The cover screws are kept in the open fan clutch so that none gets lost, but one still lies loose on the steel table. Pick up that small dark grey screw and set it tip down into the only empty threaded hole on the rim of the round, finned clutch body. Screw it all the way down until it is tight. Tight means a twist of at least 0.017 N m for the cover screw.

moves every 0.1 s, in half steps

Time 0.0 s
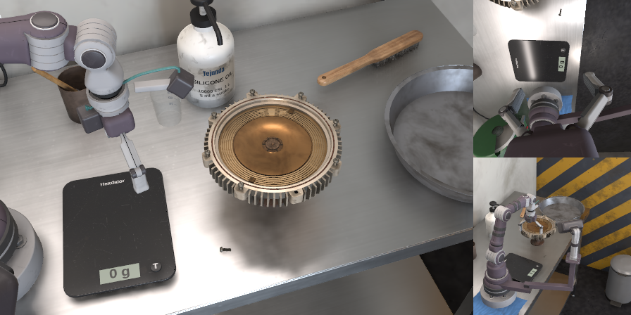C552 R465642361500600500547500412092e418591357

R500500500500500500460
R508500501500500500460
R521500504502498499460
R541500506502494496460
R562500509504492492460
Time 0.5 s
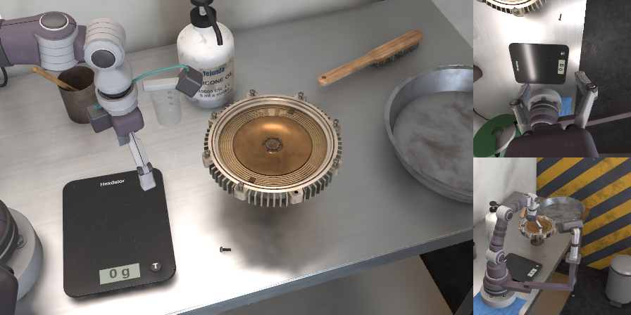C552 R469642362501600501548500412067e420592357

R585506513505486491460
R606512517508484488460
R616526520510478484465
R617540521513476482500
R603554520513474482500
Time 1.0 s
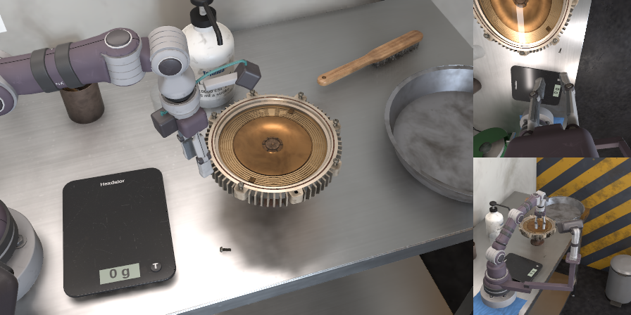C552 R489646365509599507559501419022e436603357

R582564519513476482500
R558564515510480484500
R536558512510484487500
R519542508507488492500
hold
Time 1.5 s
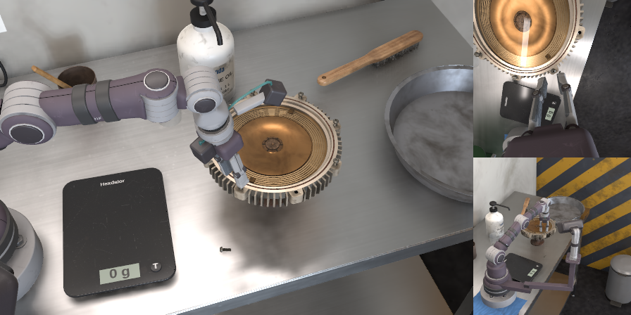C552 R499657367516597515568500427019e444614356

hold
hold
hold
R500500500502500499500
R503504500
R506510501503500497500
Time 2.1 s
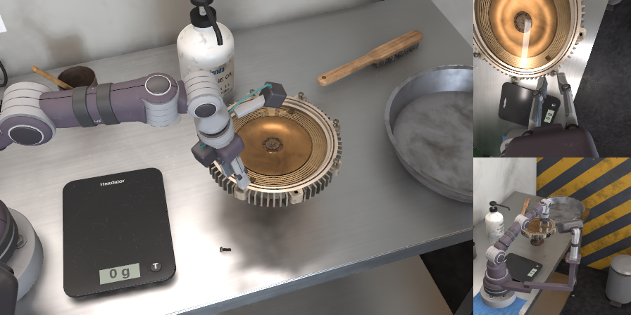C552 R499658368517597517569500428019e444614356

R507518502
R508524504500498497500
R507524505
R504522505
R499516506500502500500
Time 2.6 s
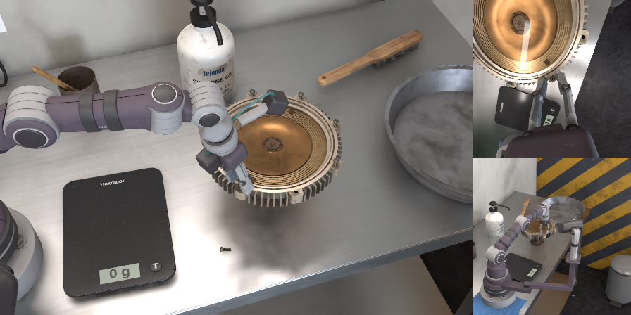C552 R501662368518597517570500428019e445615356

R492508506500508500500
R484504513500514500500
R477502516500520500500
R469500522500524500500
R464500529500530500500
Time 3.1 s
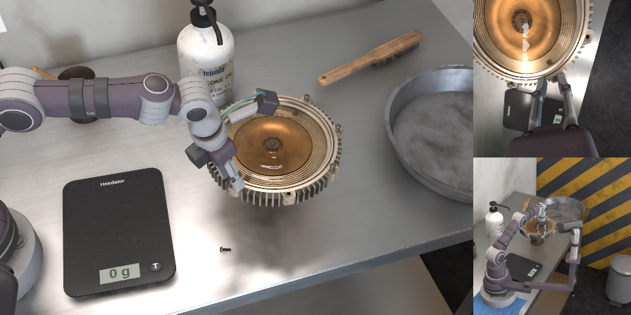C552 R497663371520597515561500421019e442610357

R462500539500536500500
R460500545500540500500
R462500549500540500500
R468500549500536500500
R475500543503532500500
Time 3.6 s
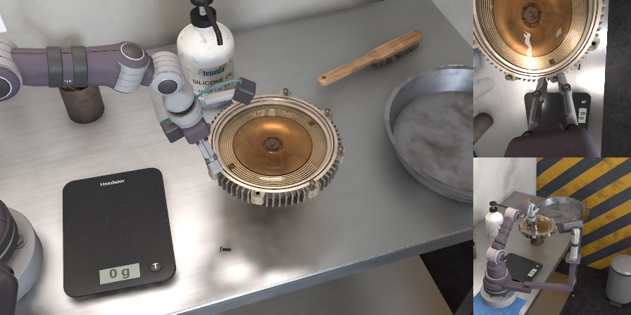C552 R490663380523597509539499408019e435603362

R482500538503526500500
R488500530500522500500
R493500523500516500500
R496500514
R498500507
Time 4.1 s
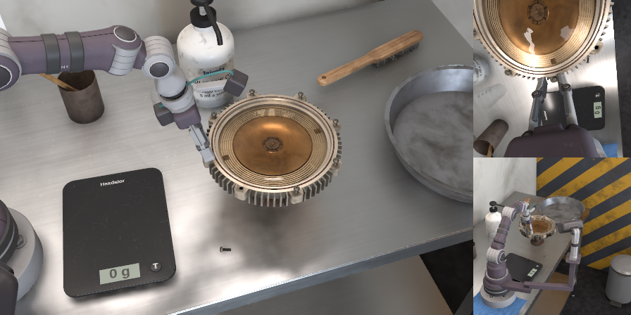C552 R488663385524597507527500404019e434602366

hold
hold
hold
R496486498499494498500
R491474492496486498500
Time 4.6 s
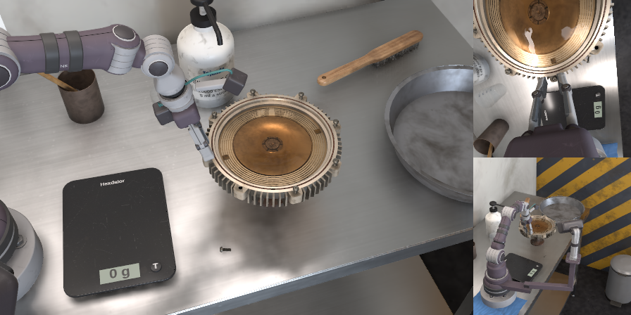C552 R487662385525597507528500404019e434602366

R485464484491464492500
R480466475484442487500
R478472466475414482500
R479482461467396478500
R480492457463384476500
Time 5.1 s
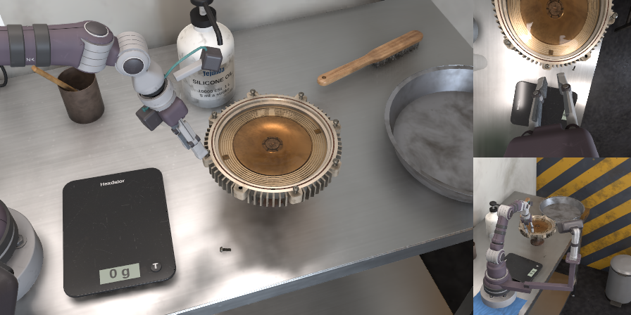C552 R484656380531595507568482429019e427596363

R483502457457380475500
R485510459453380474500
R489516460450380473500
R491522461446382474500
R493526462442382475500
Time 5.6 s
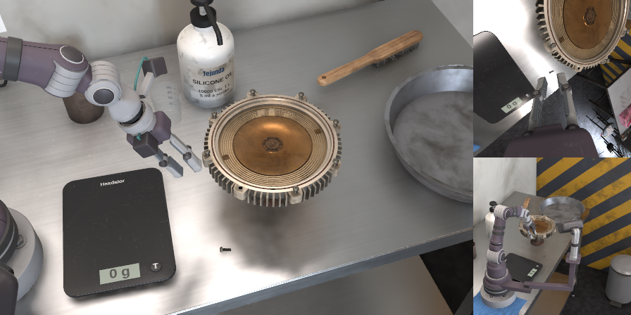C552 R481659372543590507590457509019e420593361

R497532464437384473500
R498540466435386473500
R499548467433388474500
R503558469429390475500
R509574470426394478500
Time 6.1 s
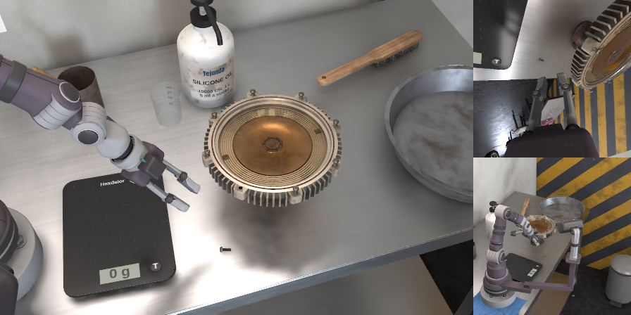C552 R481668365554584505544467583019e422593361

R516590472427400479500
R521594475439418482500
R523590484454440488500
R522576490472464491500
R519558495
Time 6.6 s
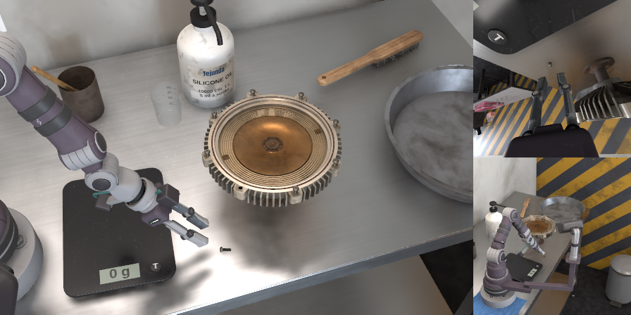C552 R485685361560580502498498600019e435603365

R512536498
R506518501497498500500
hold
hold
hold
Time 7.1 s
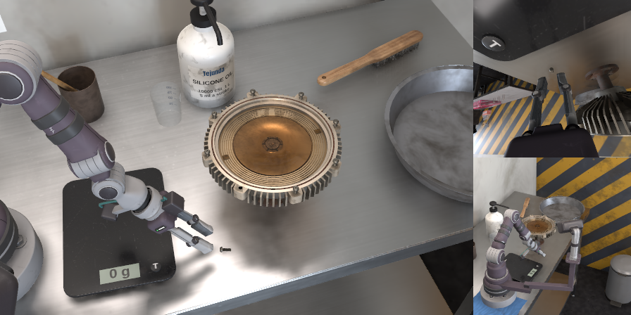C552 R486688361560580502497500600019e439607366

R502500499
R504504499
R507506499500502500500
R508510501
R508510501
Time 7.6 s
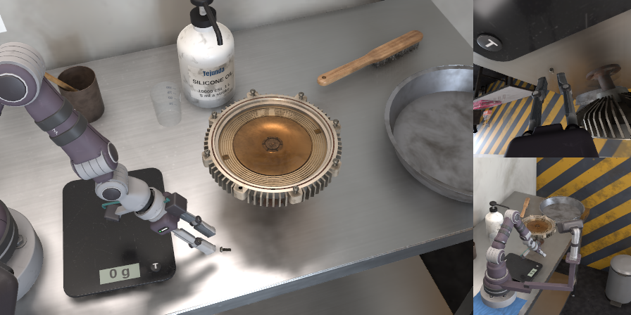C552 R487689361560580501497500600019e439608366

R508512501500502500500
R510512500
R510512500
R510512500500502500500
R510512500
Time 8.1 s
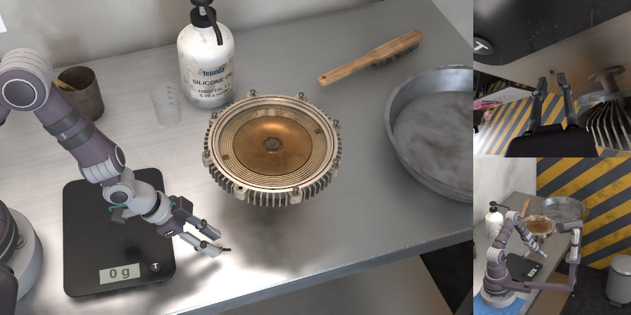C552 R489692361560580501499500600019e441611366

R510512500
R510512500
R508512501
R508512501
R506510501
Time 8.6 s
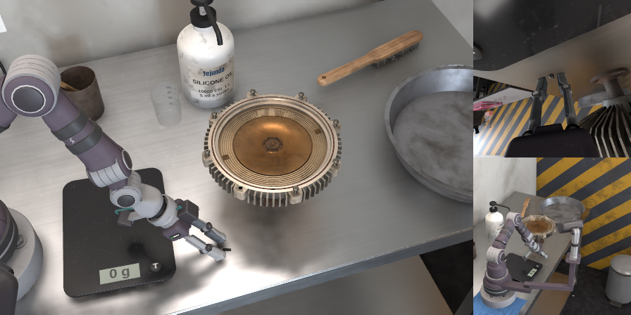C552 R491694361560580500499500600019e442613366

R506508501
R504506499
R504504499
R500500500
hold
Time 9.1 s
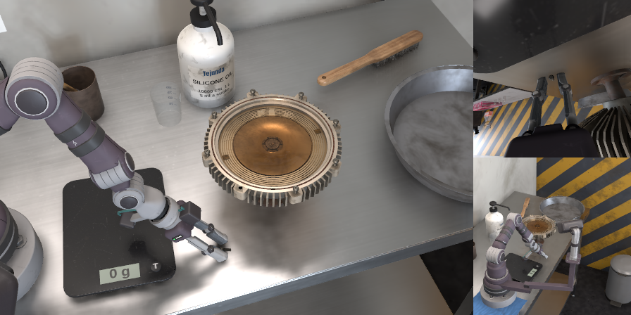C552 R492695361560580501499500600019e443614366

hold
hold
hold
hold
R500500500500500500482
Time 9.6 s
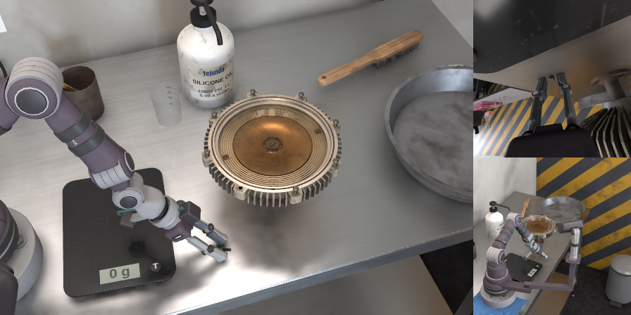C552 R492695361560580500499500600019e443614366

hold
hold
hold
hold
hold
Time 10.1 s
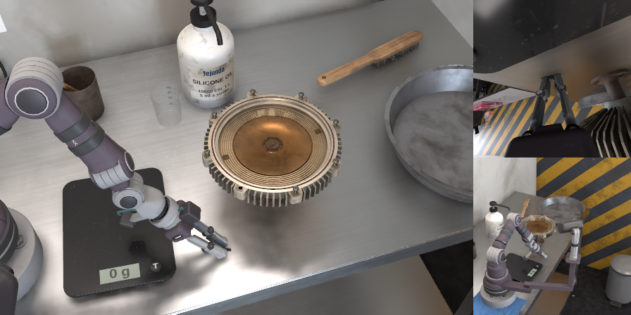C552 R492695361560580500499500600008e443614366

hold
hold
hold
hold
R499484498504502499500
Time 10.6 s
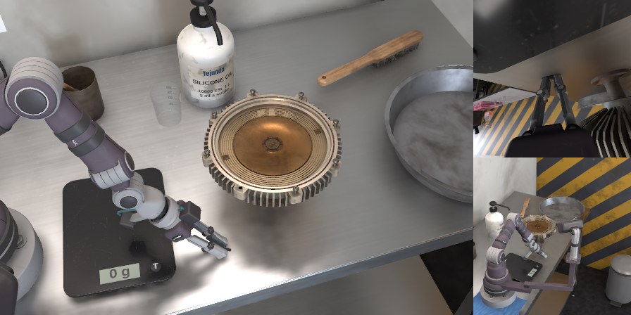C552 R492695361560580500499500600007e443614366

R499466498507506499500
R499440498514510499500
R499420498520514499500
R500394500531522501500
R501372502541530500500
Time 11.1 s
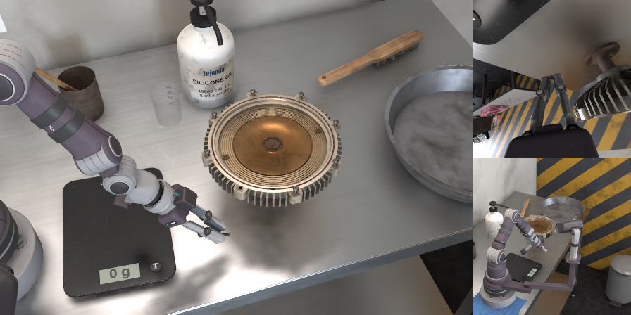C552 R491681361561579505508487599007e438606364

R505360506557540503500
R507358512569548506500
R513376520583554513500
R516398526590560520500
R519432526594562527500
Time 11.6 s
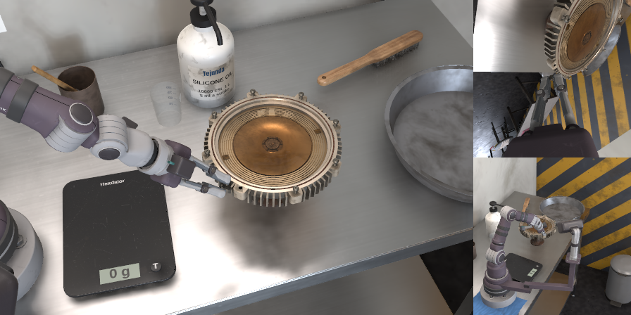C552 R493656364561576524542444572007e426595357

R519458526593560533500
R518484522584554535500
R515500516573546536500
R512508511556536532500
R508510507541526526500
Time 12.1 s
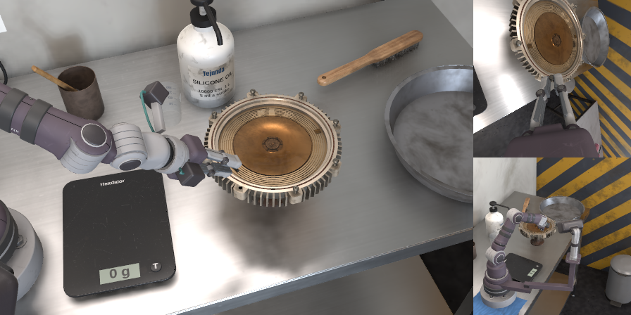C552 R497654368555572543572433519007e430598352

R504508502527516517500
R503506500
hold
hold
hold
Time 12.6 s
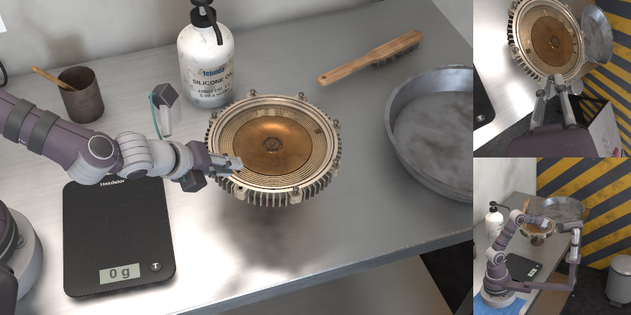C552 R497654368553571546576436510007e432600350

R500500500504508505500
R502502499512514511500
R502504499521526519500
R503506497529536526500
R505508496538548534500
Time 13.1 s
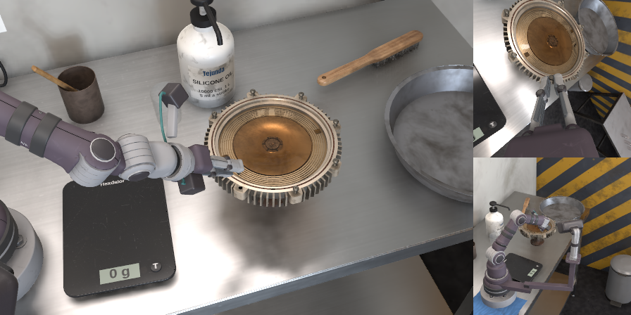C552 R497655368553571547583444491007e432600349

R505512496545556540500
R505516493550562547500
R503518495552562548500
R505518493546558545500
R505518496540552540500
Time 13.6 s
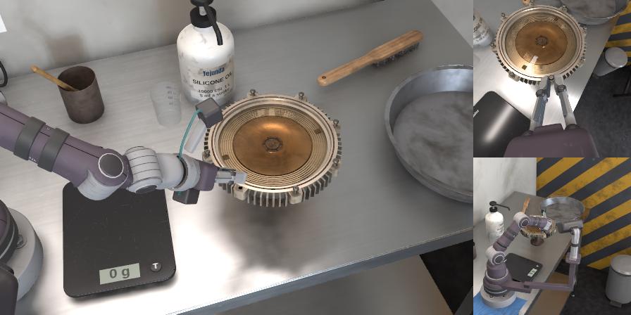C552 R498658367551571549581481445007e434602346

R503516497532540533500
R502512499524530524500
R502508499515518516500
hold
R502502499503504503500
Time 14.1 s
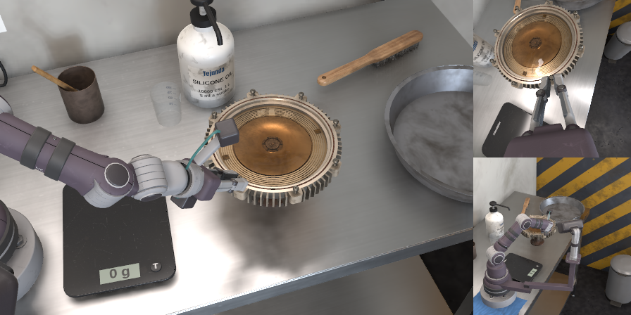C552 R499660366549571550572500430007e435604345

hold
hold
hold
R500502500
R499506498
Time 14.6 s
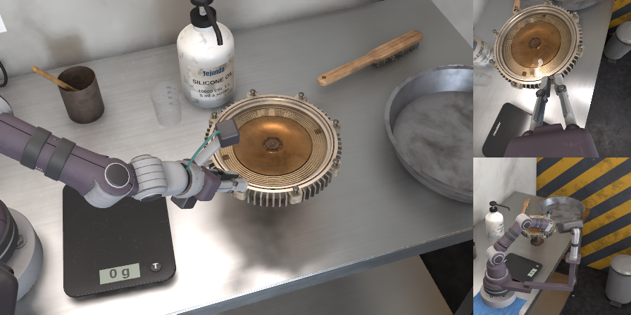C552 R499660366550571550571500430007e436604345

R500510500
R500510500
R500508500
R500506500
R500506500
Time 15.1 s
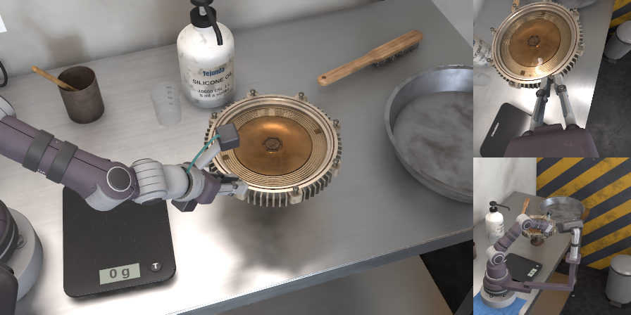C552 R499662366550571550571500430007e436605345

R501504502500502500500
R499502498497516500500
R497502503500530500500
R497502505500550500500
R495502507500570500500
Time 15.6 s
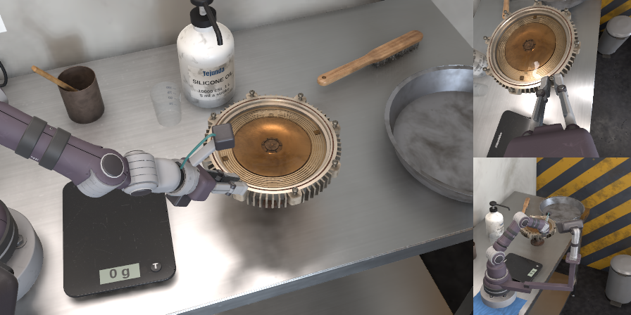C552 R499662367558571541558500418007e434602347

R495504509498594501500
R494504512498614501500
R496504514500626500500
R498502514502628499500
R501500514500620497500
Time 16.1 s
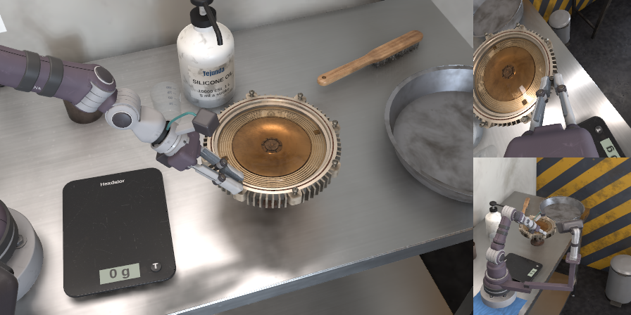C552 R498662369569571488484499401007e430598362

R503500513502606499500
R502502512503584497500
R500500510503564497500
R499500506503540497500
R501498504
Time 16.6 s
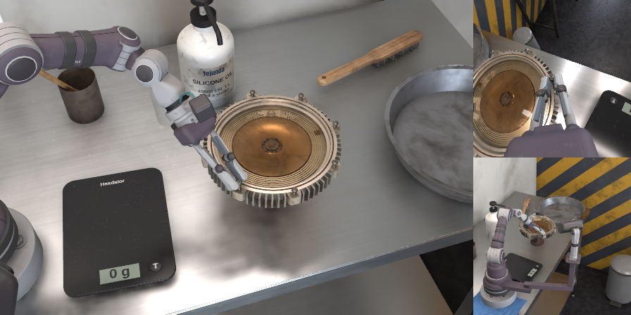C552 R498662370556571457439500421007e436609375

R500498503
hold
hold
hold
hold
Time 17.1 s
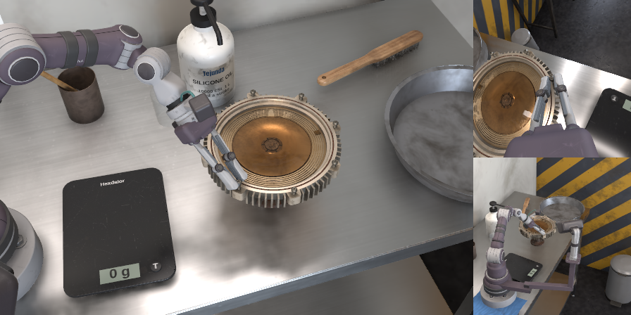C552 R498662370555571456437500422007e436610376

R500498500500500500510
R500498500500500500508
hold
hold
hold
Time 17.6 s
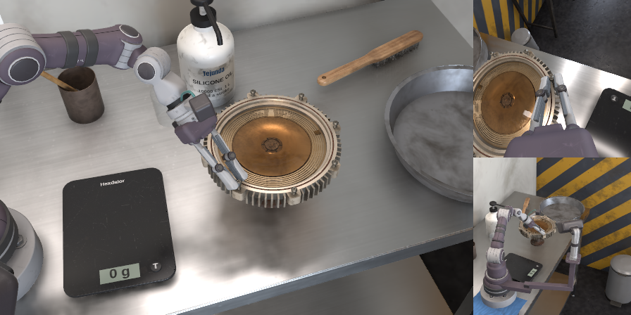C552 R498662370555571456437500422010e436610376

hold
hold
hold
R500500500501492504500
R502498499503476513500
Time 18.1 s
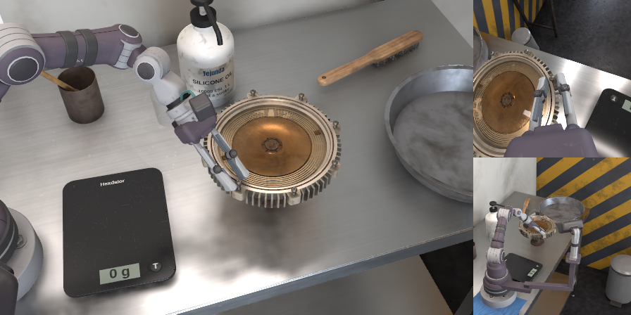C552 R498662370555572457439500421016e436610376

R502498496501452527500
R503496495497422544500
R502496493490398554500
R503496495481380556500
R503496495475372551500
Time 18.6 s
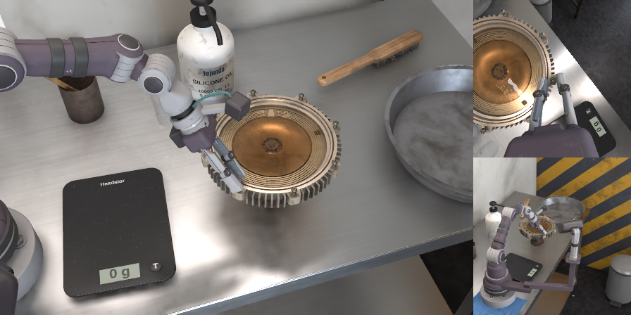C552 R499662370547587483495484401016e435604367

R503496495470368545500
R503496495465364539500
R502498496462364533500
R503498497463362527500
R503500497465362523500
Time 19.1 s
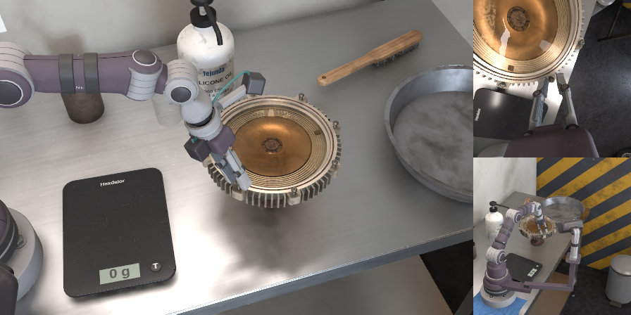C552 R500661369531595498578473444016e438606363

R503500497467360519500
R502500499466360515500
R502500499468360511500
R502500499471360508500
R502500499472358507500
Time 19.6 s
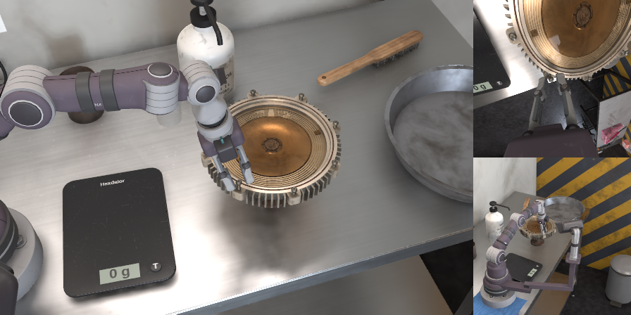C552 R500661369521598502590480538016e443613361

R502500499473358504500
R502500499473358501500
R500500500474358500500
R500500500476370499500
R500500500480390498500
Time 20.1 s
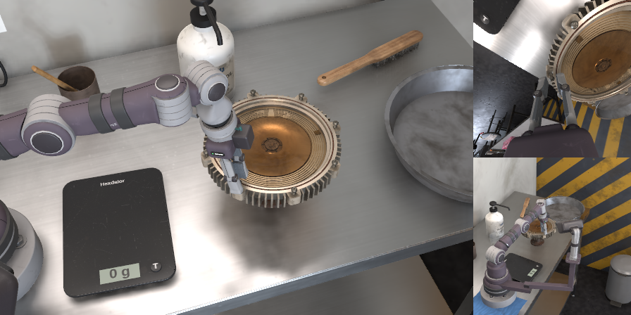C552 R500661369518598502521494598016e447622359

R500500500486422498491
hold
R500500500500502500500
R500500500510552502500
R500500500517596502500
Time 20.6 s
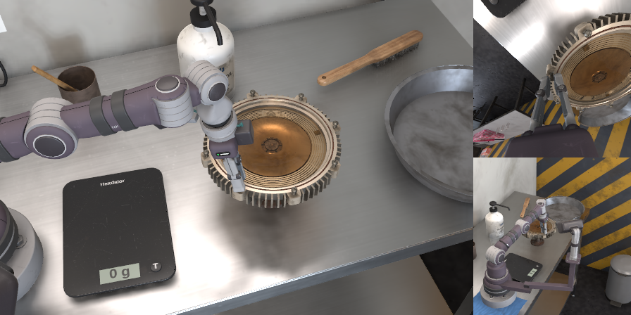C552 R500661368517598502510496599008e447623358

R500500500522626502500
R500500500525642503497
R500500500527648504500
R500500500527650504504
R500500500527650504500
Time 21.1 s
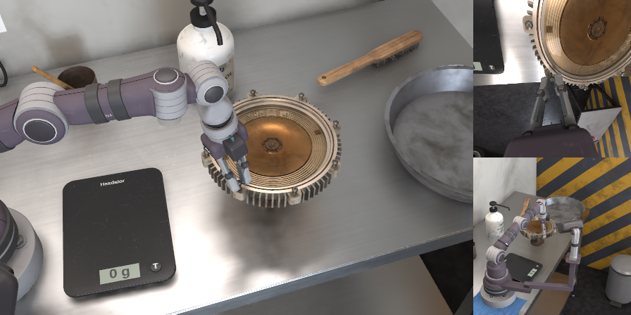C552 R500661368517598502587484546008e446618360

R500500500527650504500
R500500500527650504500
R500500500527650504500
R500500500525650503500
R500500500525650503500
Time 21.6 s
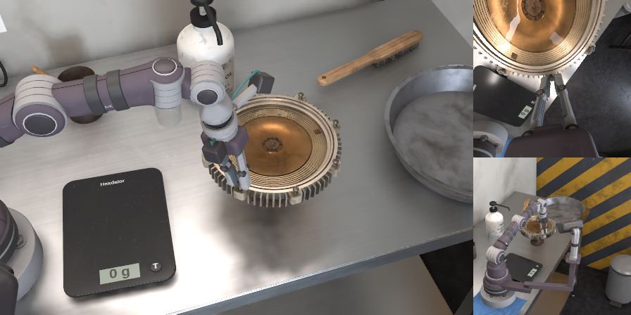C552 R500661368517598502584486447008e445617362

R500500500525650503500
R498500501527648504500
R500500500528648503500e508530514
R498500501528650503500
R500500500528650503500
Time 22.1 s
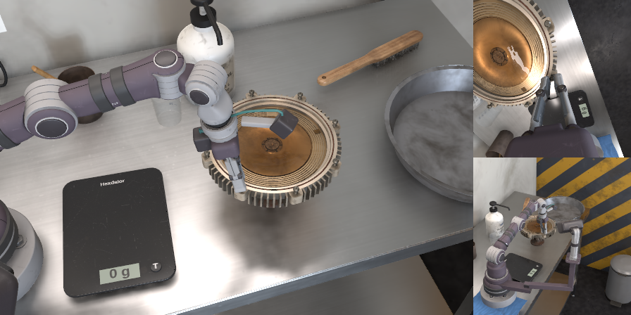C552 R500661368517598502497503400008e446621364

R500500500527650504500
R500500500527650504500
R500500500527650504500
R500500500525650503500
R500500500525650503500
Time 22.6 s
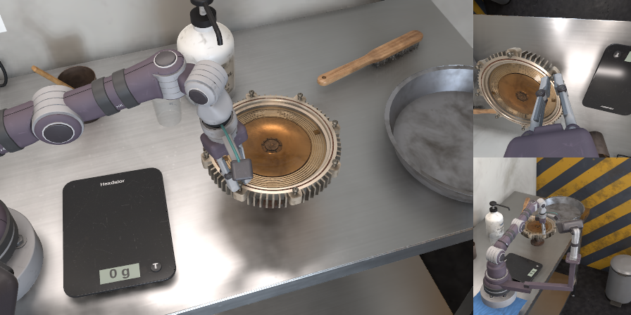C552 R500661368517599502414516452008e447624365

R500502500525650503500
R501502502528650503500
R501502502528650503500
R500502500527650504500
R500502500527650504500
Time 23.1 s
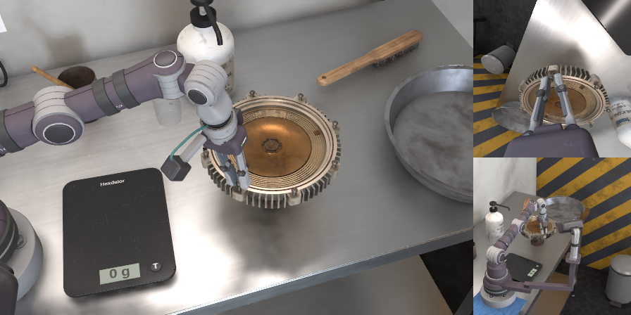C552 R500661368517598502415514551008e447625365

R502502499525648503500
R502502499524642504500
R500502500520616502500
R500502500513574503500
hold
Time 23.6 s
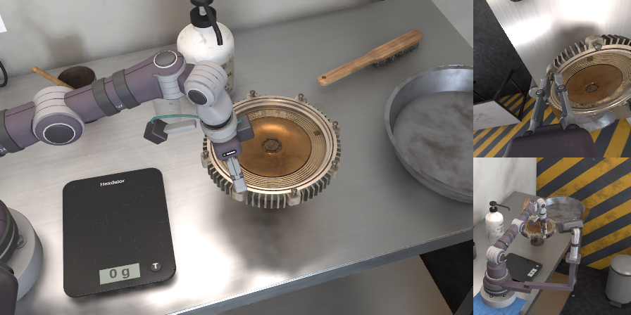C552 R500661368517598502478502598008e447625365

hold
hold
hold
hold
R501500502500500500510
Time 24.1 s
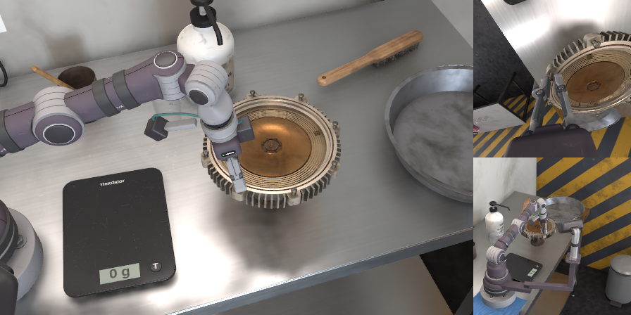C552 R500661368517599502481501598008e447625365

R501500502499494498508
R501500502493460498500
R500500500487420497500
R500500500480384498500
R500500500476364496500
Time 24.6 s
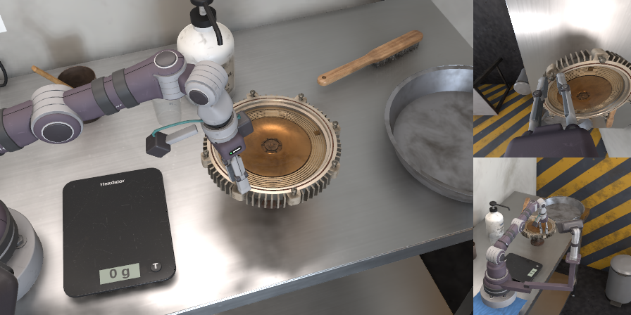C552 R500661369517598502443508581016e447624365

R500500500475354497500
R500500500473352496500
R500500500473350496500
R500500500473350496500
R500500500475350497500
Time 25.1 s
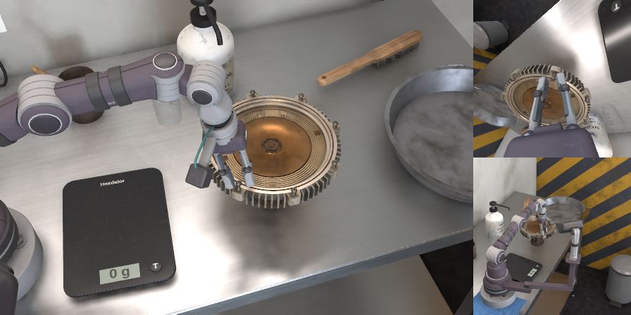C552 R500661369518598502402518492016e445618363

R499500498475350497500
R499500498475350497500
R499500498475350497500
R500500500473350496500
R500500500473350496500
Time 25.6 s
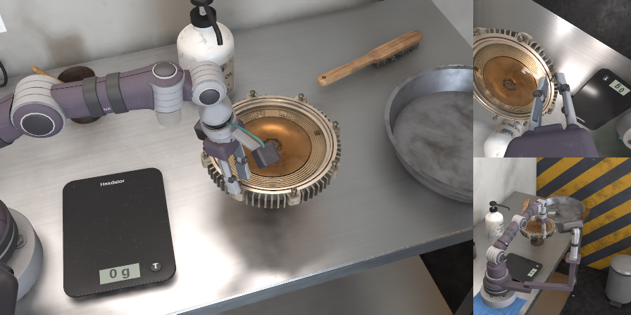C552 R500661368518598502458510410016e445616361

R500500500473350496500
R500500500475350497500
R500500500473352499500
R500500500472352497500
R500500500473350496500
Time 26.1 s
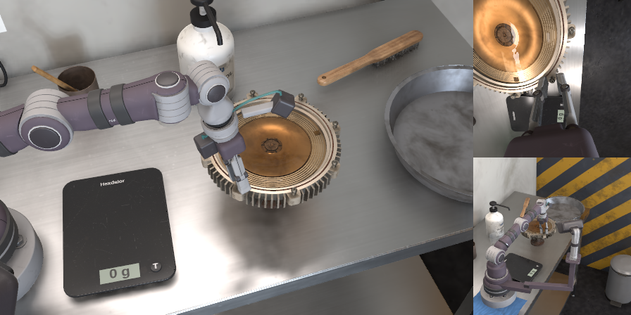C552 R500661369517598502555492417016e447620359

R499500498473350496500
R499500498475350497500
R500500500473350496500
R500500500473350496500
R500500500473350496500
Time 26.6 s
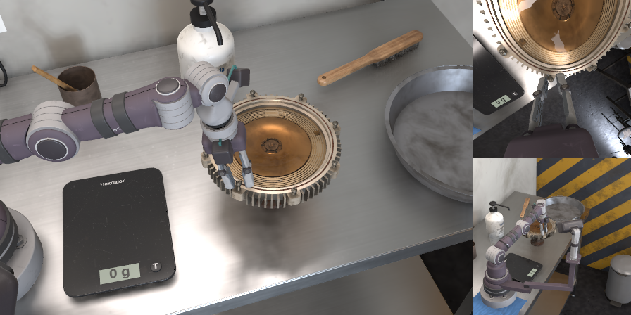C552 R500661368518598502598482507016e448624358

R500500500473350496500
R500500500472350497500
R500500500472350497500
R500500500475350497500
R500500500475356497500
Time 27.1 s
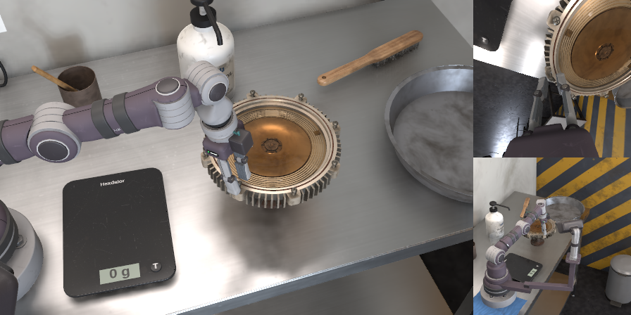C552 R500661368517598502544490589016e448625358

R500500500478368498491
R500500500483406498500
R501500502492454499500e498490501
R501500502503518500500e494480502
R500500500513572500500
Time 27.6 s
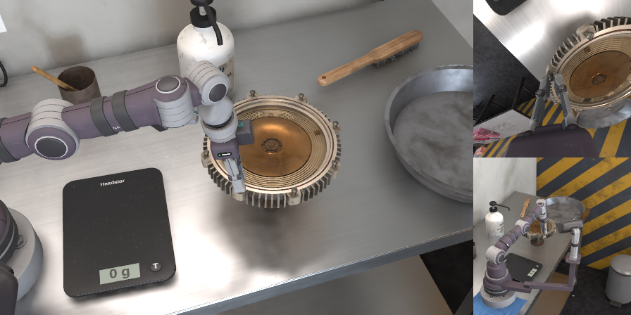C552 R500661368517599502504497600008e448624359

R500500500520612502500
R500500500524636504500
R500500500527646504497
R500500500527648504500
R500500500525650503500
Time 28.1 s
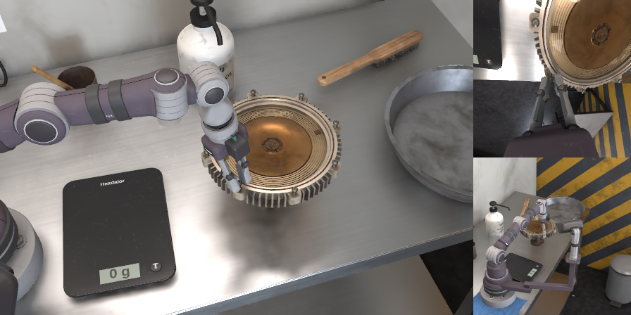C552 R500661368517599503582484555008e446618360

R500500500525650503504
R498500501525650503500
R498498501525644503500
R498498501521618504500
R500498500517590502500
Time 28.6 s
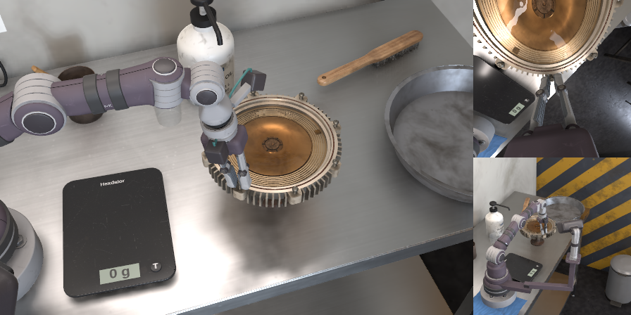C552 R500662368517598502592485463008e445616362

R500498500513566503500
R500498500511554501500
R500498500508550501500
R500498500508554501500
R500498500514580502500
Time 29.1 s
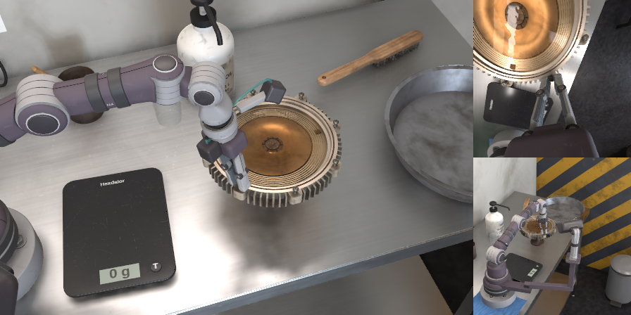C552 R500662368517599502570489430008e445617362

R500498500520610502500
R500498500522634502500
R500498500525644503500
R500498500525648503500
R500500500528648503500
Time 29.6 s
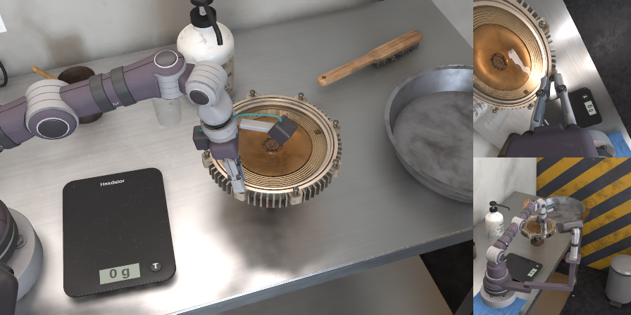C552 R500661368517598502487504401008e446621364

R500500500528650503500
R500500500528650503500
R500500500527650504500
R500500500527650504500
R500500500527650504500
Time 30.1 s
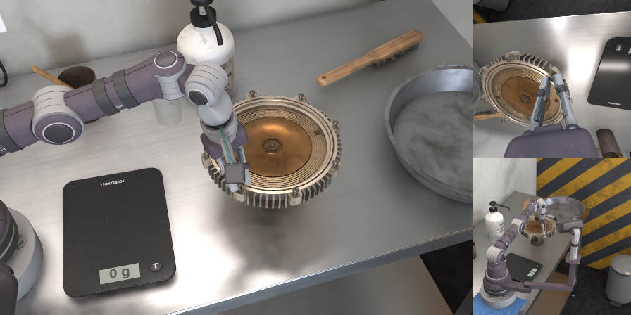C552 R500661368517599502409517462008e447624365

R500500500527650504500
R500500500525650503500
R500500500525650503500
R501500502525652503500e497494500
R501500502527650504500
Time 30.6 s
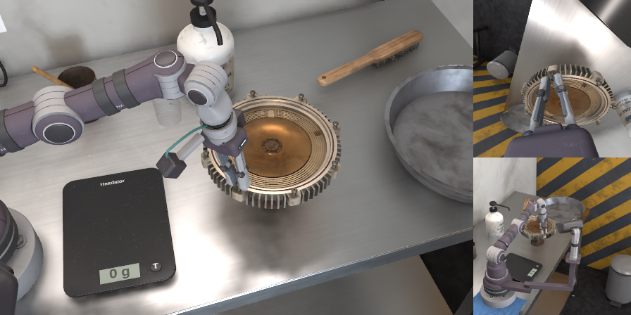C552 R500661368517598502421513560008e447625365

R500500500525644503500
R500500500522632502500
R500500500517594502500e499494498
R500500500510554502500e499492498
hold
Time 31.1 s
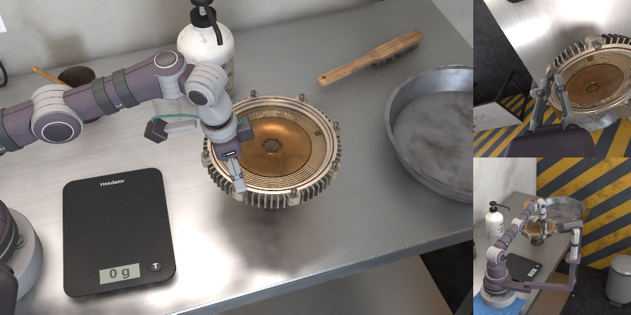C552 R500661368517599502479501598008e447624365

hold
hold
hold
hold
R500500500500500500510
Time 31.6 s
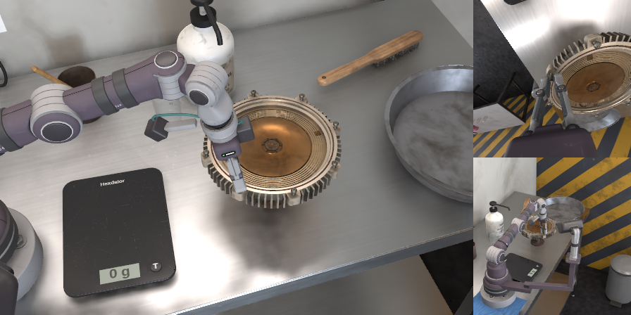C552 R500661368517599502481501598008e447623365

R500500500499494498508
R500500500493462498500
R500500500486422498500
R500500500480384498500
R500500500476364496500
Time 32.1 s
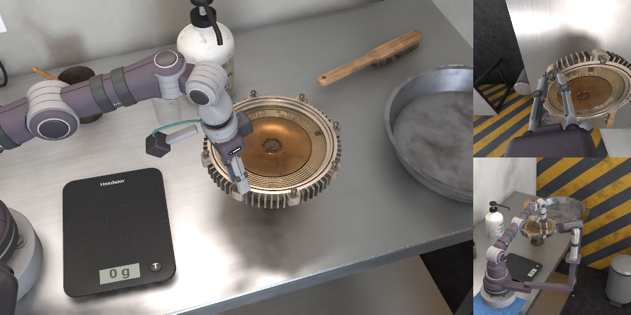C552 R500661368517599502443508581016e446622365

R500500500476354496500
R500500500473352496500
R500500500475350497500
R500500500473350496500
R500500500475350497500
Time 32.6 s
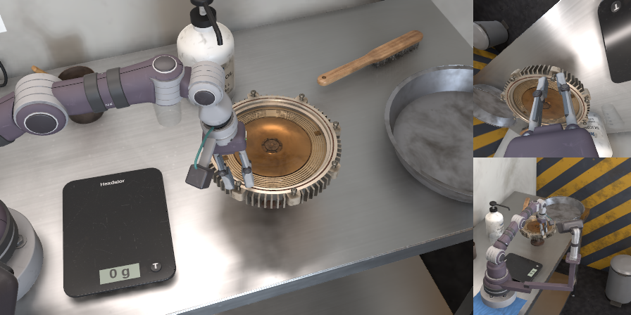C552 R500661368517598502402518492016e445617362

R500500500475350497500
R500500500475350497500
R500500500475350497500
R500500500473350496500
R500500500473350496500
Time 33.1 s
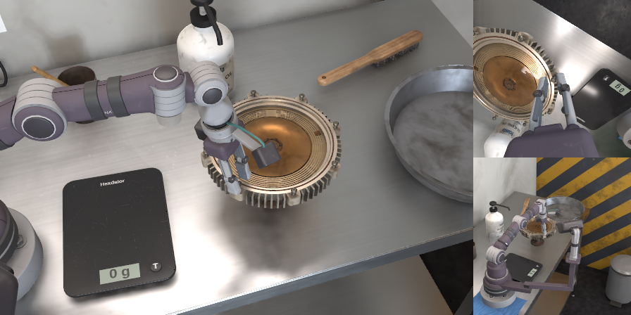C552 R500661369517598502458510410016e445617360

R500500500473350496500
R499500498473352496500
R499500498473352496500e512534490
R499500498472352497500
R500500500472350497500
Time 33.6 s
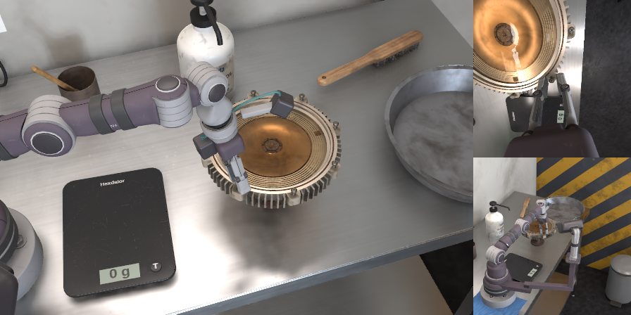C552 R500661368518598502555492417016e447622359

R500500500473350499500
R500500500475350497500
R500500500475350497500
R500500500473350496500
R500500500473350496500
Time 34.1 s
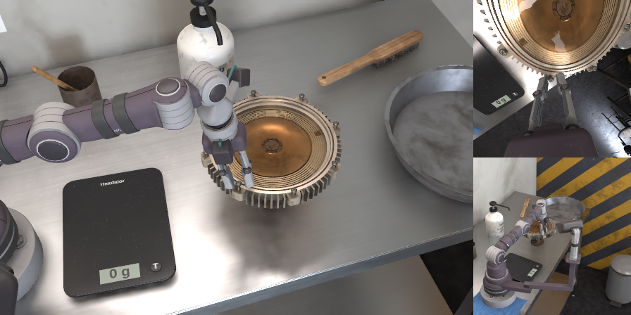C552 R500661368517598502598483506016e448625358

R500500500473350496500
R500500500473350496500
R500500500473350496500
R500500500473350496500
R500500500475356497500
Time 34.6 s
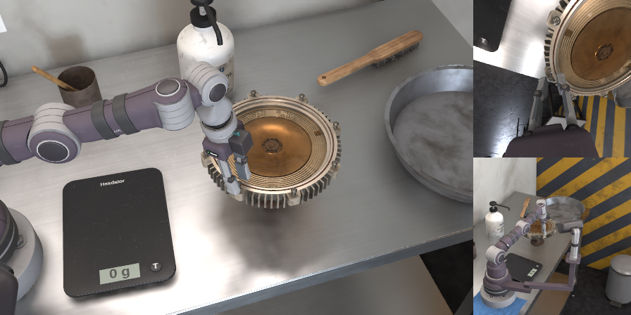C552 R500661368518598502544490589016e448625358

R500500500478368498491
R500500500483406498500
R500500500492454499500
R500500500503518500500
R500500500511572501500
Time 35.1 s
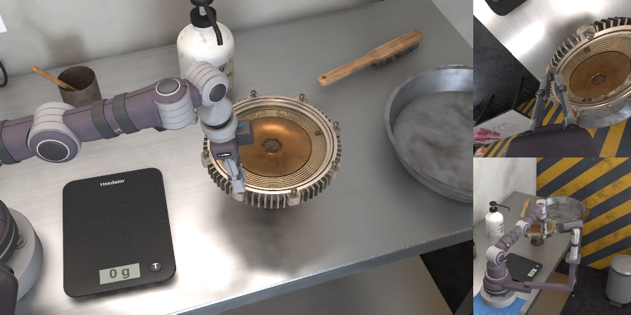C552 R500661368517599502505497600008e448625358

R500500500520612502500
R501500502522634502497
R501500502525644503504
R500500500527648504500
R500500500528650503500
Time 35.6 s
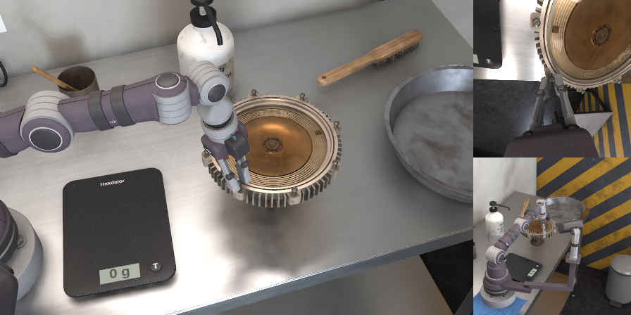C552 R500661369517599502582485556008e447621359

R500500500528650503500
R500500500525650503500
R500500500525650503500
R500500500527650504500
R500500500527650504500
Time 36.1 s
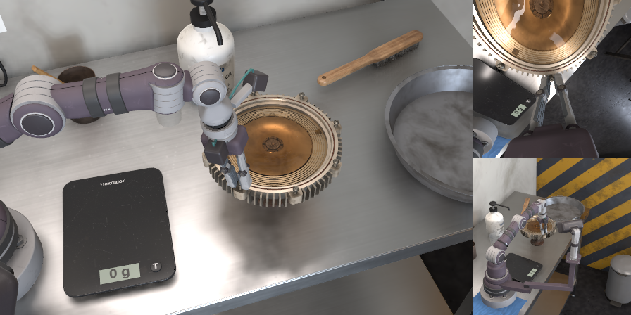C552 R500661368518598502589485456008e445616361

R500500500527650504500
R500500500527650504500
R498500501527650504500
R500500500527650504500
R500500500527650504500
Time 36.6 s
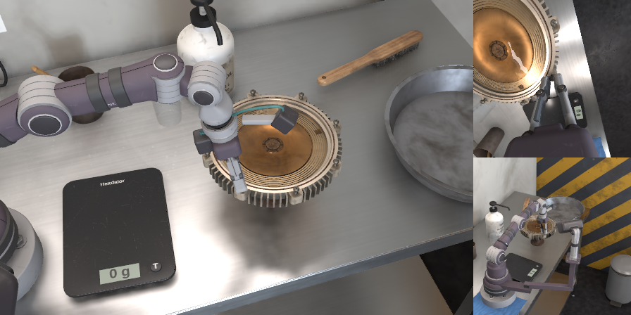C552 R500661368517599502507501400008e445618363

R500500500525650503500
R500500500525650503500
R500500500525650503500
R500500500528650503500
R500500500528650503500
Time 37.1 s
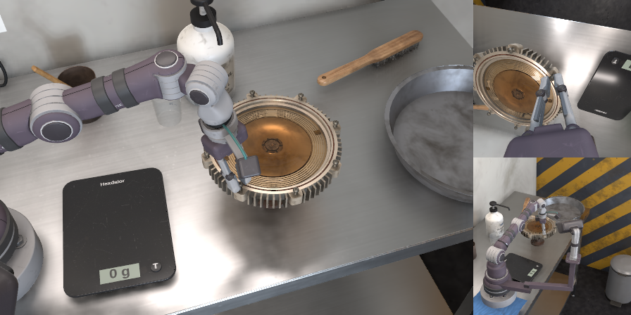C552 R500661368517599502419515444008e447623365

R500500500528650503500
R500502500525650503500
R500502500525650503500
R500502500525650503500
R500502500527650504500
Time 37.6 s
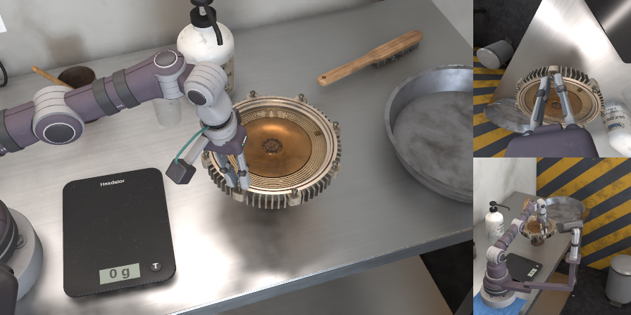C552 R500661368518598502411515543008e447625365

R500502500527648504500
R500502500527644504500
R501502502522632502500
R501502502517594502500
R501502502508554501500
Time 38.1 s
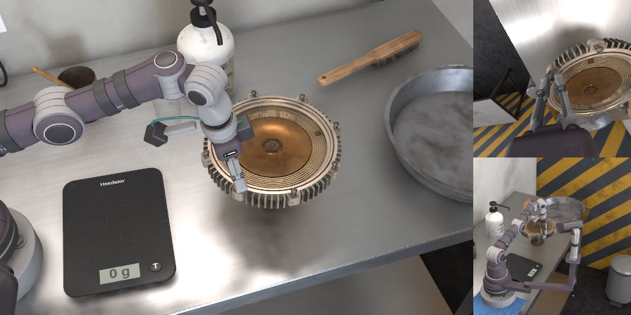C552 R500662368517598502475502597008e447625365

hold
hold
hold
hold
R500500500500498500510
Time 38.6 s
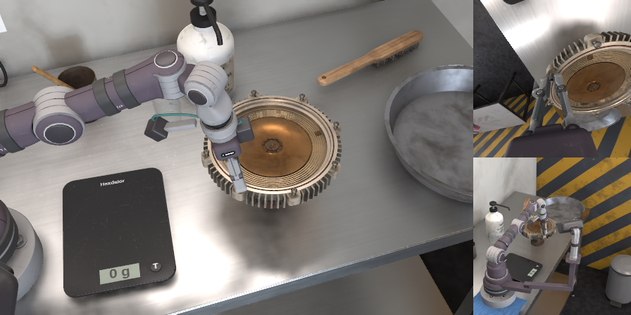C552 R500662368517598502481501598008e447625365

R500500500500492500508e497490497
R500500500494460499500e496480495
R500500500486420498500e494474492
R502500499479384496500e492470491
R500500500476364496500
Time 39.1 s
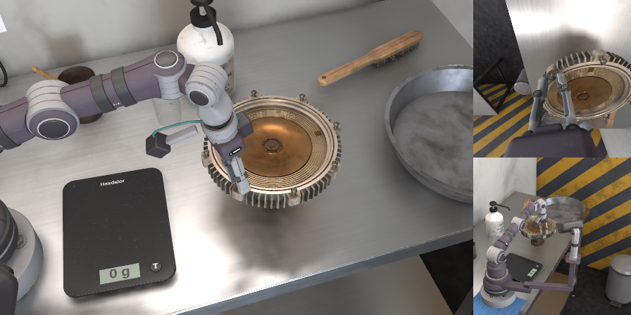C552 R500662368517598502442508581016e446622364

R500500500475354497500
R500500500475352497500
R500500500475350497500
R500500500475350497500
R500500500473350496500
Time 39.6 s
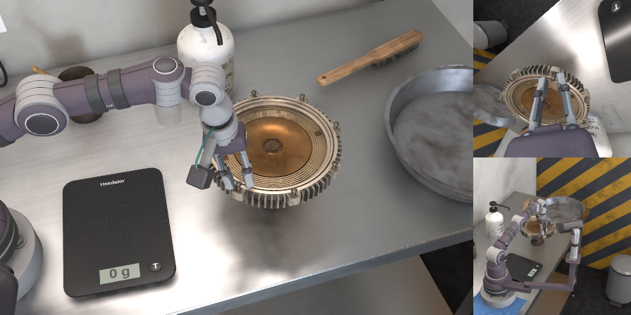C552 R500662368517599502402517492016e445617362

R500500500473350496500
R500500500475350497500
R500500500475350497500
R500500500475352497500
R499500498473352496500
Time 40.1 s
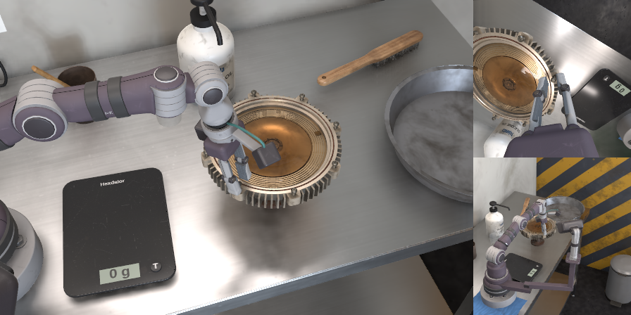C552 R501662369517598502458510410016e445618361

R499500498473350496500
R499500498473350496500
R500500500475350497500
R500502500473350499500
R500500500472350497500
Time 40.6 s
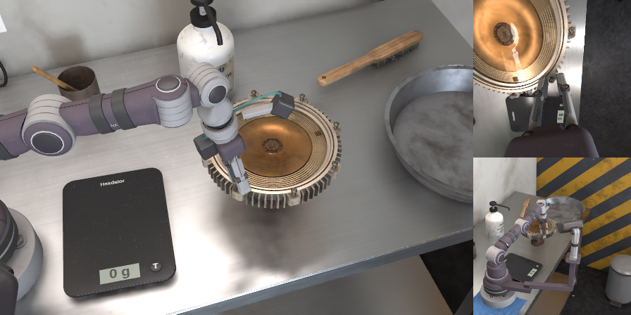C552 R500662368517598502556492417016e447622359

R498500501473350496500
R500500500473350496500
R500500500475350497500
R500500500473350496500
R500500500473350496500
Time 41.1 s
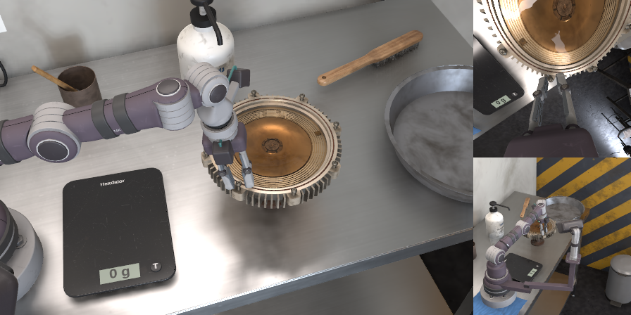C552 R500662369517598503598482507016e448625358

R500500500473350496500
R500500500473350496500
R500500500472350497500
R500500500473350496500
R500500500475356497500
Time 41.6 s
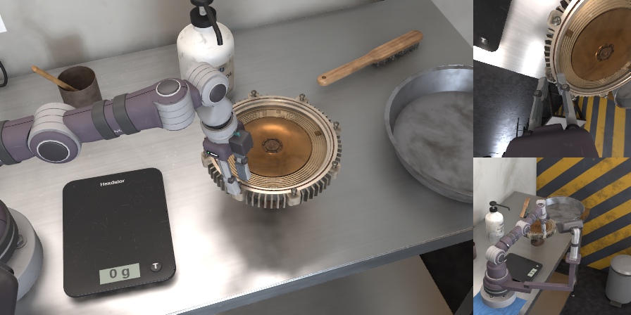C552 R500662368517598502544490589016e448625358

R500500500478368498491
R500500500483406498500
R500500500492454499500e498490501
R500500500503518500500e494480502
R500500500514572502500
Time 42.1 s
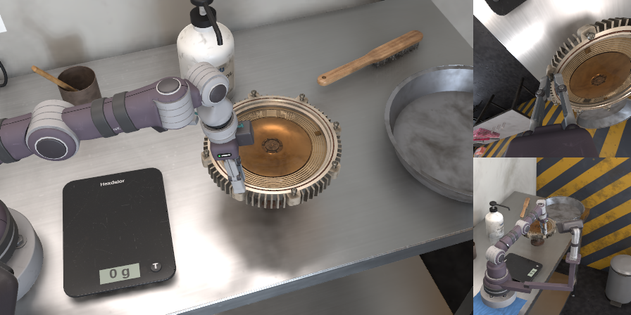C552 R500662368517599502504497600008e448624358

R500500500520614502500
R500500500522636502500
R500500500525644503497
R500500500525648503500
R500500500527650504500
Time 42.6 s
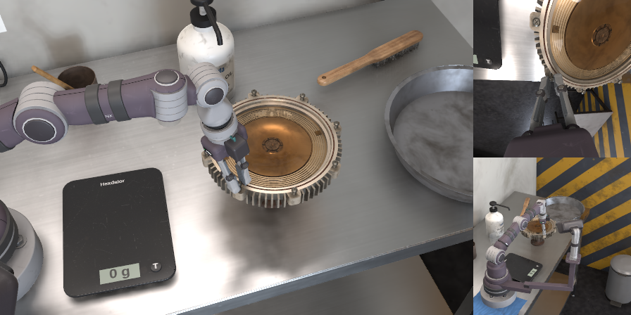C552 R500662368517598502582484556008e446618360

R501500502527650504500
R500500500527650504500
R500500500527650504500
R500498500525650503500
R500498500525650503500
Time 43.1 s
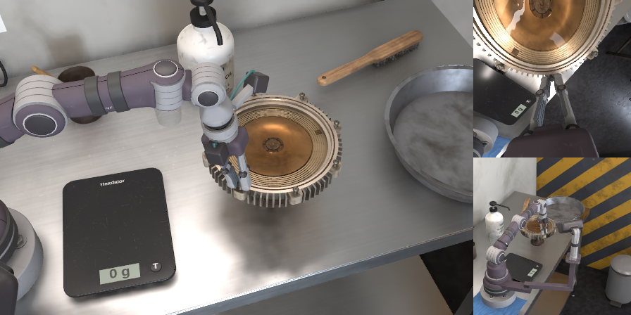C552 R500662368517599502589485456008e445617362

R498498501525650503500
R498498501528650503500
R498498501528650503500
R500498500528650503500
R500498500527648504500
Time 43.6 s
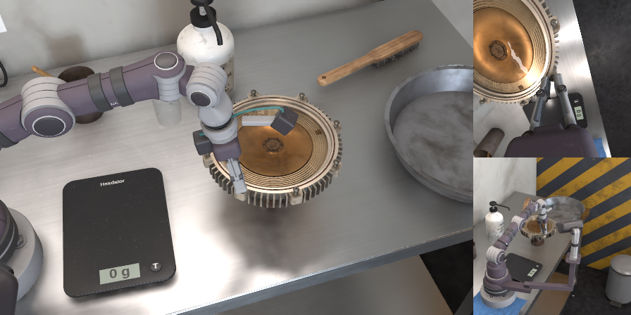C552 R500662368517598502507501400008e446619364

R500498500527648504500
R500500500527650504500
R500500500525650503500
R500500500525650503500
R500500500525650503500
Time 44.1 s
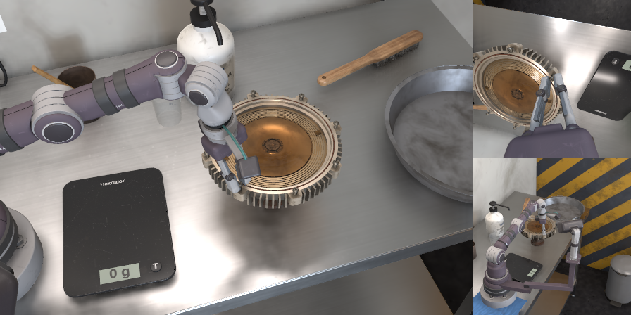C552 R500662368517599502419515443008e447624365

R502500499528650503500
R500500500528650503500
R500500500528650503500
R500500500527650504500
R501500502527650504500
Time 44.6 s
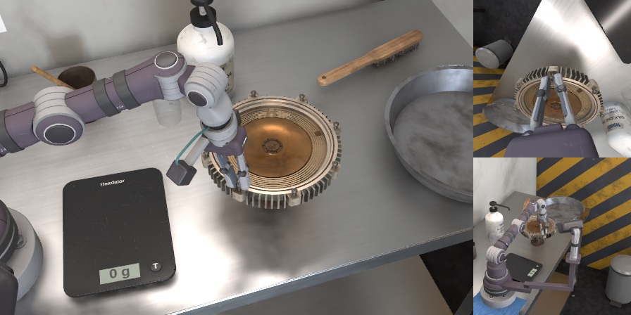C552 R500662368517599503410514542008e447625365

R502500499525650503500
R500500500525646503500
R500500500522632502500
R500500500517594502500
R501500502508554501500
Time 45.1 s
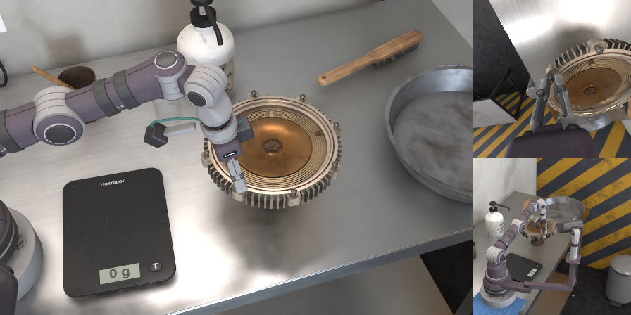C552 R500662368517598502475502597008e447625365

hold
hold
hold
hold
hold
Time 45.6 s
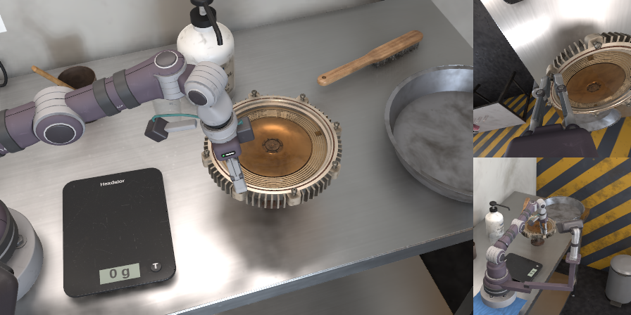C552 R500662369518598502481502598008e447625365

R500500500501500502508
R500500500500494500500e497490497
R500500500494460499500e496480495
R500500500486420498500e492474493
R500500500479384496500
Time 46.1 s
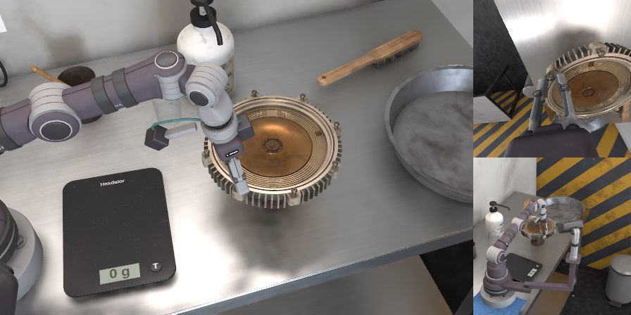C552 R500662369517599502458505591016e447623365

R500500500476364496500
R500500500476356496500
R500500500475352497500
R500500500475350497500
R502500499473350496500
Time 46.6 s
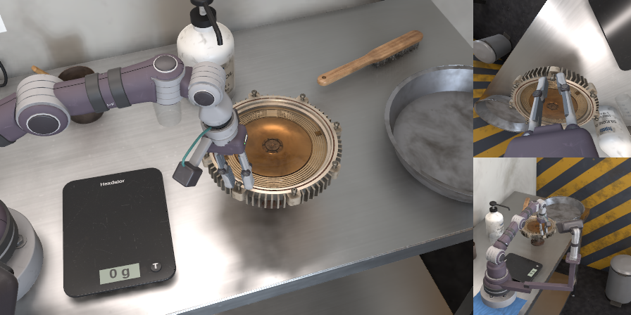C552 R500662369517598502402517513016e445618363

R500500500473350496500
R499500498473350496500
R500500500475350497500
R500500500475350497500
R500500500475350497500
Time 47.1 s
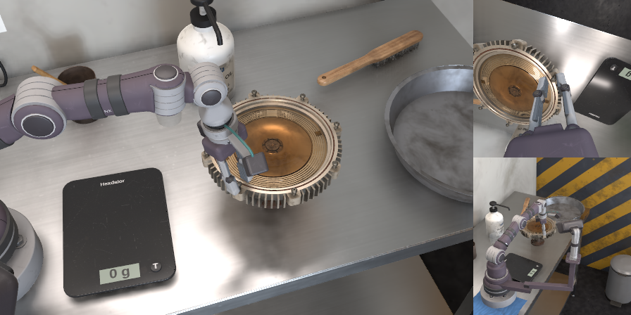C552 R501662369517598502441512421016e445617361

R499500498473352496500
R499500498473352496500
R499500498472350497500
R500500500472350497500
R500500500473350499500
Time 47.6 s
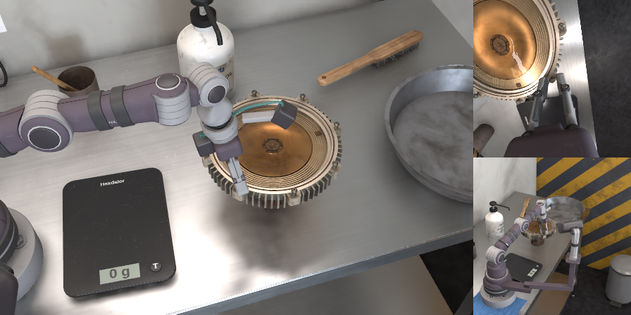C552 R500662368518598502538495407016e447621359

R500500500475350497500
R500500500475350497500
R500500500473350496500
R500502500473350496500
R500500500473350496500
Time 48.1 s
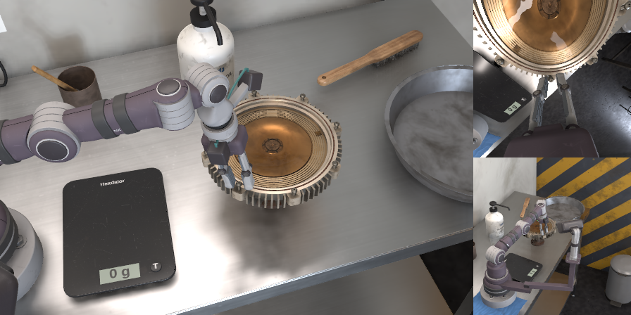C552 R500662368517598502598483486016e448624358

R500500500473350496500
R500500500473350496500
R500500500473350496500
R500500500472350497500
R500500500475350497500
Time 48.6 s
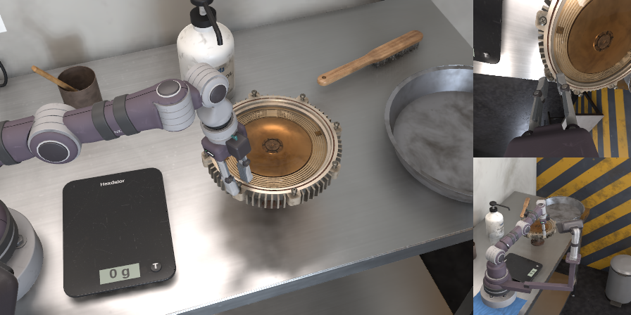C552 R500662368518598502561487578016e448625358

R500500500475356497500
R500500500478368498491
R500500500483406498500
R500500500492454499500
R500500500503518500500
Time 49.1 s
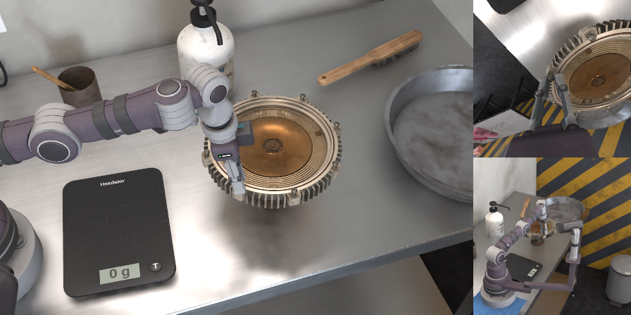C552 R500662368517599502497498600009e448625358

R500500500513572500500
R500500500520612502500
R500500500524634504500
R501500502525646503497
R500500500525650503500
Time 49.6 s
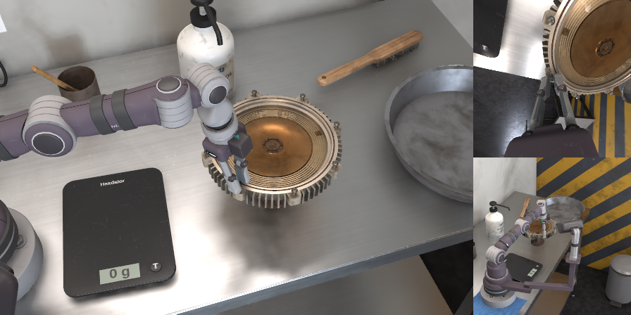C552 R500662368517599502568487572008e447622359

R501500502525650503504
R500500500527650504500
R500500500527650504500
R500500500527650504500
R498500501525650503500
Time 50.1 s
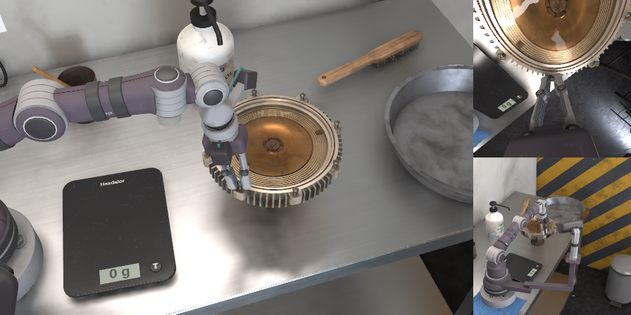C552 R501662368517599502596484476008e445618361

R500500500525650503500
R498498501525650503500
R500498500528650503500
R500498500528650503500
R500498500528650503500
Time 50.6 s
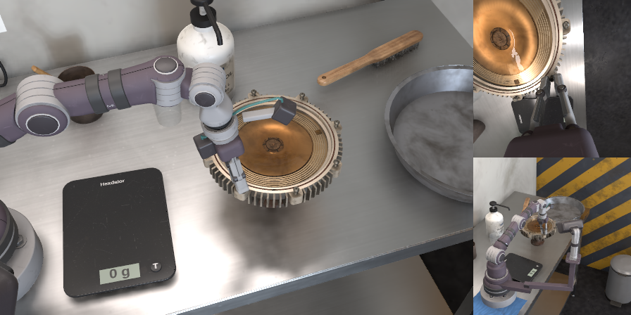C552 R501662368517598502527497404008e445617362

R500500500527650504500
R500500500525648503500
R500500500525648503500
R500500500525650503500
R500500500528650503500
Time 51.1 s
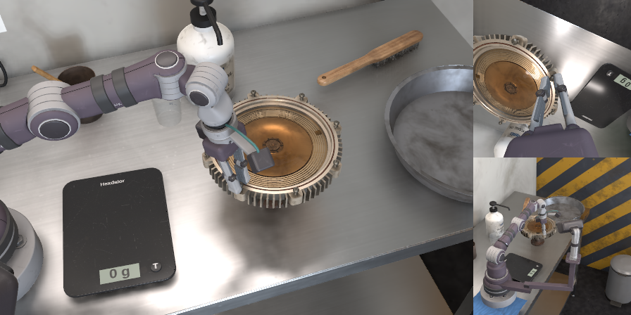C552 R500662368517598502432513428008e446622365

R500500500528650503500
R500500500528650503500
R500500500527650504500
R500500500527650504500
R500500500525650503500
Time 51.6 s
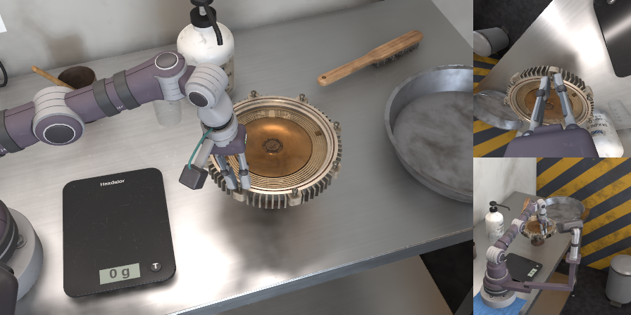C552 R500662368517599502404516523008e447625365

R500500500525650503500
R500500500525650503500
R500500500525644503500
R500500500524632504500
R500500500517594502500
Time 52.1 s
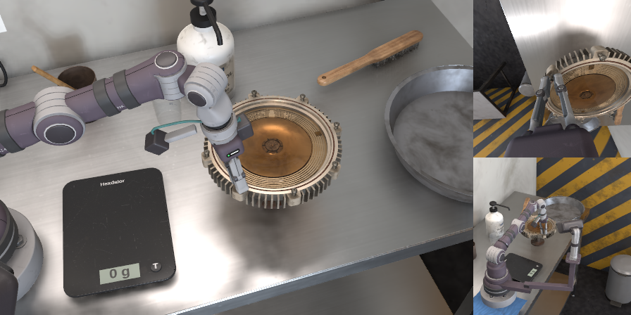C552 R500662368517598502466504594008e447625365

R500500500510554502500
hold
hold
hold
hold
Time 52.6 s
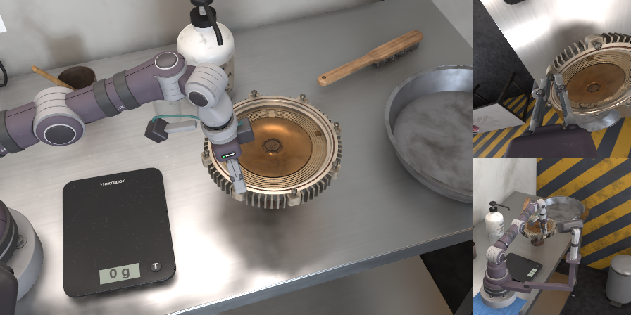C552 R500662368517599502481501598008e447625365

hold
R501500502500500500510
R501500502499494498508
R500500500493462498500
R500500500486420498500
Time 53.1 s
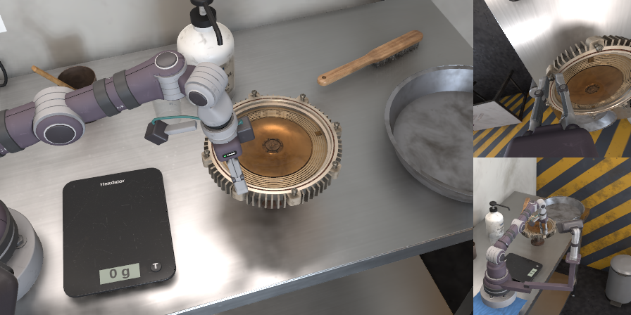C552 R500662369518598502472503596015e447625365

R500500500480384498500
R500500500478364498500
R500500500475356497500
R500500500473352496500
R500500500473350496500
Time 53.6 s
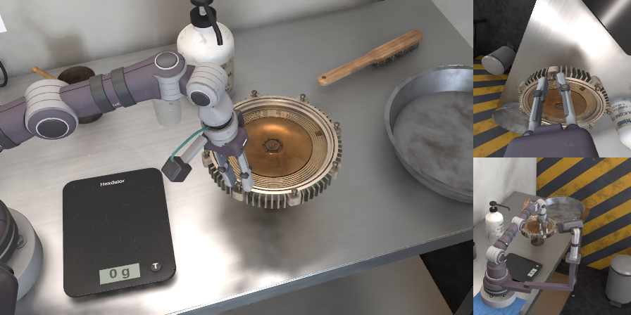C552 R500662368517598502407516533016e446621364

R500500500473350496500
R500500500475350497500
R500500500475350497500
R500500500475350497500
R499500498475350497500
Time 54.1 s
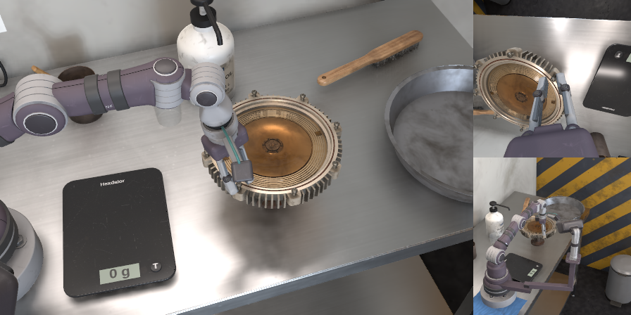C552 R500662369517598502425515435016e445617362

R500500500475350497500
R500500500475350497500
R500500500473350496500
R499500498473350496500
R499500498473350496500
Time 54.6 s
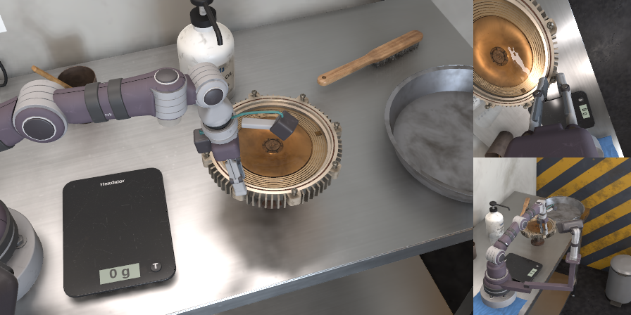C552 R501662368518598502518499402016e445618360

R499500498475350497500
R500500500473350496500
R500502500473352496500
R500502500473352496500
R500500500472350497500
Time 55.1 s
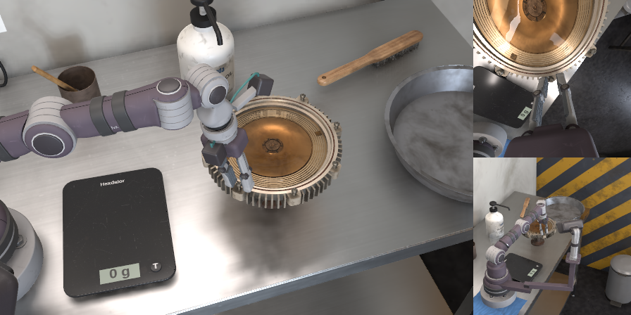C552 R500662368518598502593484465016e447622358

R500500500472350497500
R500500500473350496500
R500500500475350497500
R500500500475350497500
R500500500473350496500
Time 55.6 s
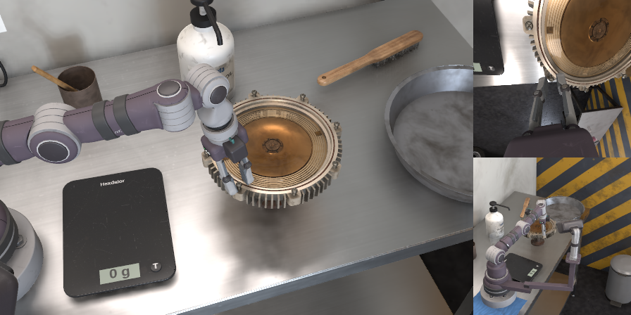C552 R500662368517598502576485563016e448625358

R500500500473350496500
R500500500473356496500
R500500500478368498491
R500500500483406498500
R500500500492454499500
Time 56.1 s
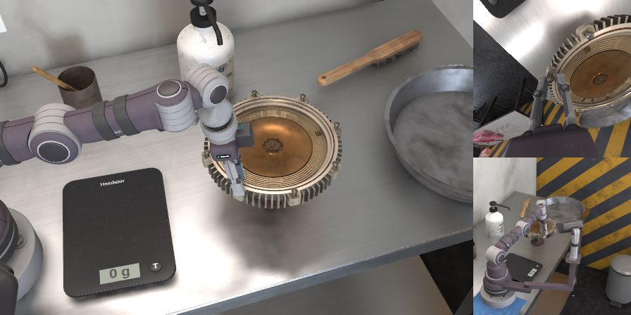C552 R500662368517598502500498600014e448625358

R500500500503518500500
R500500500513572503500
R500500500520612502500
R500500500524634504500
R501500502525644503497
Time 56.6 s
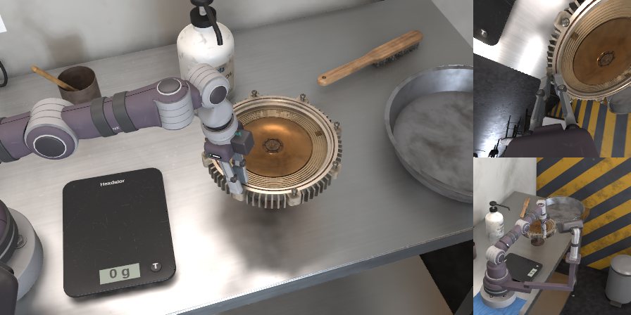C552 R500662368517599502552489585008e448623358

R501500502525650503500
R500500500525650503500
R500500500525650503500
R500498500527650504500
R500498500527650504500
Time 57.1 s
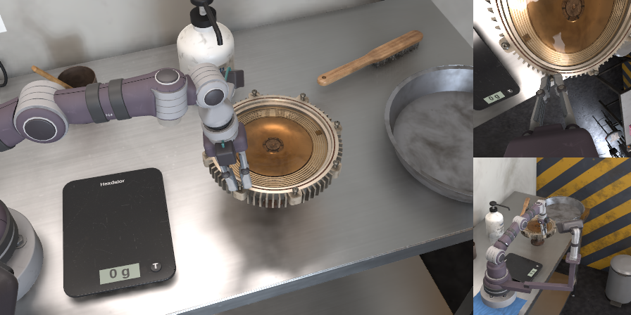C552 R501662368517599502598483496008e446618360

R500498500528650503500
R500498500525650503500
R498498501525650503500
R498498501525650503500
R498498501528650503500
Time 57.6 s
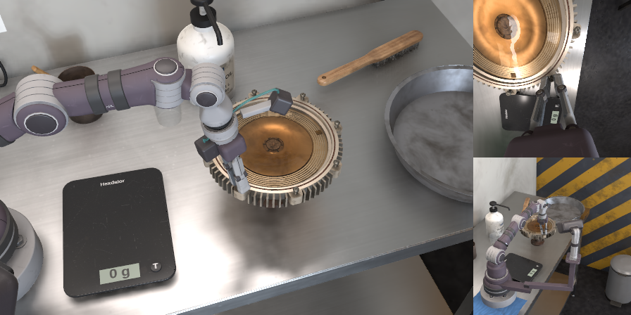C552 R500662369517598502547493412008e445617362

R500498500528650503500
R500498500528650503500
R500498500527650504500
R500498500527650504500
R500500500527650504500
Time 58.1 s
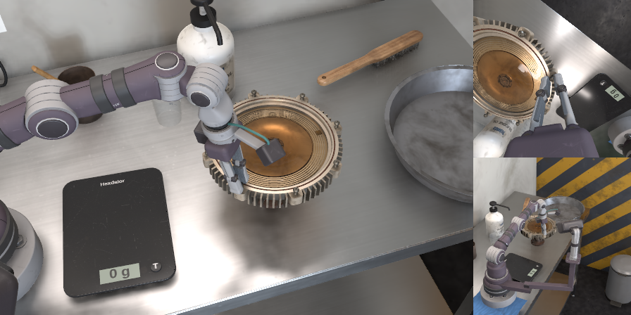C552 R500662369517599502448511415008e446621364

R500500500527650504500
R500500500525650503500
R500500500525650503500
R500500500525650503500
R500500500527650501500
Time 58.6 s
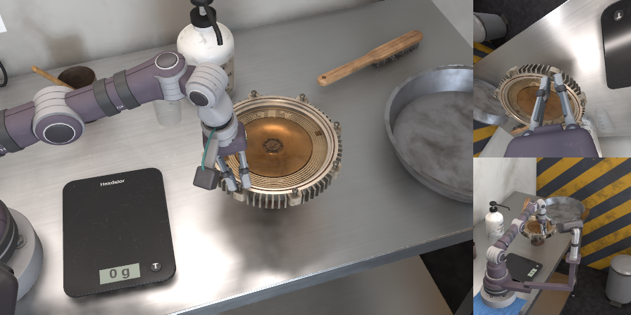C552 R500662368517599502401517502008e447625365

R500500500528650503500
R500500500528650503500
R502500499527648504500
R502500499525644503500e499492498
R500500500522632502500
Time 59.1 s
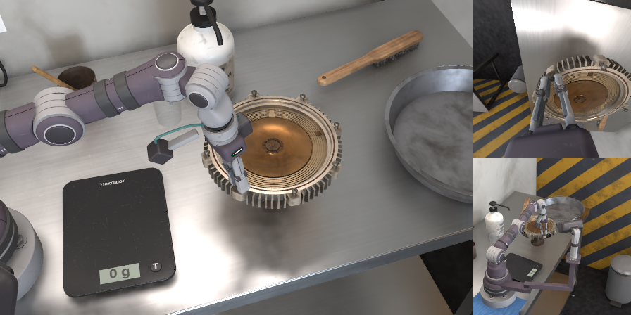C552 R500662368517598503450506587008e447625365

R500500500517594502500
R500500500508554501500
hold
hold
hold
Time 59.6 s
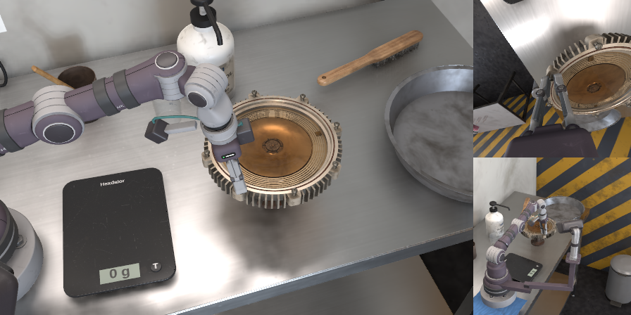C552 R500662368517598502481501598008e447624365

hold
R500500500500500500508
R500500500500494500500
R500500500494460499500
R500500500486420498500
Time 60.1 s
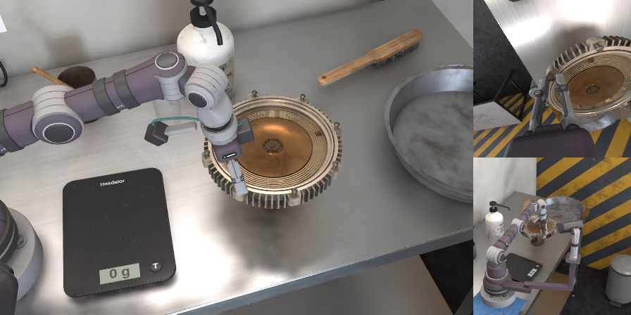C552 R500662368517598502471503596015e447624365

R501500502480384498500
R501500502476364496500
R500500500475356497500
R500500500473352496500
R500500500473350496500
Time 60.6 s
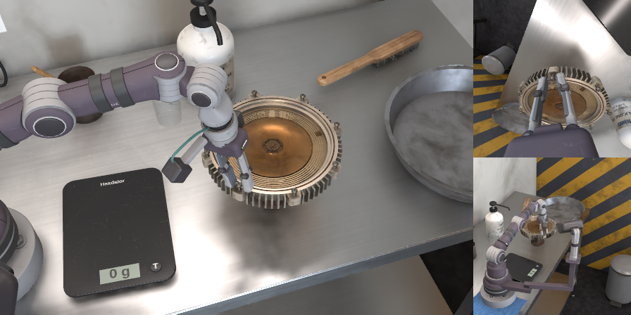C552 R500662368517598502407516533016e446620364

R500500500475350497500
R500500500475350497500
R500500500475350497500
R500500500475350497500
R500500500475350497500
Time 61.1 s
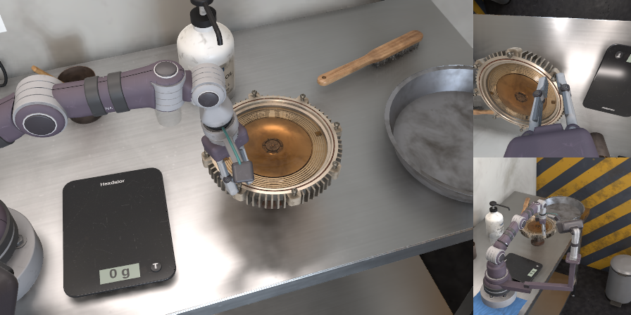C552 R501662369517598502425515435016e445617362

R499500498473350496500
R499500498473350496500
R499500498473352496500
R500500500475352497500
R498500501475350497500
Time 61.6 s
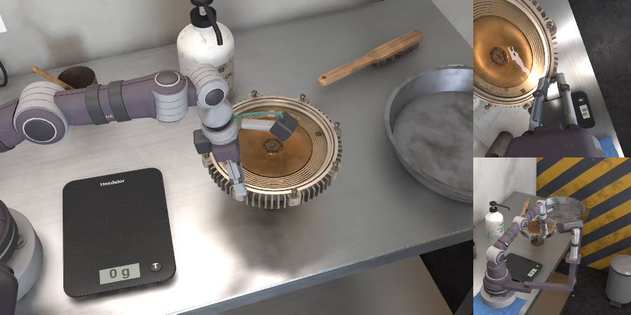C552 R501662368517598502518499402016e446618360

R500500500473350499500
R500500500473350496500
R500500500473350496500
R500500500473350496500
R500500500473350496500
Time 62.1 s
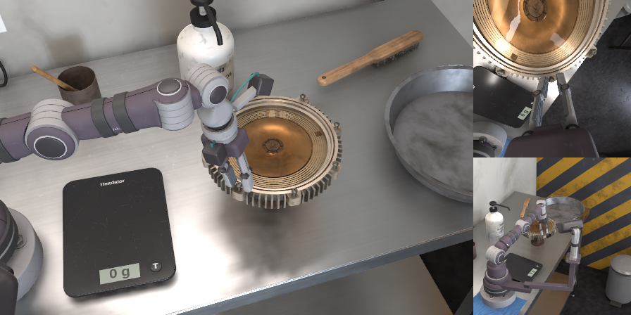C552 R500662369517598502593484466016e448623358

R500500500473350496500
R500500500473350496500
R500500500472350497500
R500500500472350497500
R500500500475350497500
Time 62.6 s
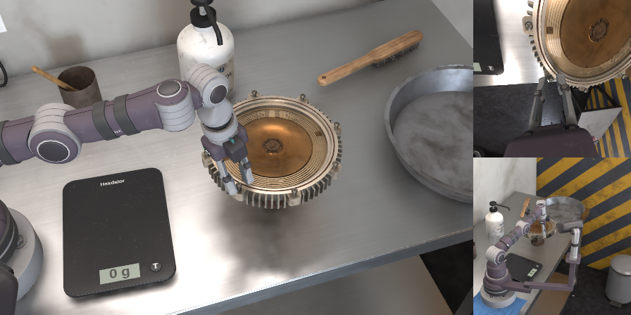C552 R500662368517598502576485564016e448625358

R500500500475350497500
R500500500475356497500
R500500500476368496491
R500500500483406498500
R500500500492454499500
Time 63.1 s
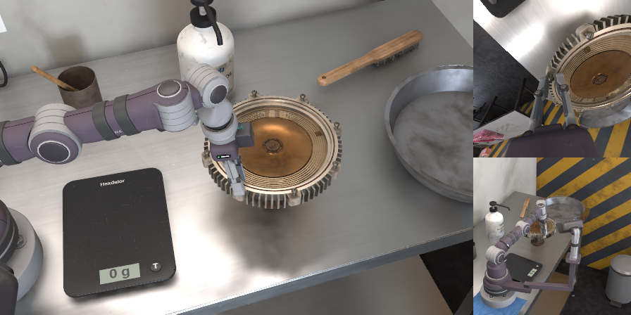C552 R500662368517598502500498600010e448625358

R500500500503518500500
R500500500514572502500
R500500500520612502500
R500500500525636503497
R501500502525646503504
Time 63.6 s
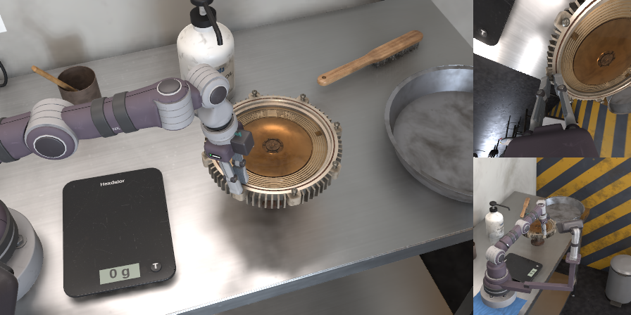C552 R500662368517598502553489584008e448623358

R501500502525650503500
R501500502525650503500
R500500500527650504500
R500500500527650504500
R500500500527650504500
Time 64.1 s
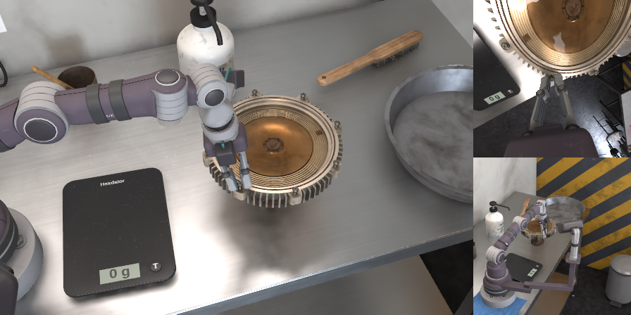C552 R501662369517599502598483496008e446618360

R500500500525650503500
R499500498525650503500
R497500500525650503500
R498500501528650503500
R500498500528648503500
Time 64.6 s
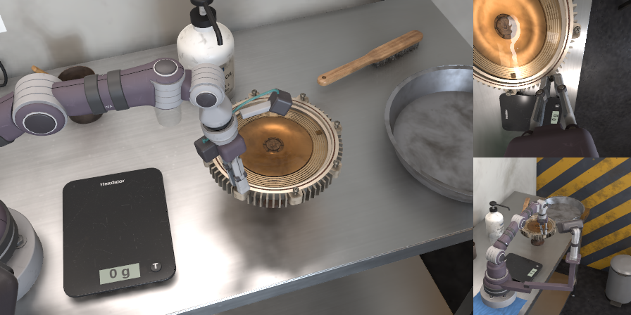C552 R500662368517598502546494412008e445617362

R500498500527648504500
R500500500527648504500
R500500500527650504500
R500500500525650503500
R500500500527650504500
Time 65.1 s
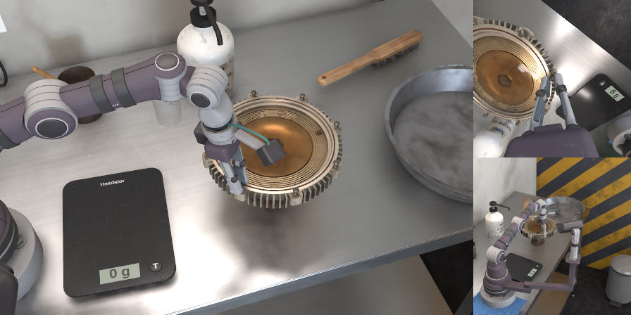C552 R500662368517599502449510415008e446621364

R500500500525650503500
R500500500527650501500
R500500500527650501500
R501500502528650503500
R501500502527650504500
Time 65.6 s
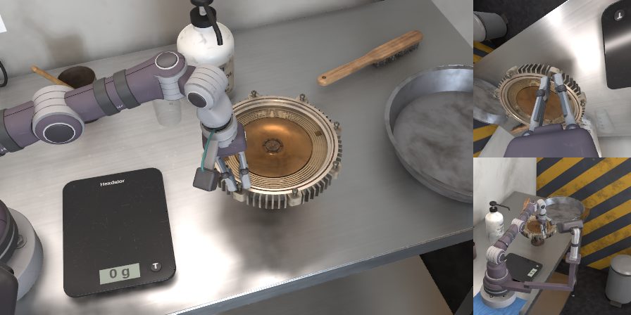C552 R500662368517598502402517502008e447624365

R500500500527650504500
R500500500525650503500
R500500500525650503500
R500500500525644503500e499492498
R500500500524632504500e499494498
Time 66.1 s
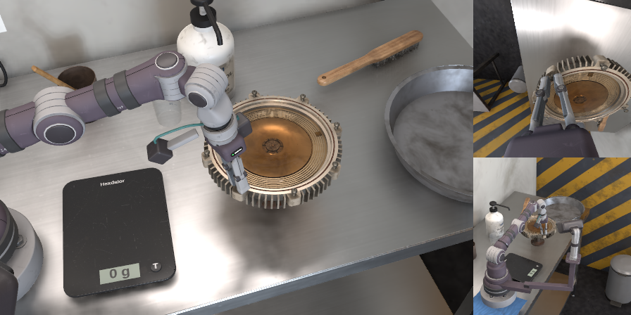C552 R500662368517598502450507587008e447625365

R500500500517594502500
R500500500508554501500
hold
hold
hold
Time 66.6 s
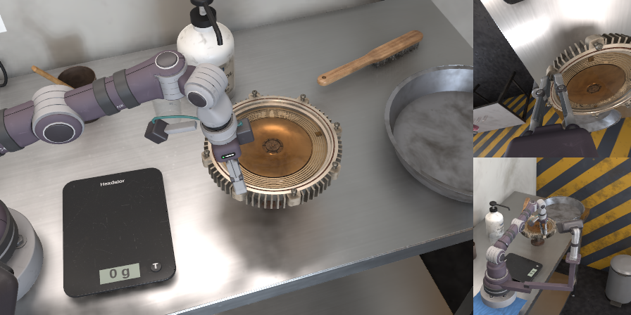C552 R500662368517598502481502598008e447624365

hold
R501500502500500500510
R501500502500494500508
R500500500494462499500
R502500499486422498500
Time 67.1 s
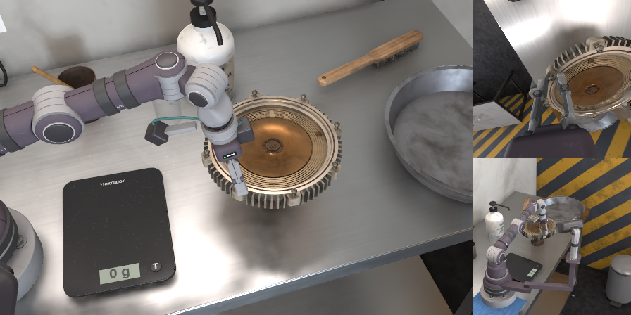C552 R500662369517598502472503596016e447624365

R502500499480384498500
R500500500476364496500
R500500500476354496500
R500500500475352497500
R500500500473350496500
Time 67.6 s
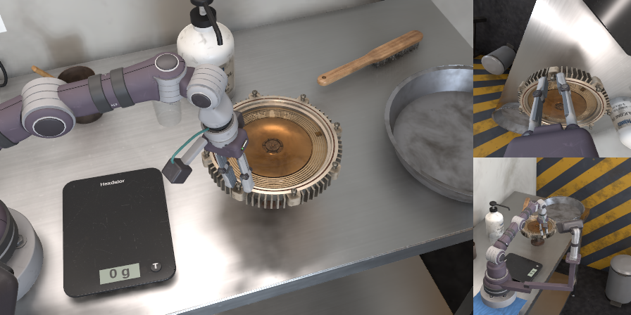C552 R501662368517598502407516533016e446620364

R500500500473350496500
R500500500473350496500
R500500500475350497500
R500500500475350497500
R500500500475350497500
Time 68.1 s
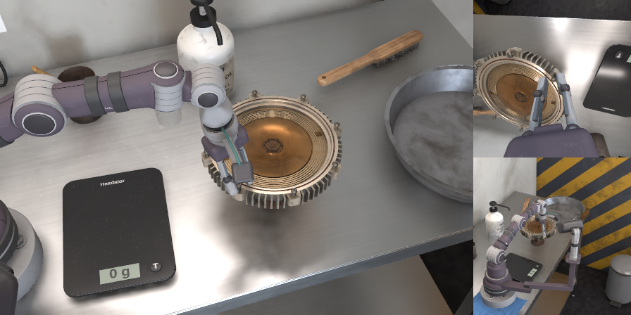C552 R501662368517598502425515435016e445617362

R500500500475350497500
R499500498473350496500
R499500498473350496500
R499500498473350496500
R498500501473352499500
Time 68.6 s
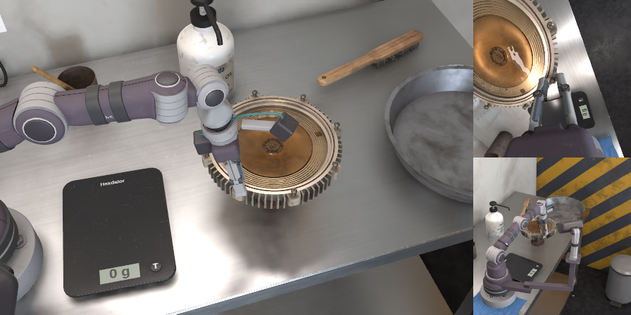C552 R501662368518598503518499402016e446618360

R498500501472352497500
R500500500473350496500
R500500500473350496500
R500500500475350497500
R500500500475350497500
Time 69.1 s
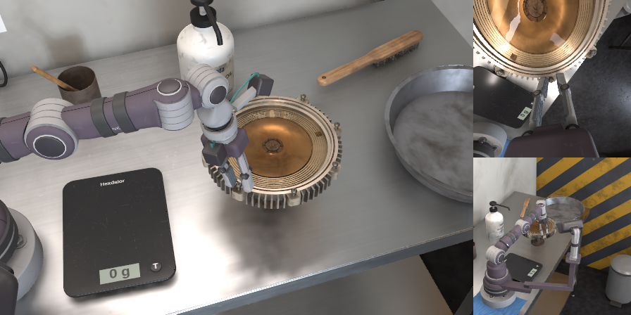C552 R500662369517598502593484466016e448623358

R500502500473350499500
R500500500473350496500
R500500500473350496500
R500500500473350496500
R500500500473350496500
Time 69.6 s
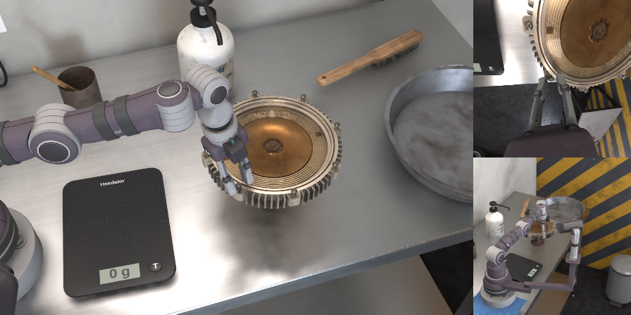C552 R500662368517598502576485563016e448625358

R500500500473350496500
R500500500475356497500
R500500500478368498491
R500500500483406498500
R500500500492454499500
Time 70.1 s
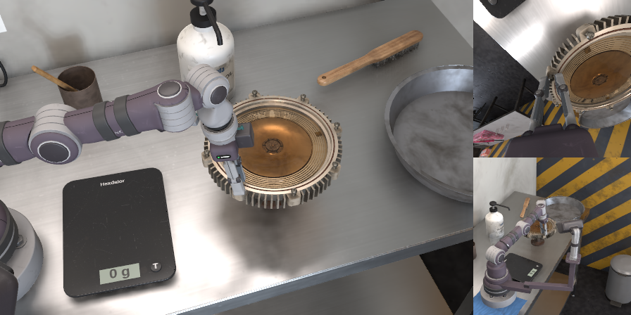C552 R500662368517599502500498600009e448625358

R500500500503518500500
R500500500514572502500
R500500500520612502497
R500500500522634502497
R500500500525646503500
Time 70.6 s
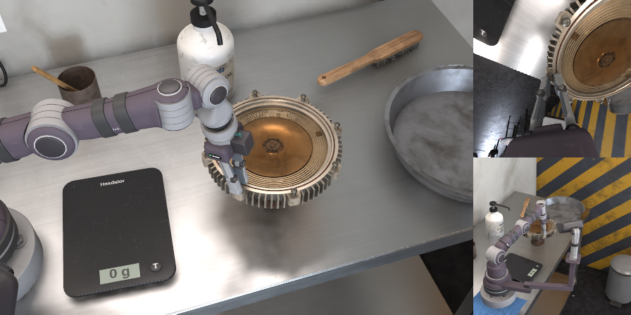C552 R500662368517599502552489585008e448623358

R501500502525650503500
R501500502528650503500
R500500500525644503500
R500500500522620502500
R500500500515590503500
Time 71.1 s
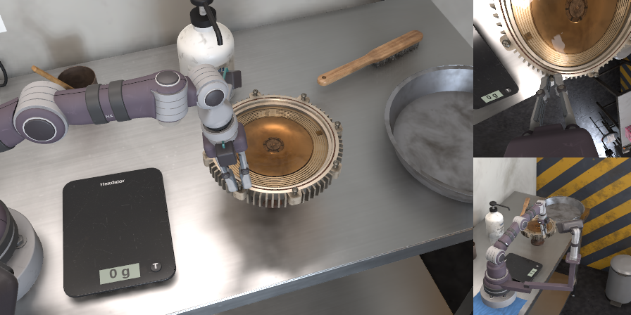C552 R500663369517598502598483504008e446618360

R500500500511566501500
R500500500510554502500
R500500500508550501500
R500498500511554501500
R500498500514580502500
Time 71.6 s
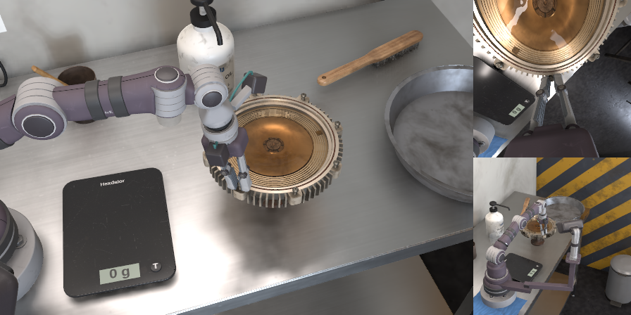C552 R500663368517599502592485464008e445617361

R500498500520610502500
R500498500522634502500
R500498500525644503500
R500498500525648503500
R500498500527650504500
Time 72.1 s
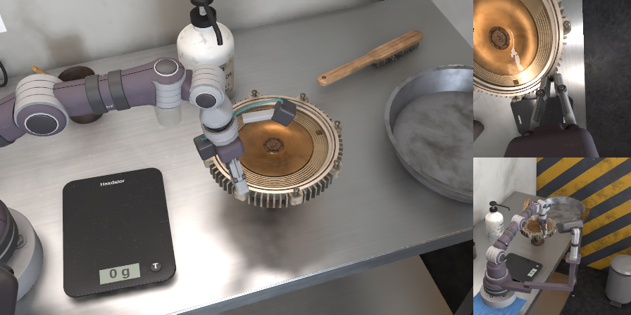C552 R501663368517598502528497404008e445617362

R498498501528650503500
R500500500528650503500
R500500500528650503500
R500500500525644503500
R500500500521618504500
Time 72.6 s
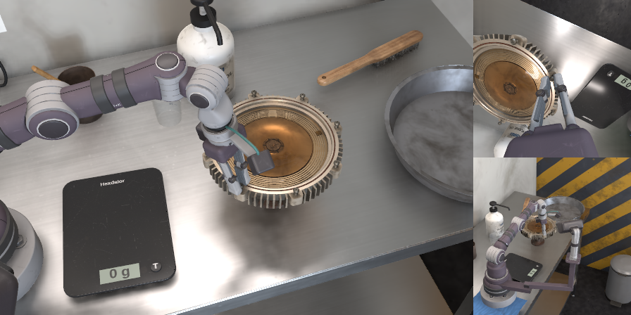C552 R500663368517598502433513427008e446621364

R500500500515590503500
R500500500511566501500
R500500500510554500500
R500500500510550500500
R500500500510552500500
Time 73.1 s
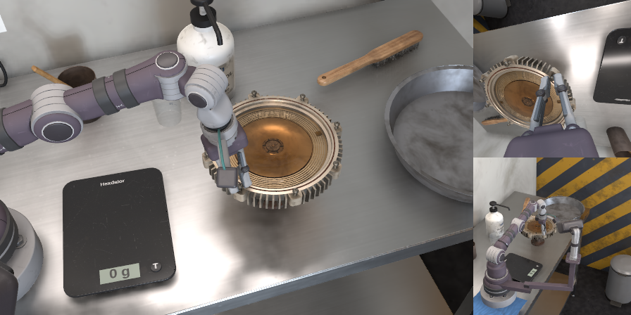C552 R500663368517598502408517465008e447624365

R500500500511560501500
R500500500513570503500
R501500502514576502500
R501500502514578502500
R500500500511564501500
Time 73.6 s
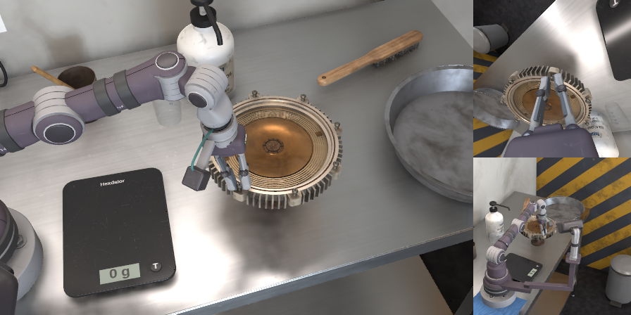C552 R500663369517598502402517513008e447625365

R500500500500500500500
hold
hold
hold
hold
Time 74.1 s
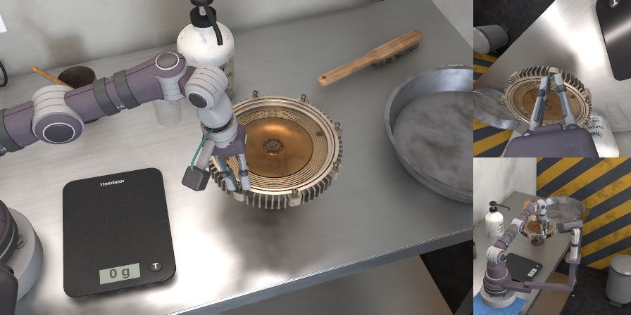C552 R500663368517598502402517508008e447624365

R500500500500504500500
R500500500504524499500
R500500500508550501500
R500500500514576502500
R500500500517592502500
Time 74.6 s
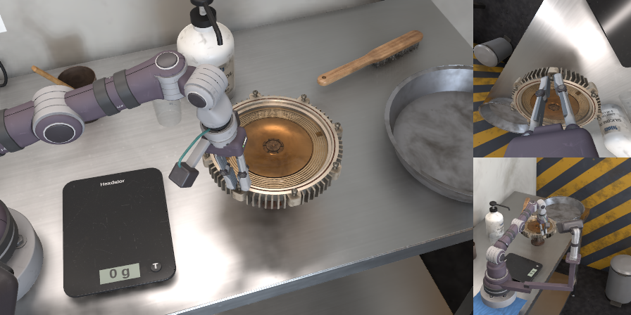C552 R500662368517598502407515535008e447625365

R500500500517598502500
R501500502517596502500
R501500502514580502500
R502500499511562501500
R502500499506538501500
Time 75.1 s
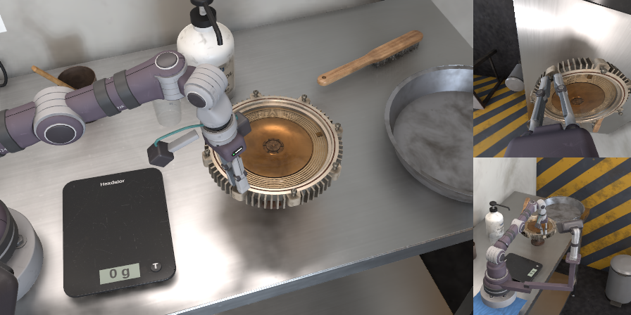C552 R500662369517598503440508580008e447625365

R502500499503520500500
hold
hold
hold
hold
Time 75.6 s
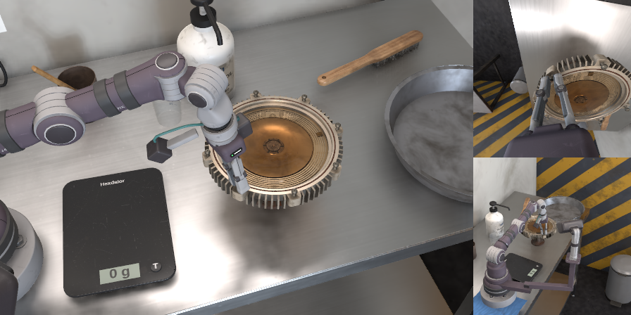C552 R500662368517598502445508583008e447625365

R500500500500502500511
hold
hold
R500500500500500500500
hold
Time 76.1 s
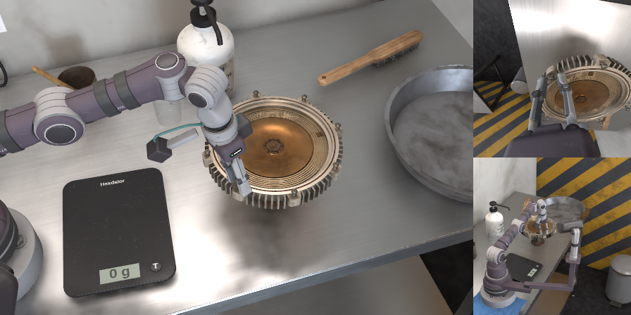C552 R500662368517598502446508583019e447625365

hold
R498494501499492498500
R493482503496480498500
R486472508492452496500e489468506
R480466516486416496500e482452507
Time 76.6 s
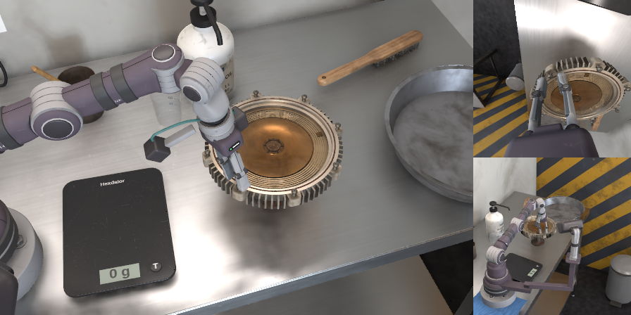C552 R499660369518598502434511574019e447623366

R476468522481386492500e477442503
R473476524475368492500
R472484525474360490500
R472490525471358490500
R473492527471358490500
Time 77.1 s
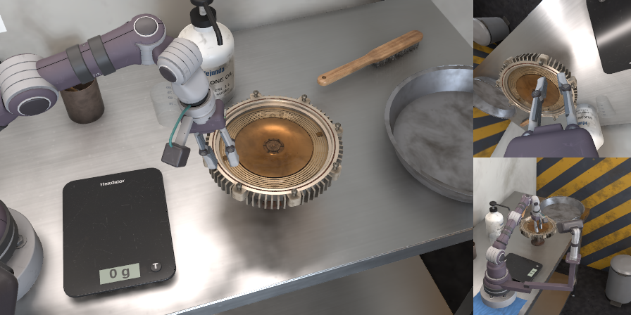C552 R494656374521598504403521494019e442612365

R476496527470358488500
R477500529470358488500
R477504529469358487500
R479510528469360487500
R479514528467360488500
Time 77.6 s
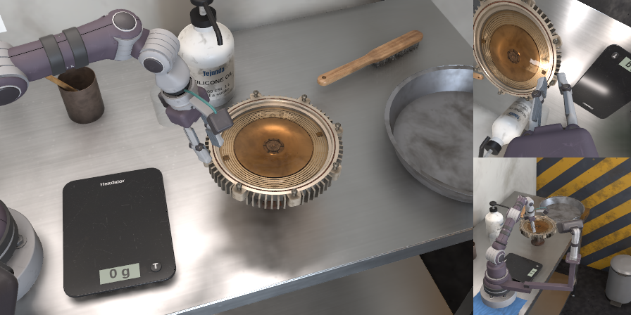C552 R490656380525597505454517413019e436604361

R483520527469370487500
R486524524470382488500
R491528520477408490500
R497530515485436494500
R502526506492460496500
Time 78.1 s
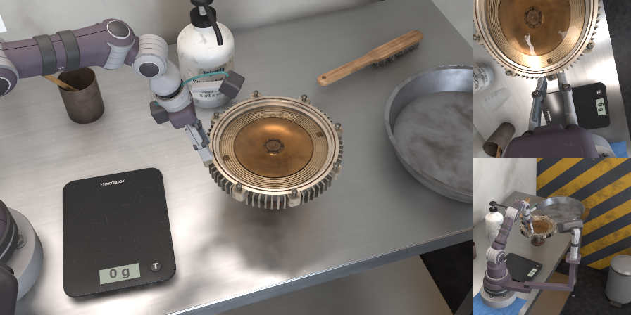C552 R488661384527596507521501402019e434602361

R505518496496476498500
R506510485497482500500
R508504475500482500500
R512502467500478500500
R519500459500472500500
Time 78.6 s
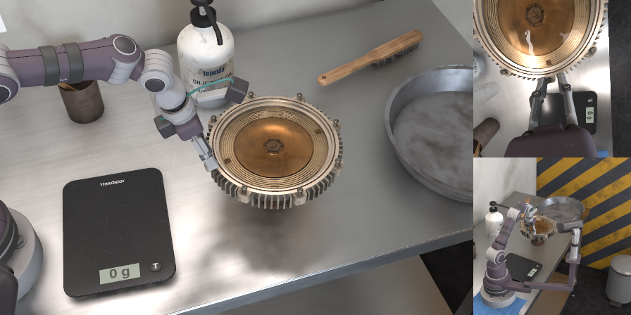C552 R489663380527596510536500407019e435602360

R526500453500466500500
R535500448500460500500
R541500449500458500500
R543500455500460500500
R541500462499464498500
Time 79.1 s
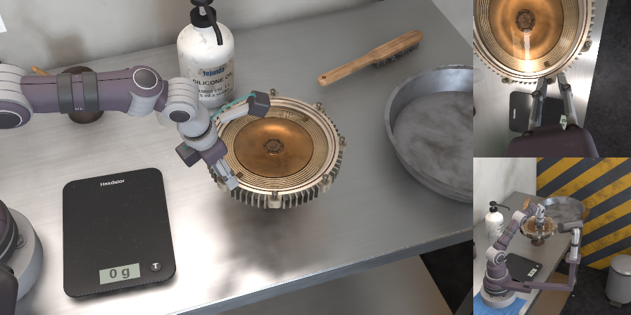C552 R496663371522596517559501419019e439606355

R537500470499470498500
R532500476499476498500
R525500483500480500500
R517500489500486500500
hold
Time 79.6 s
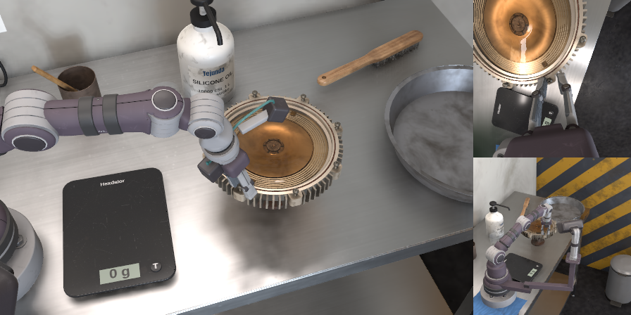C552 R502663367520596520571500429019e444615354

hold
hold
hold
hold
R497488497500504500527
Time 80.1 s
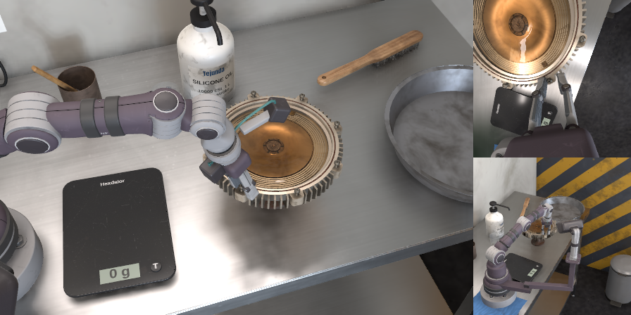C552 R502663366520596520571500430019e445616354

R493476495500508500500
R487460490500522500500
R480448488500538500500
R473442486500558500500
R469440484500574500500
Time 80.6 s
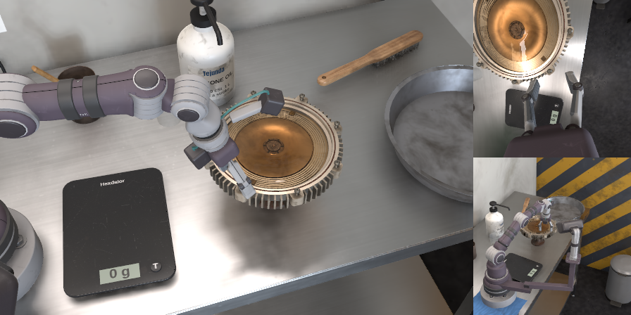C552 R499654364524596516554500416046e441609354

R469448487500576500500
R473456489500570500500
R478468492500556500500
R484478493500542500500
R491488495500526500500
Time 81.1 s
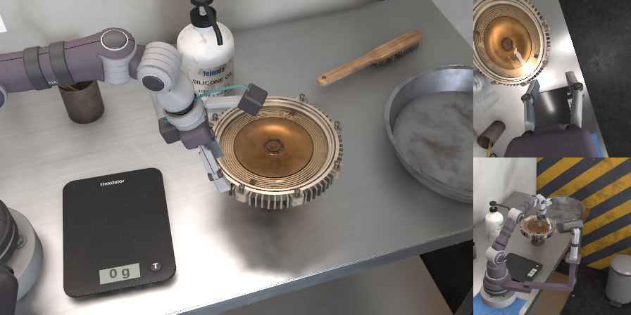C552 R494647362529596504514500401046e434601356

R496494498
hold
hold
hold
hold
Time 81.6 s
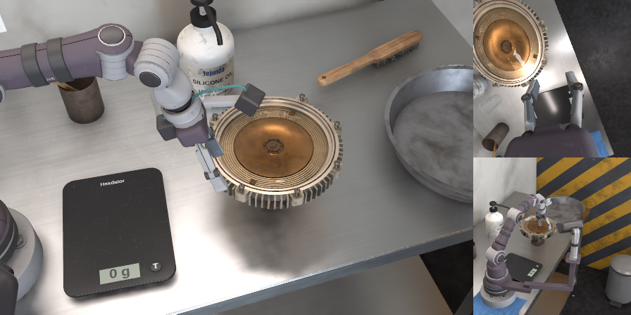C552 R494646362529596503511500401046e433600356

hold
hold
hold
hold
hold
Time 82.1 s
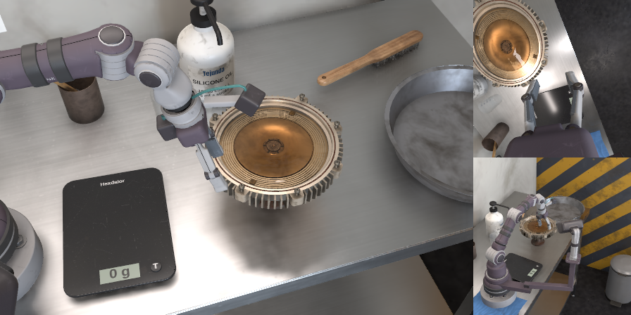C552 R494646362529596503511500401046e433600356

hold
hold
hold
hold
hold
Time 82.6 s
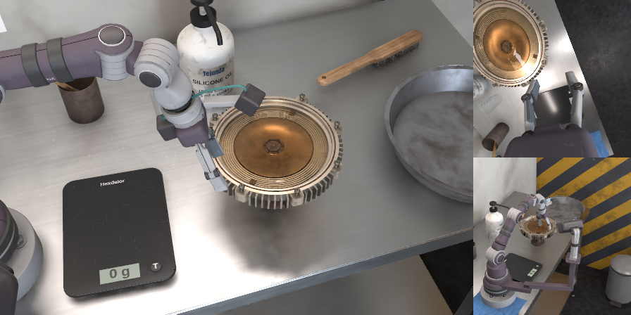C552 R494646362529596503511500401046e433600356

done
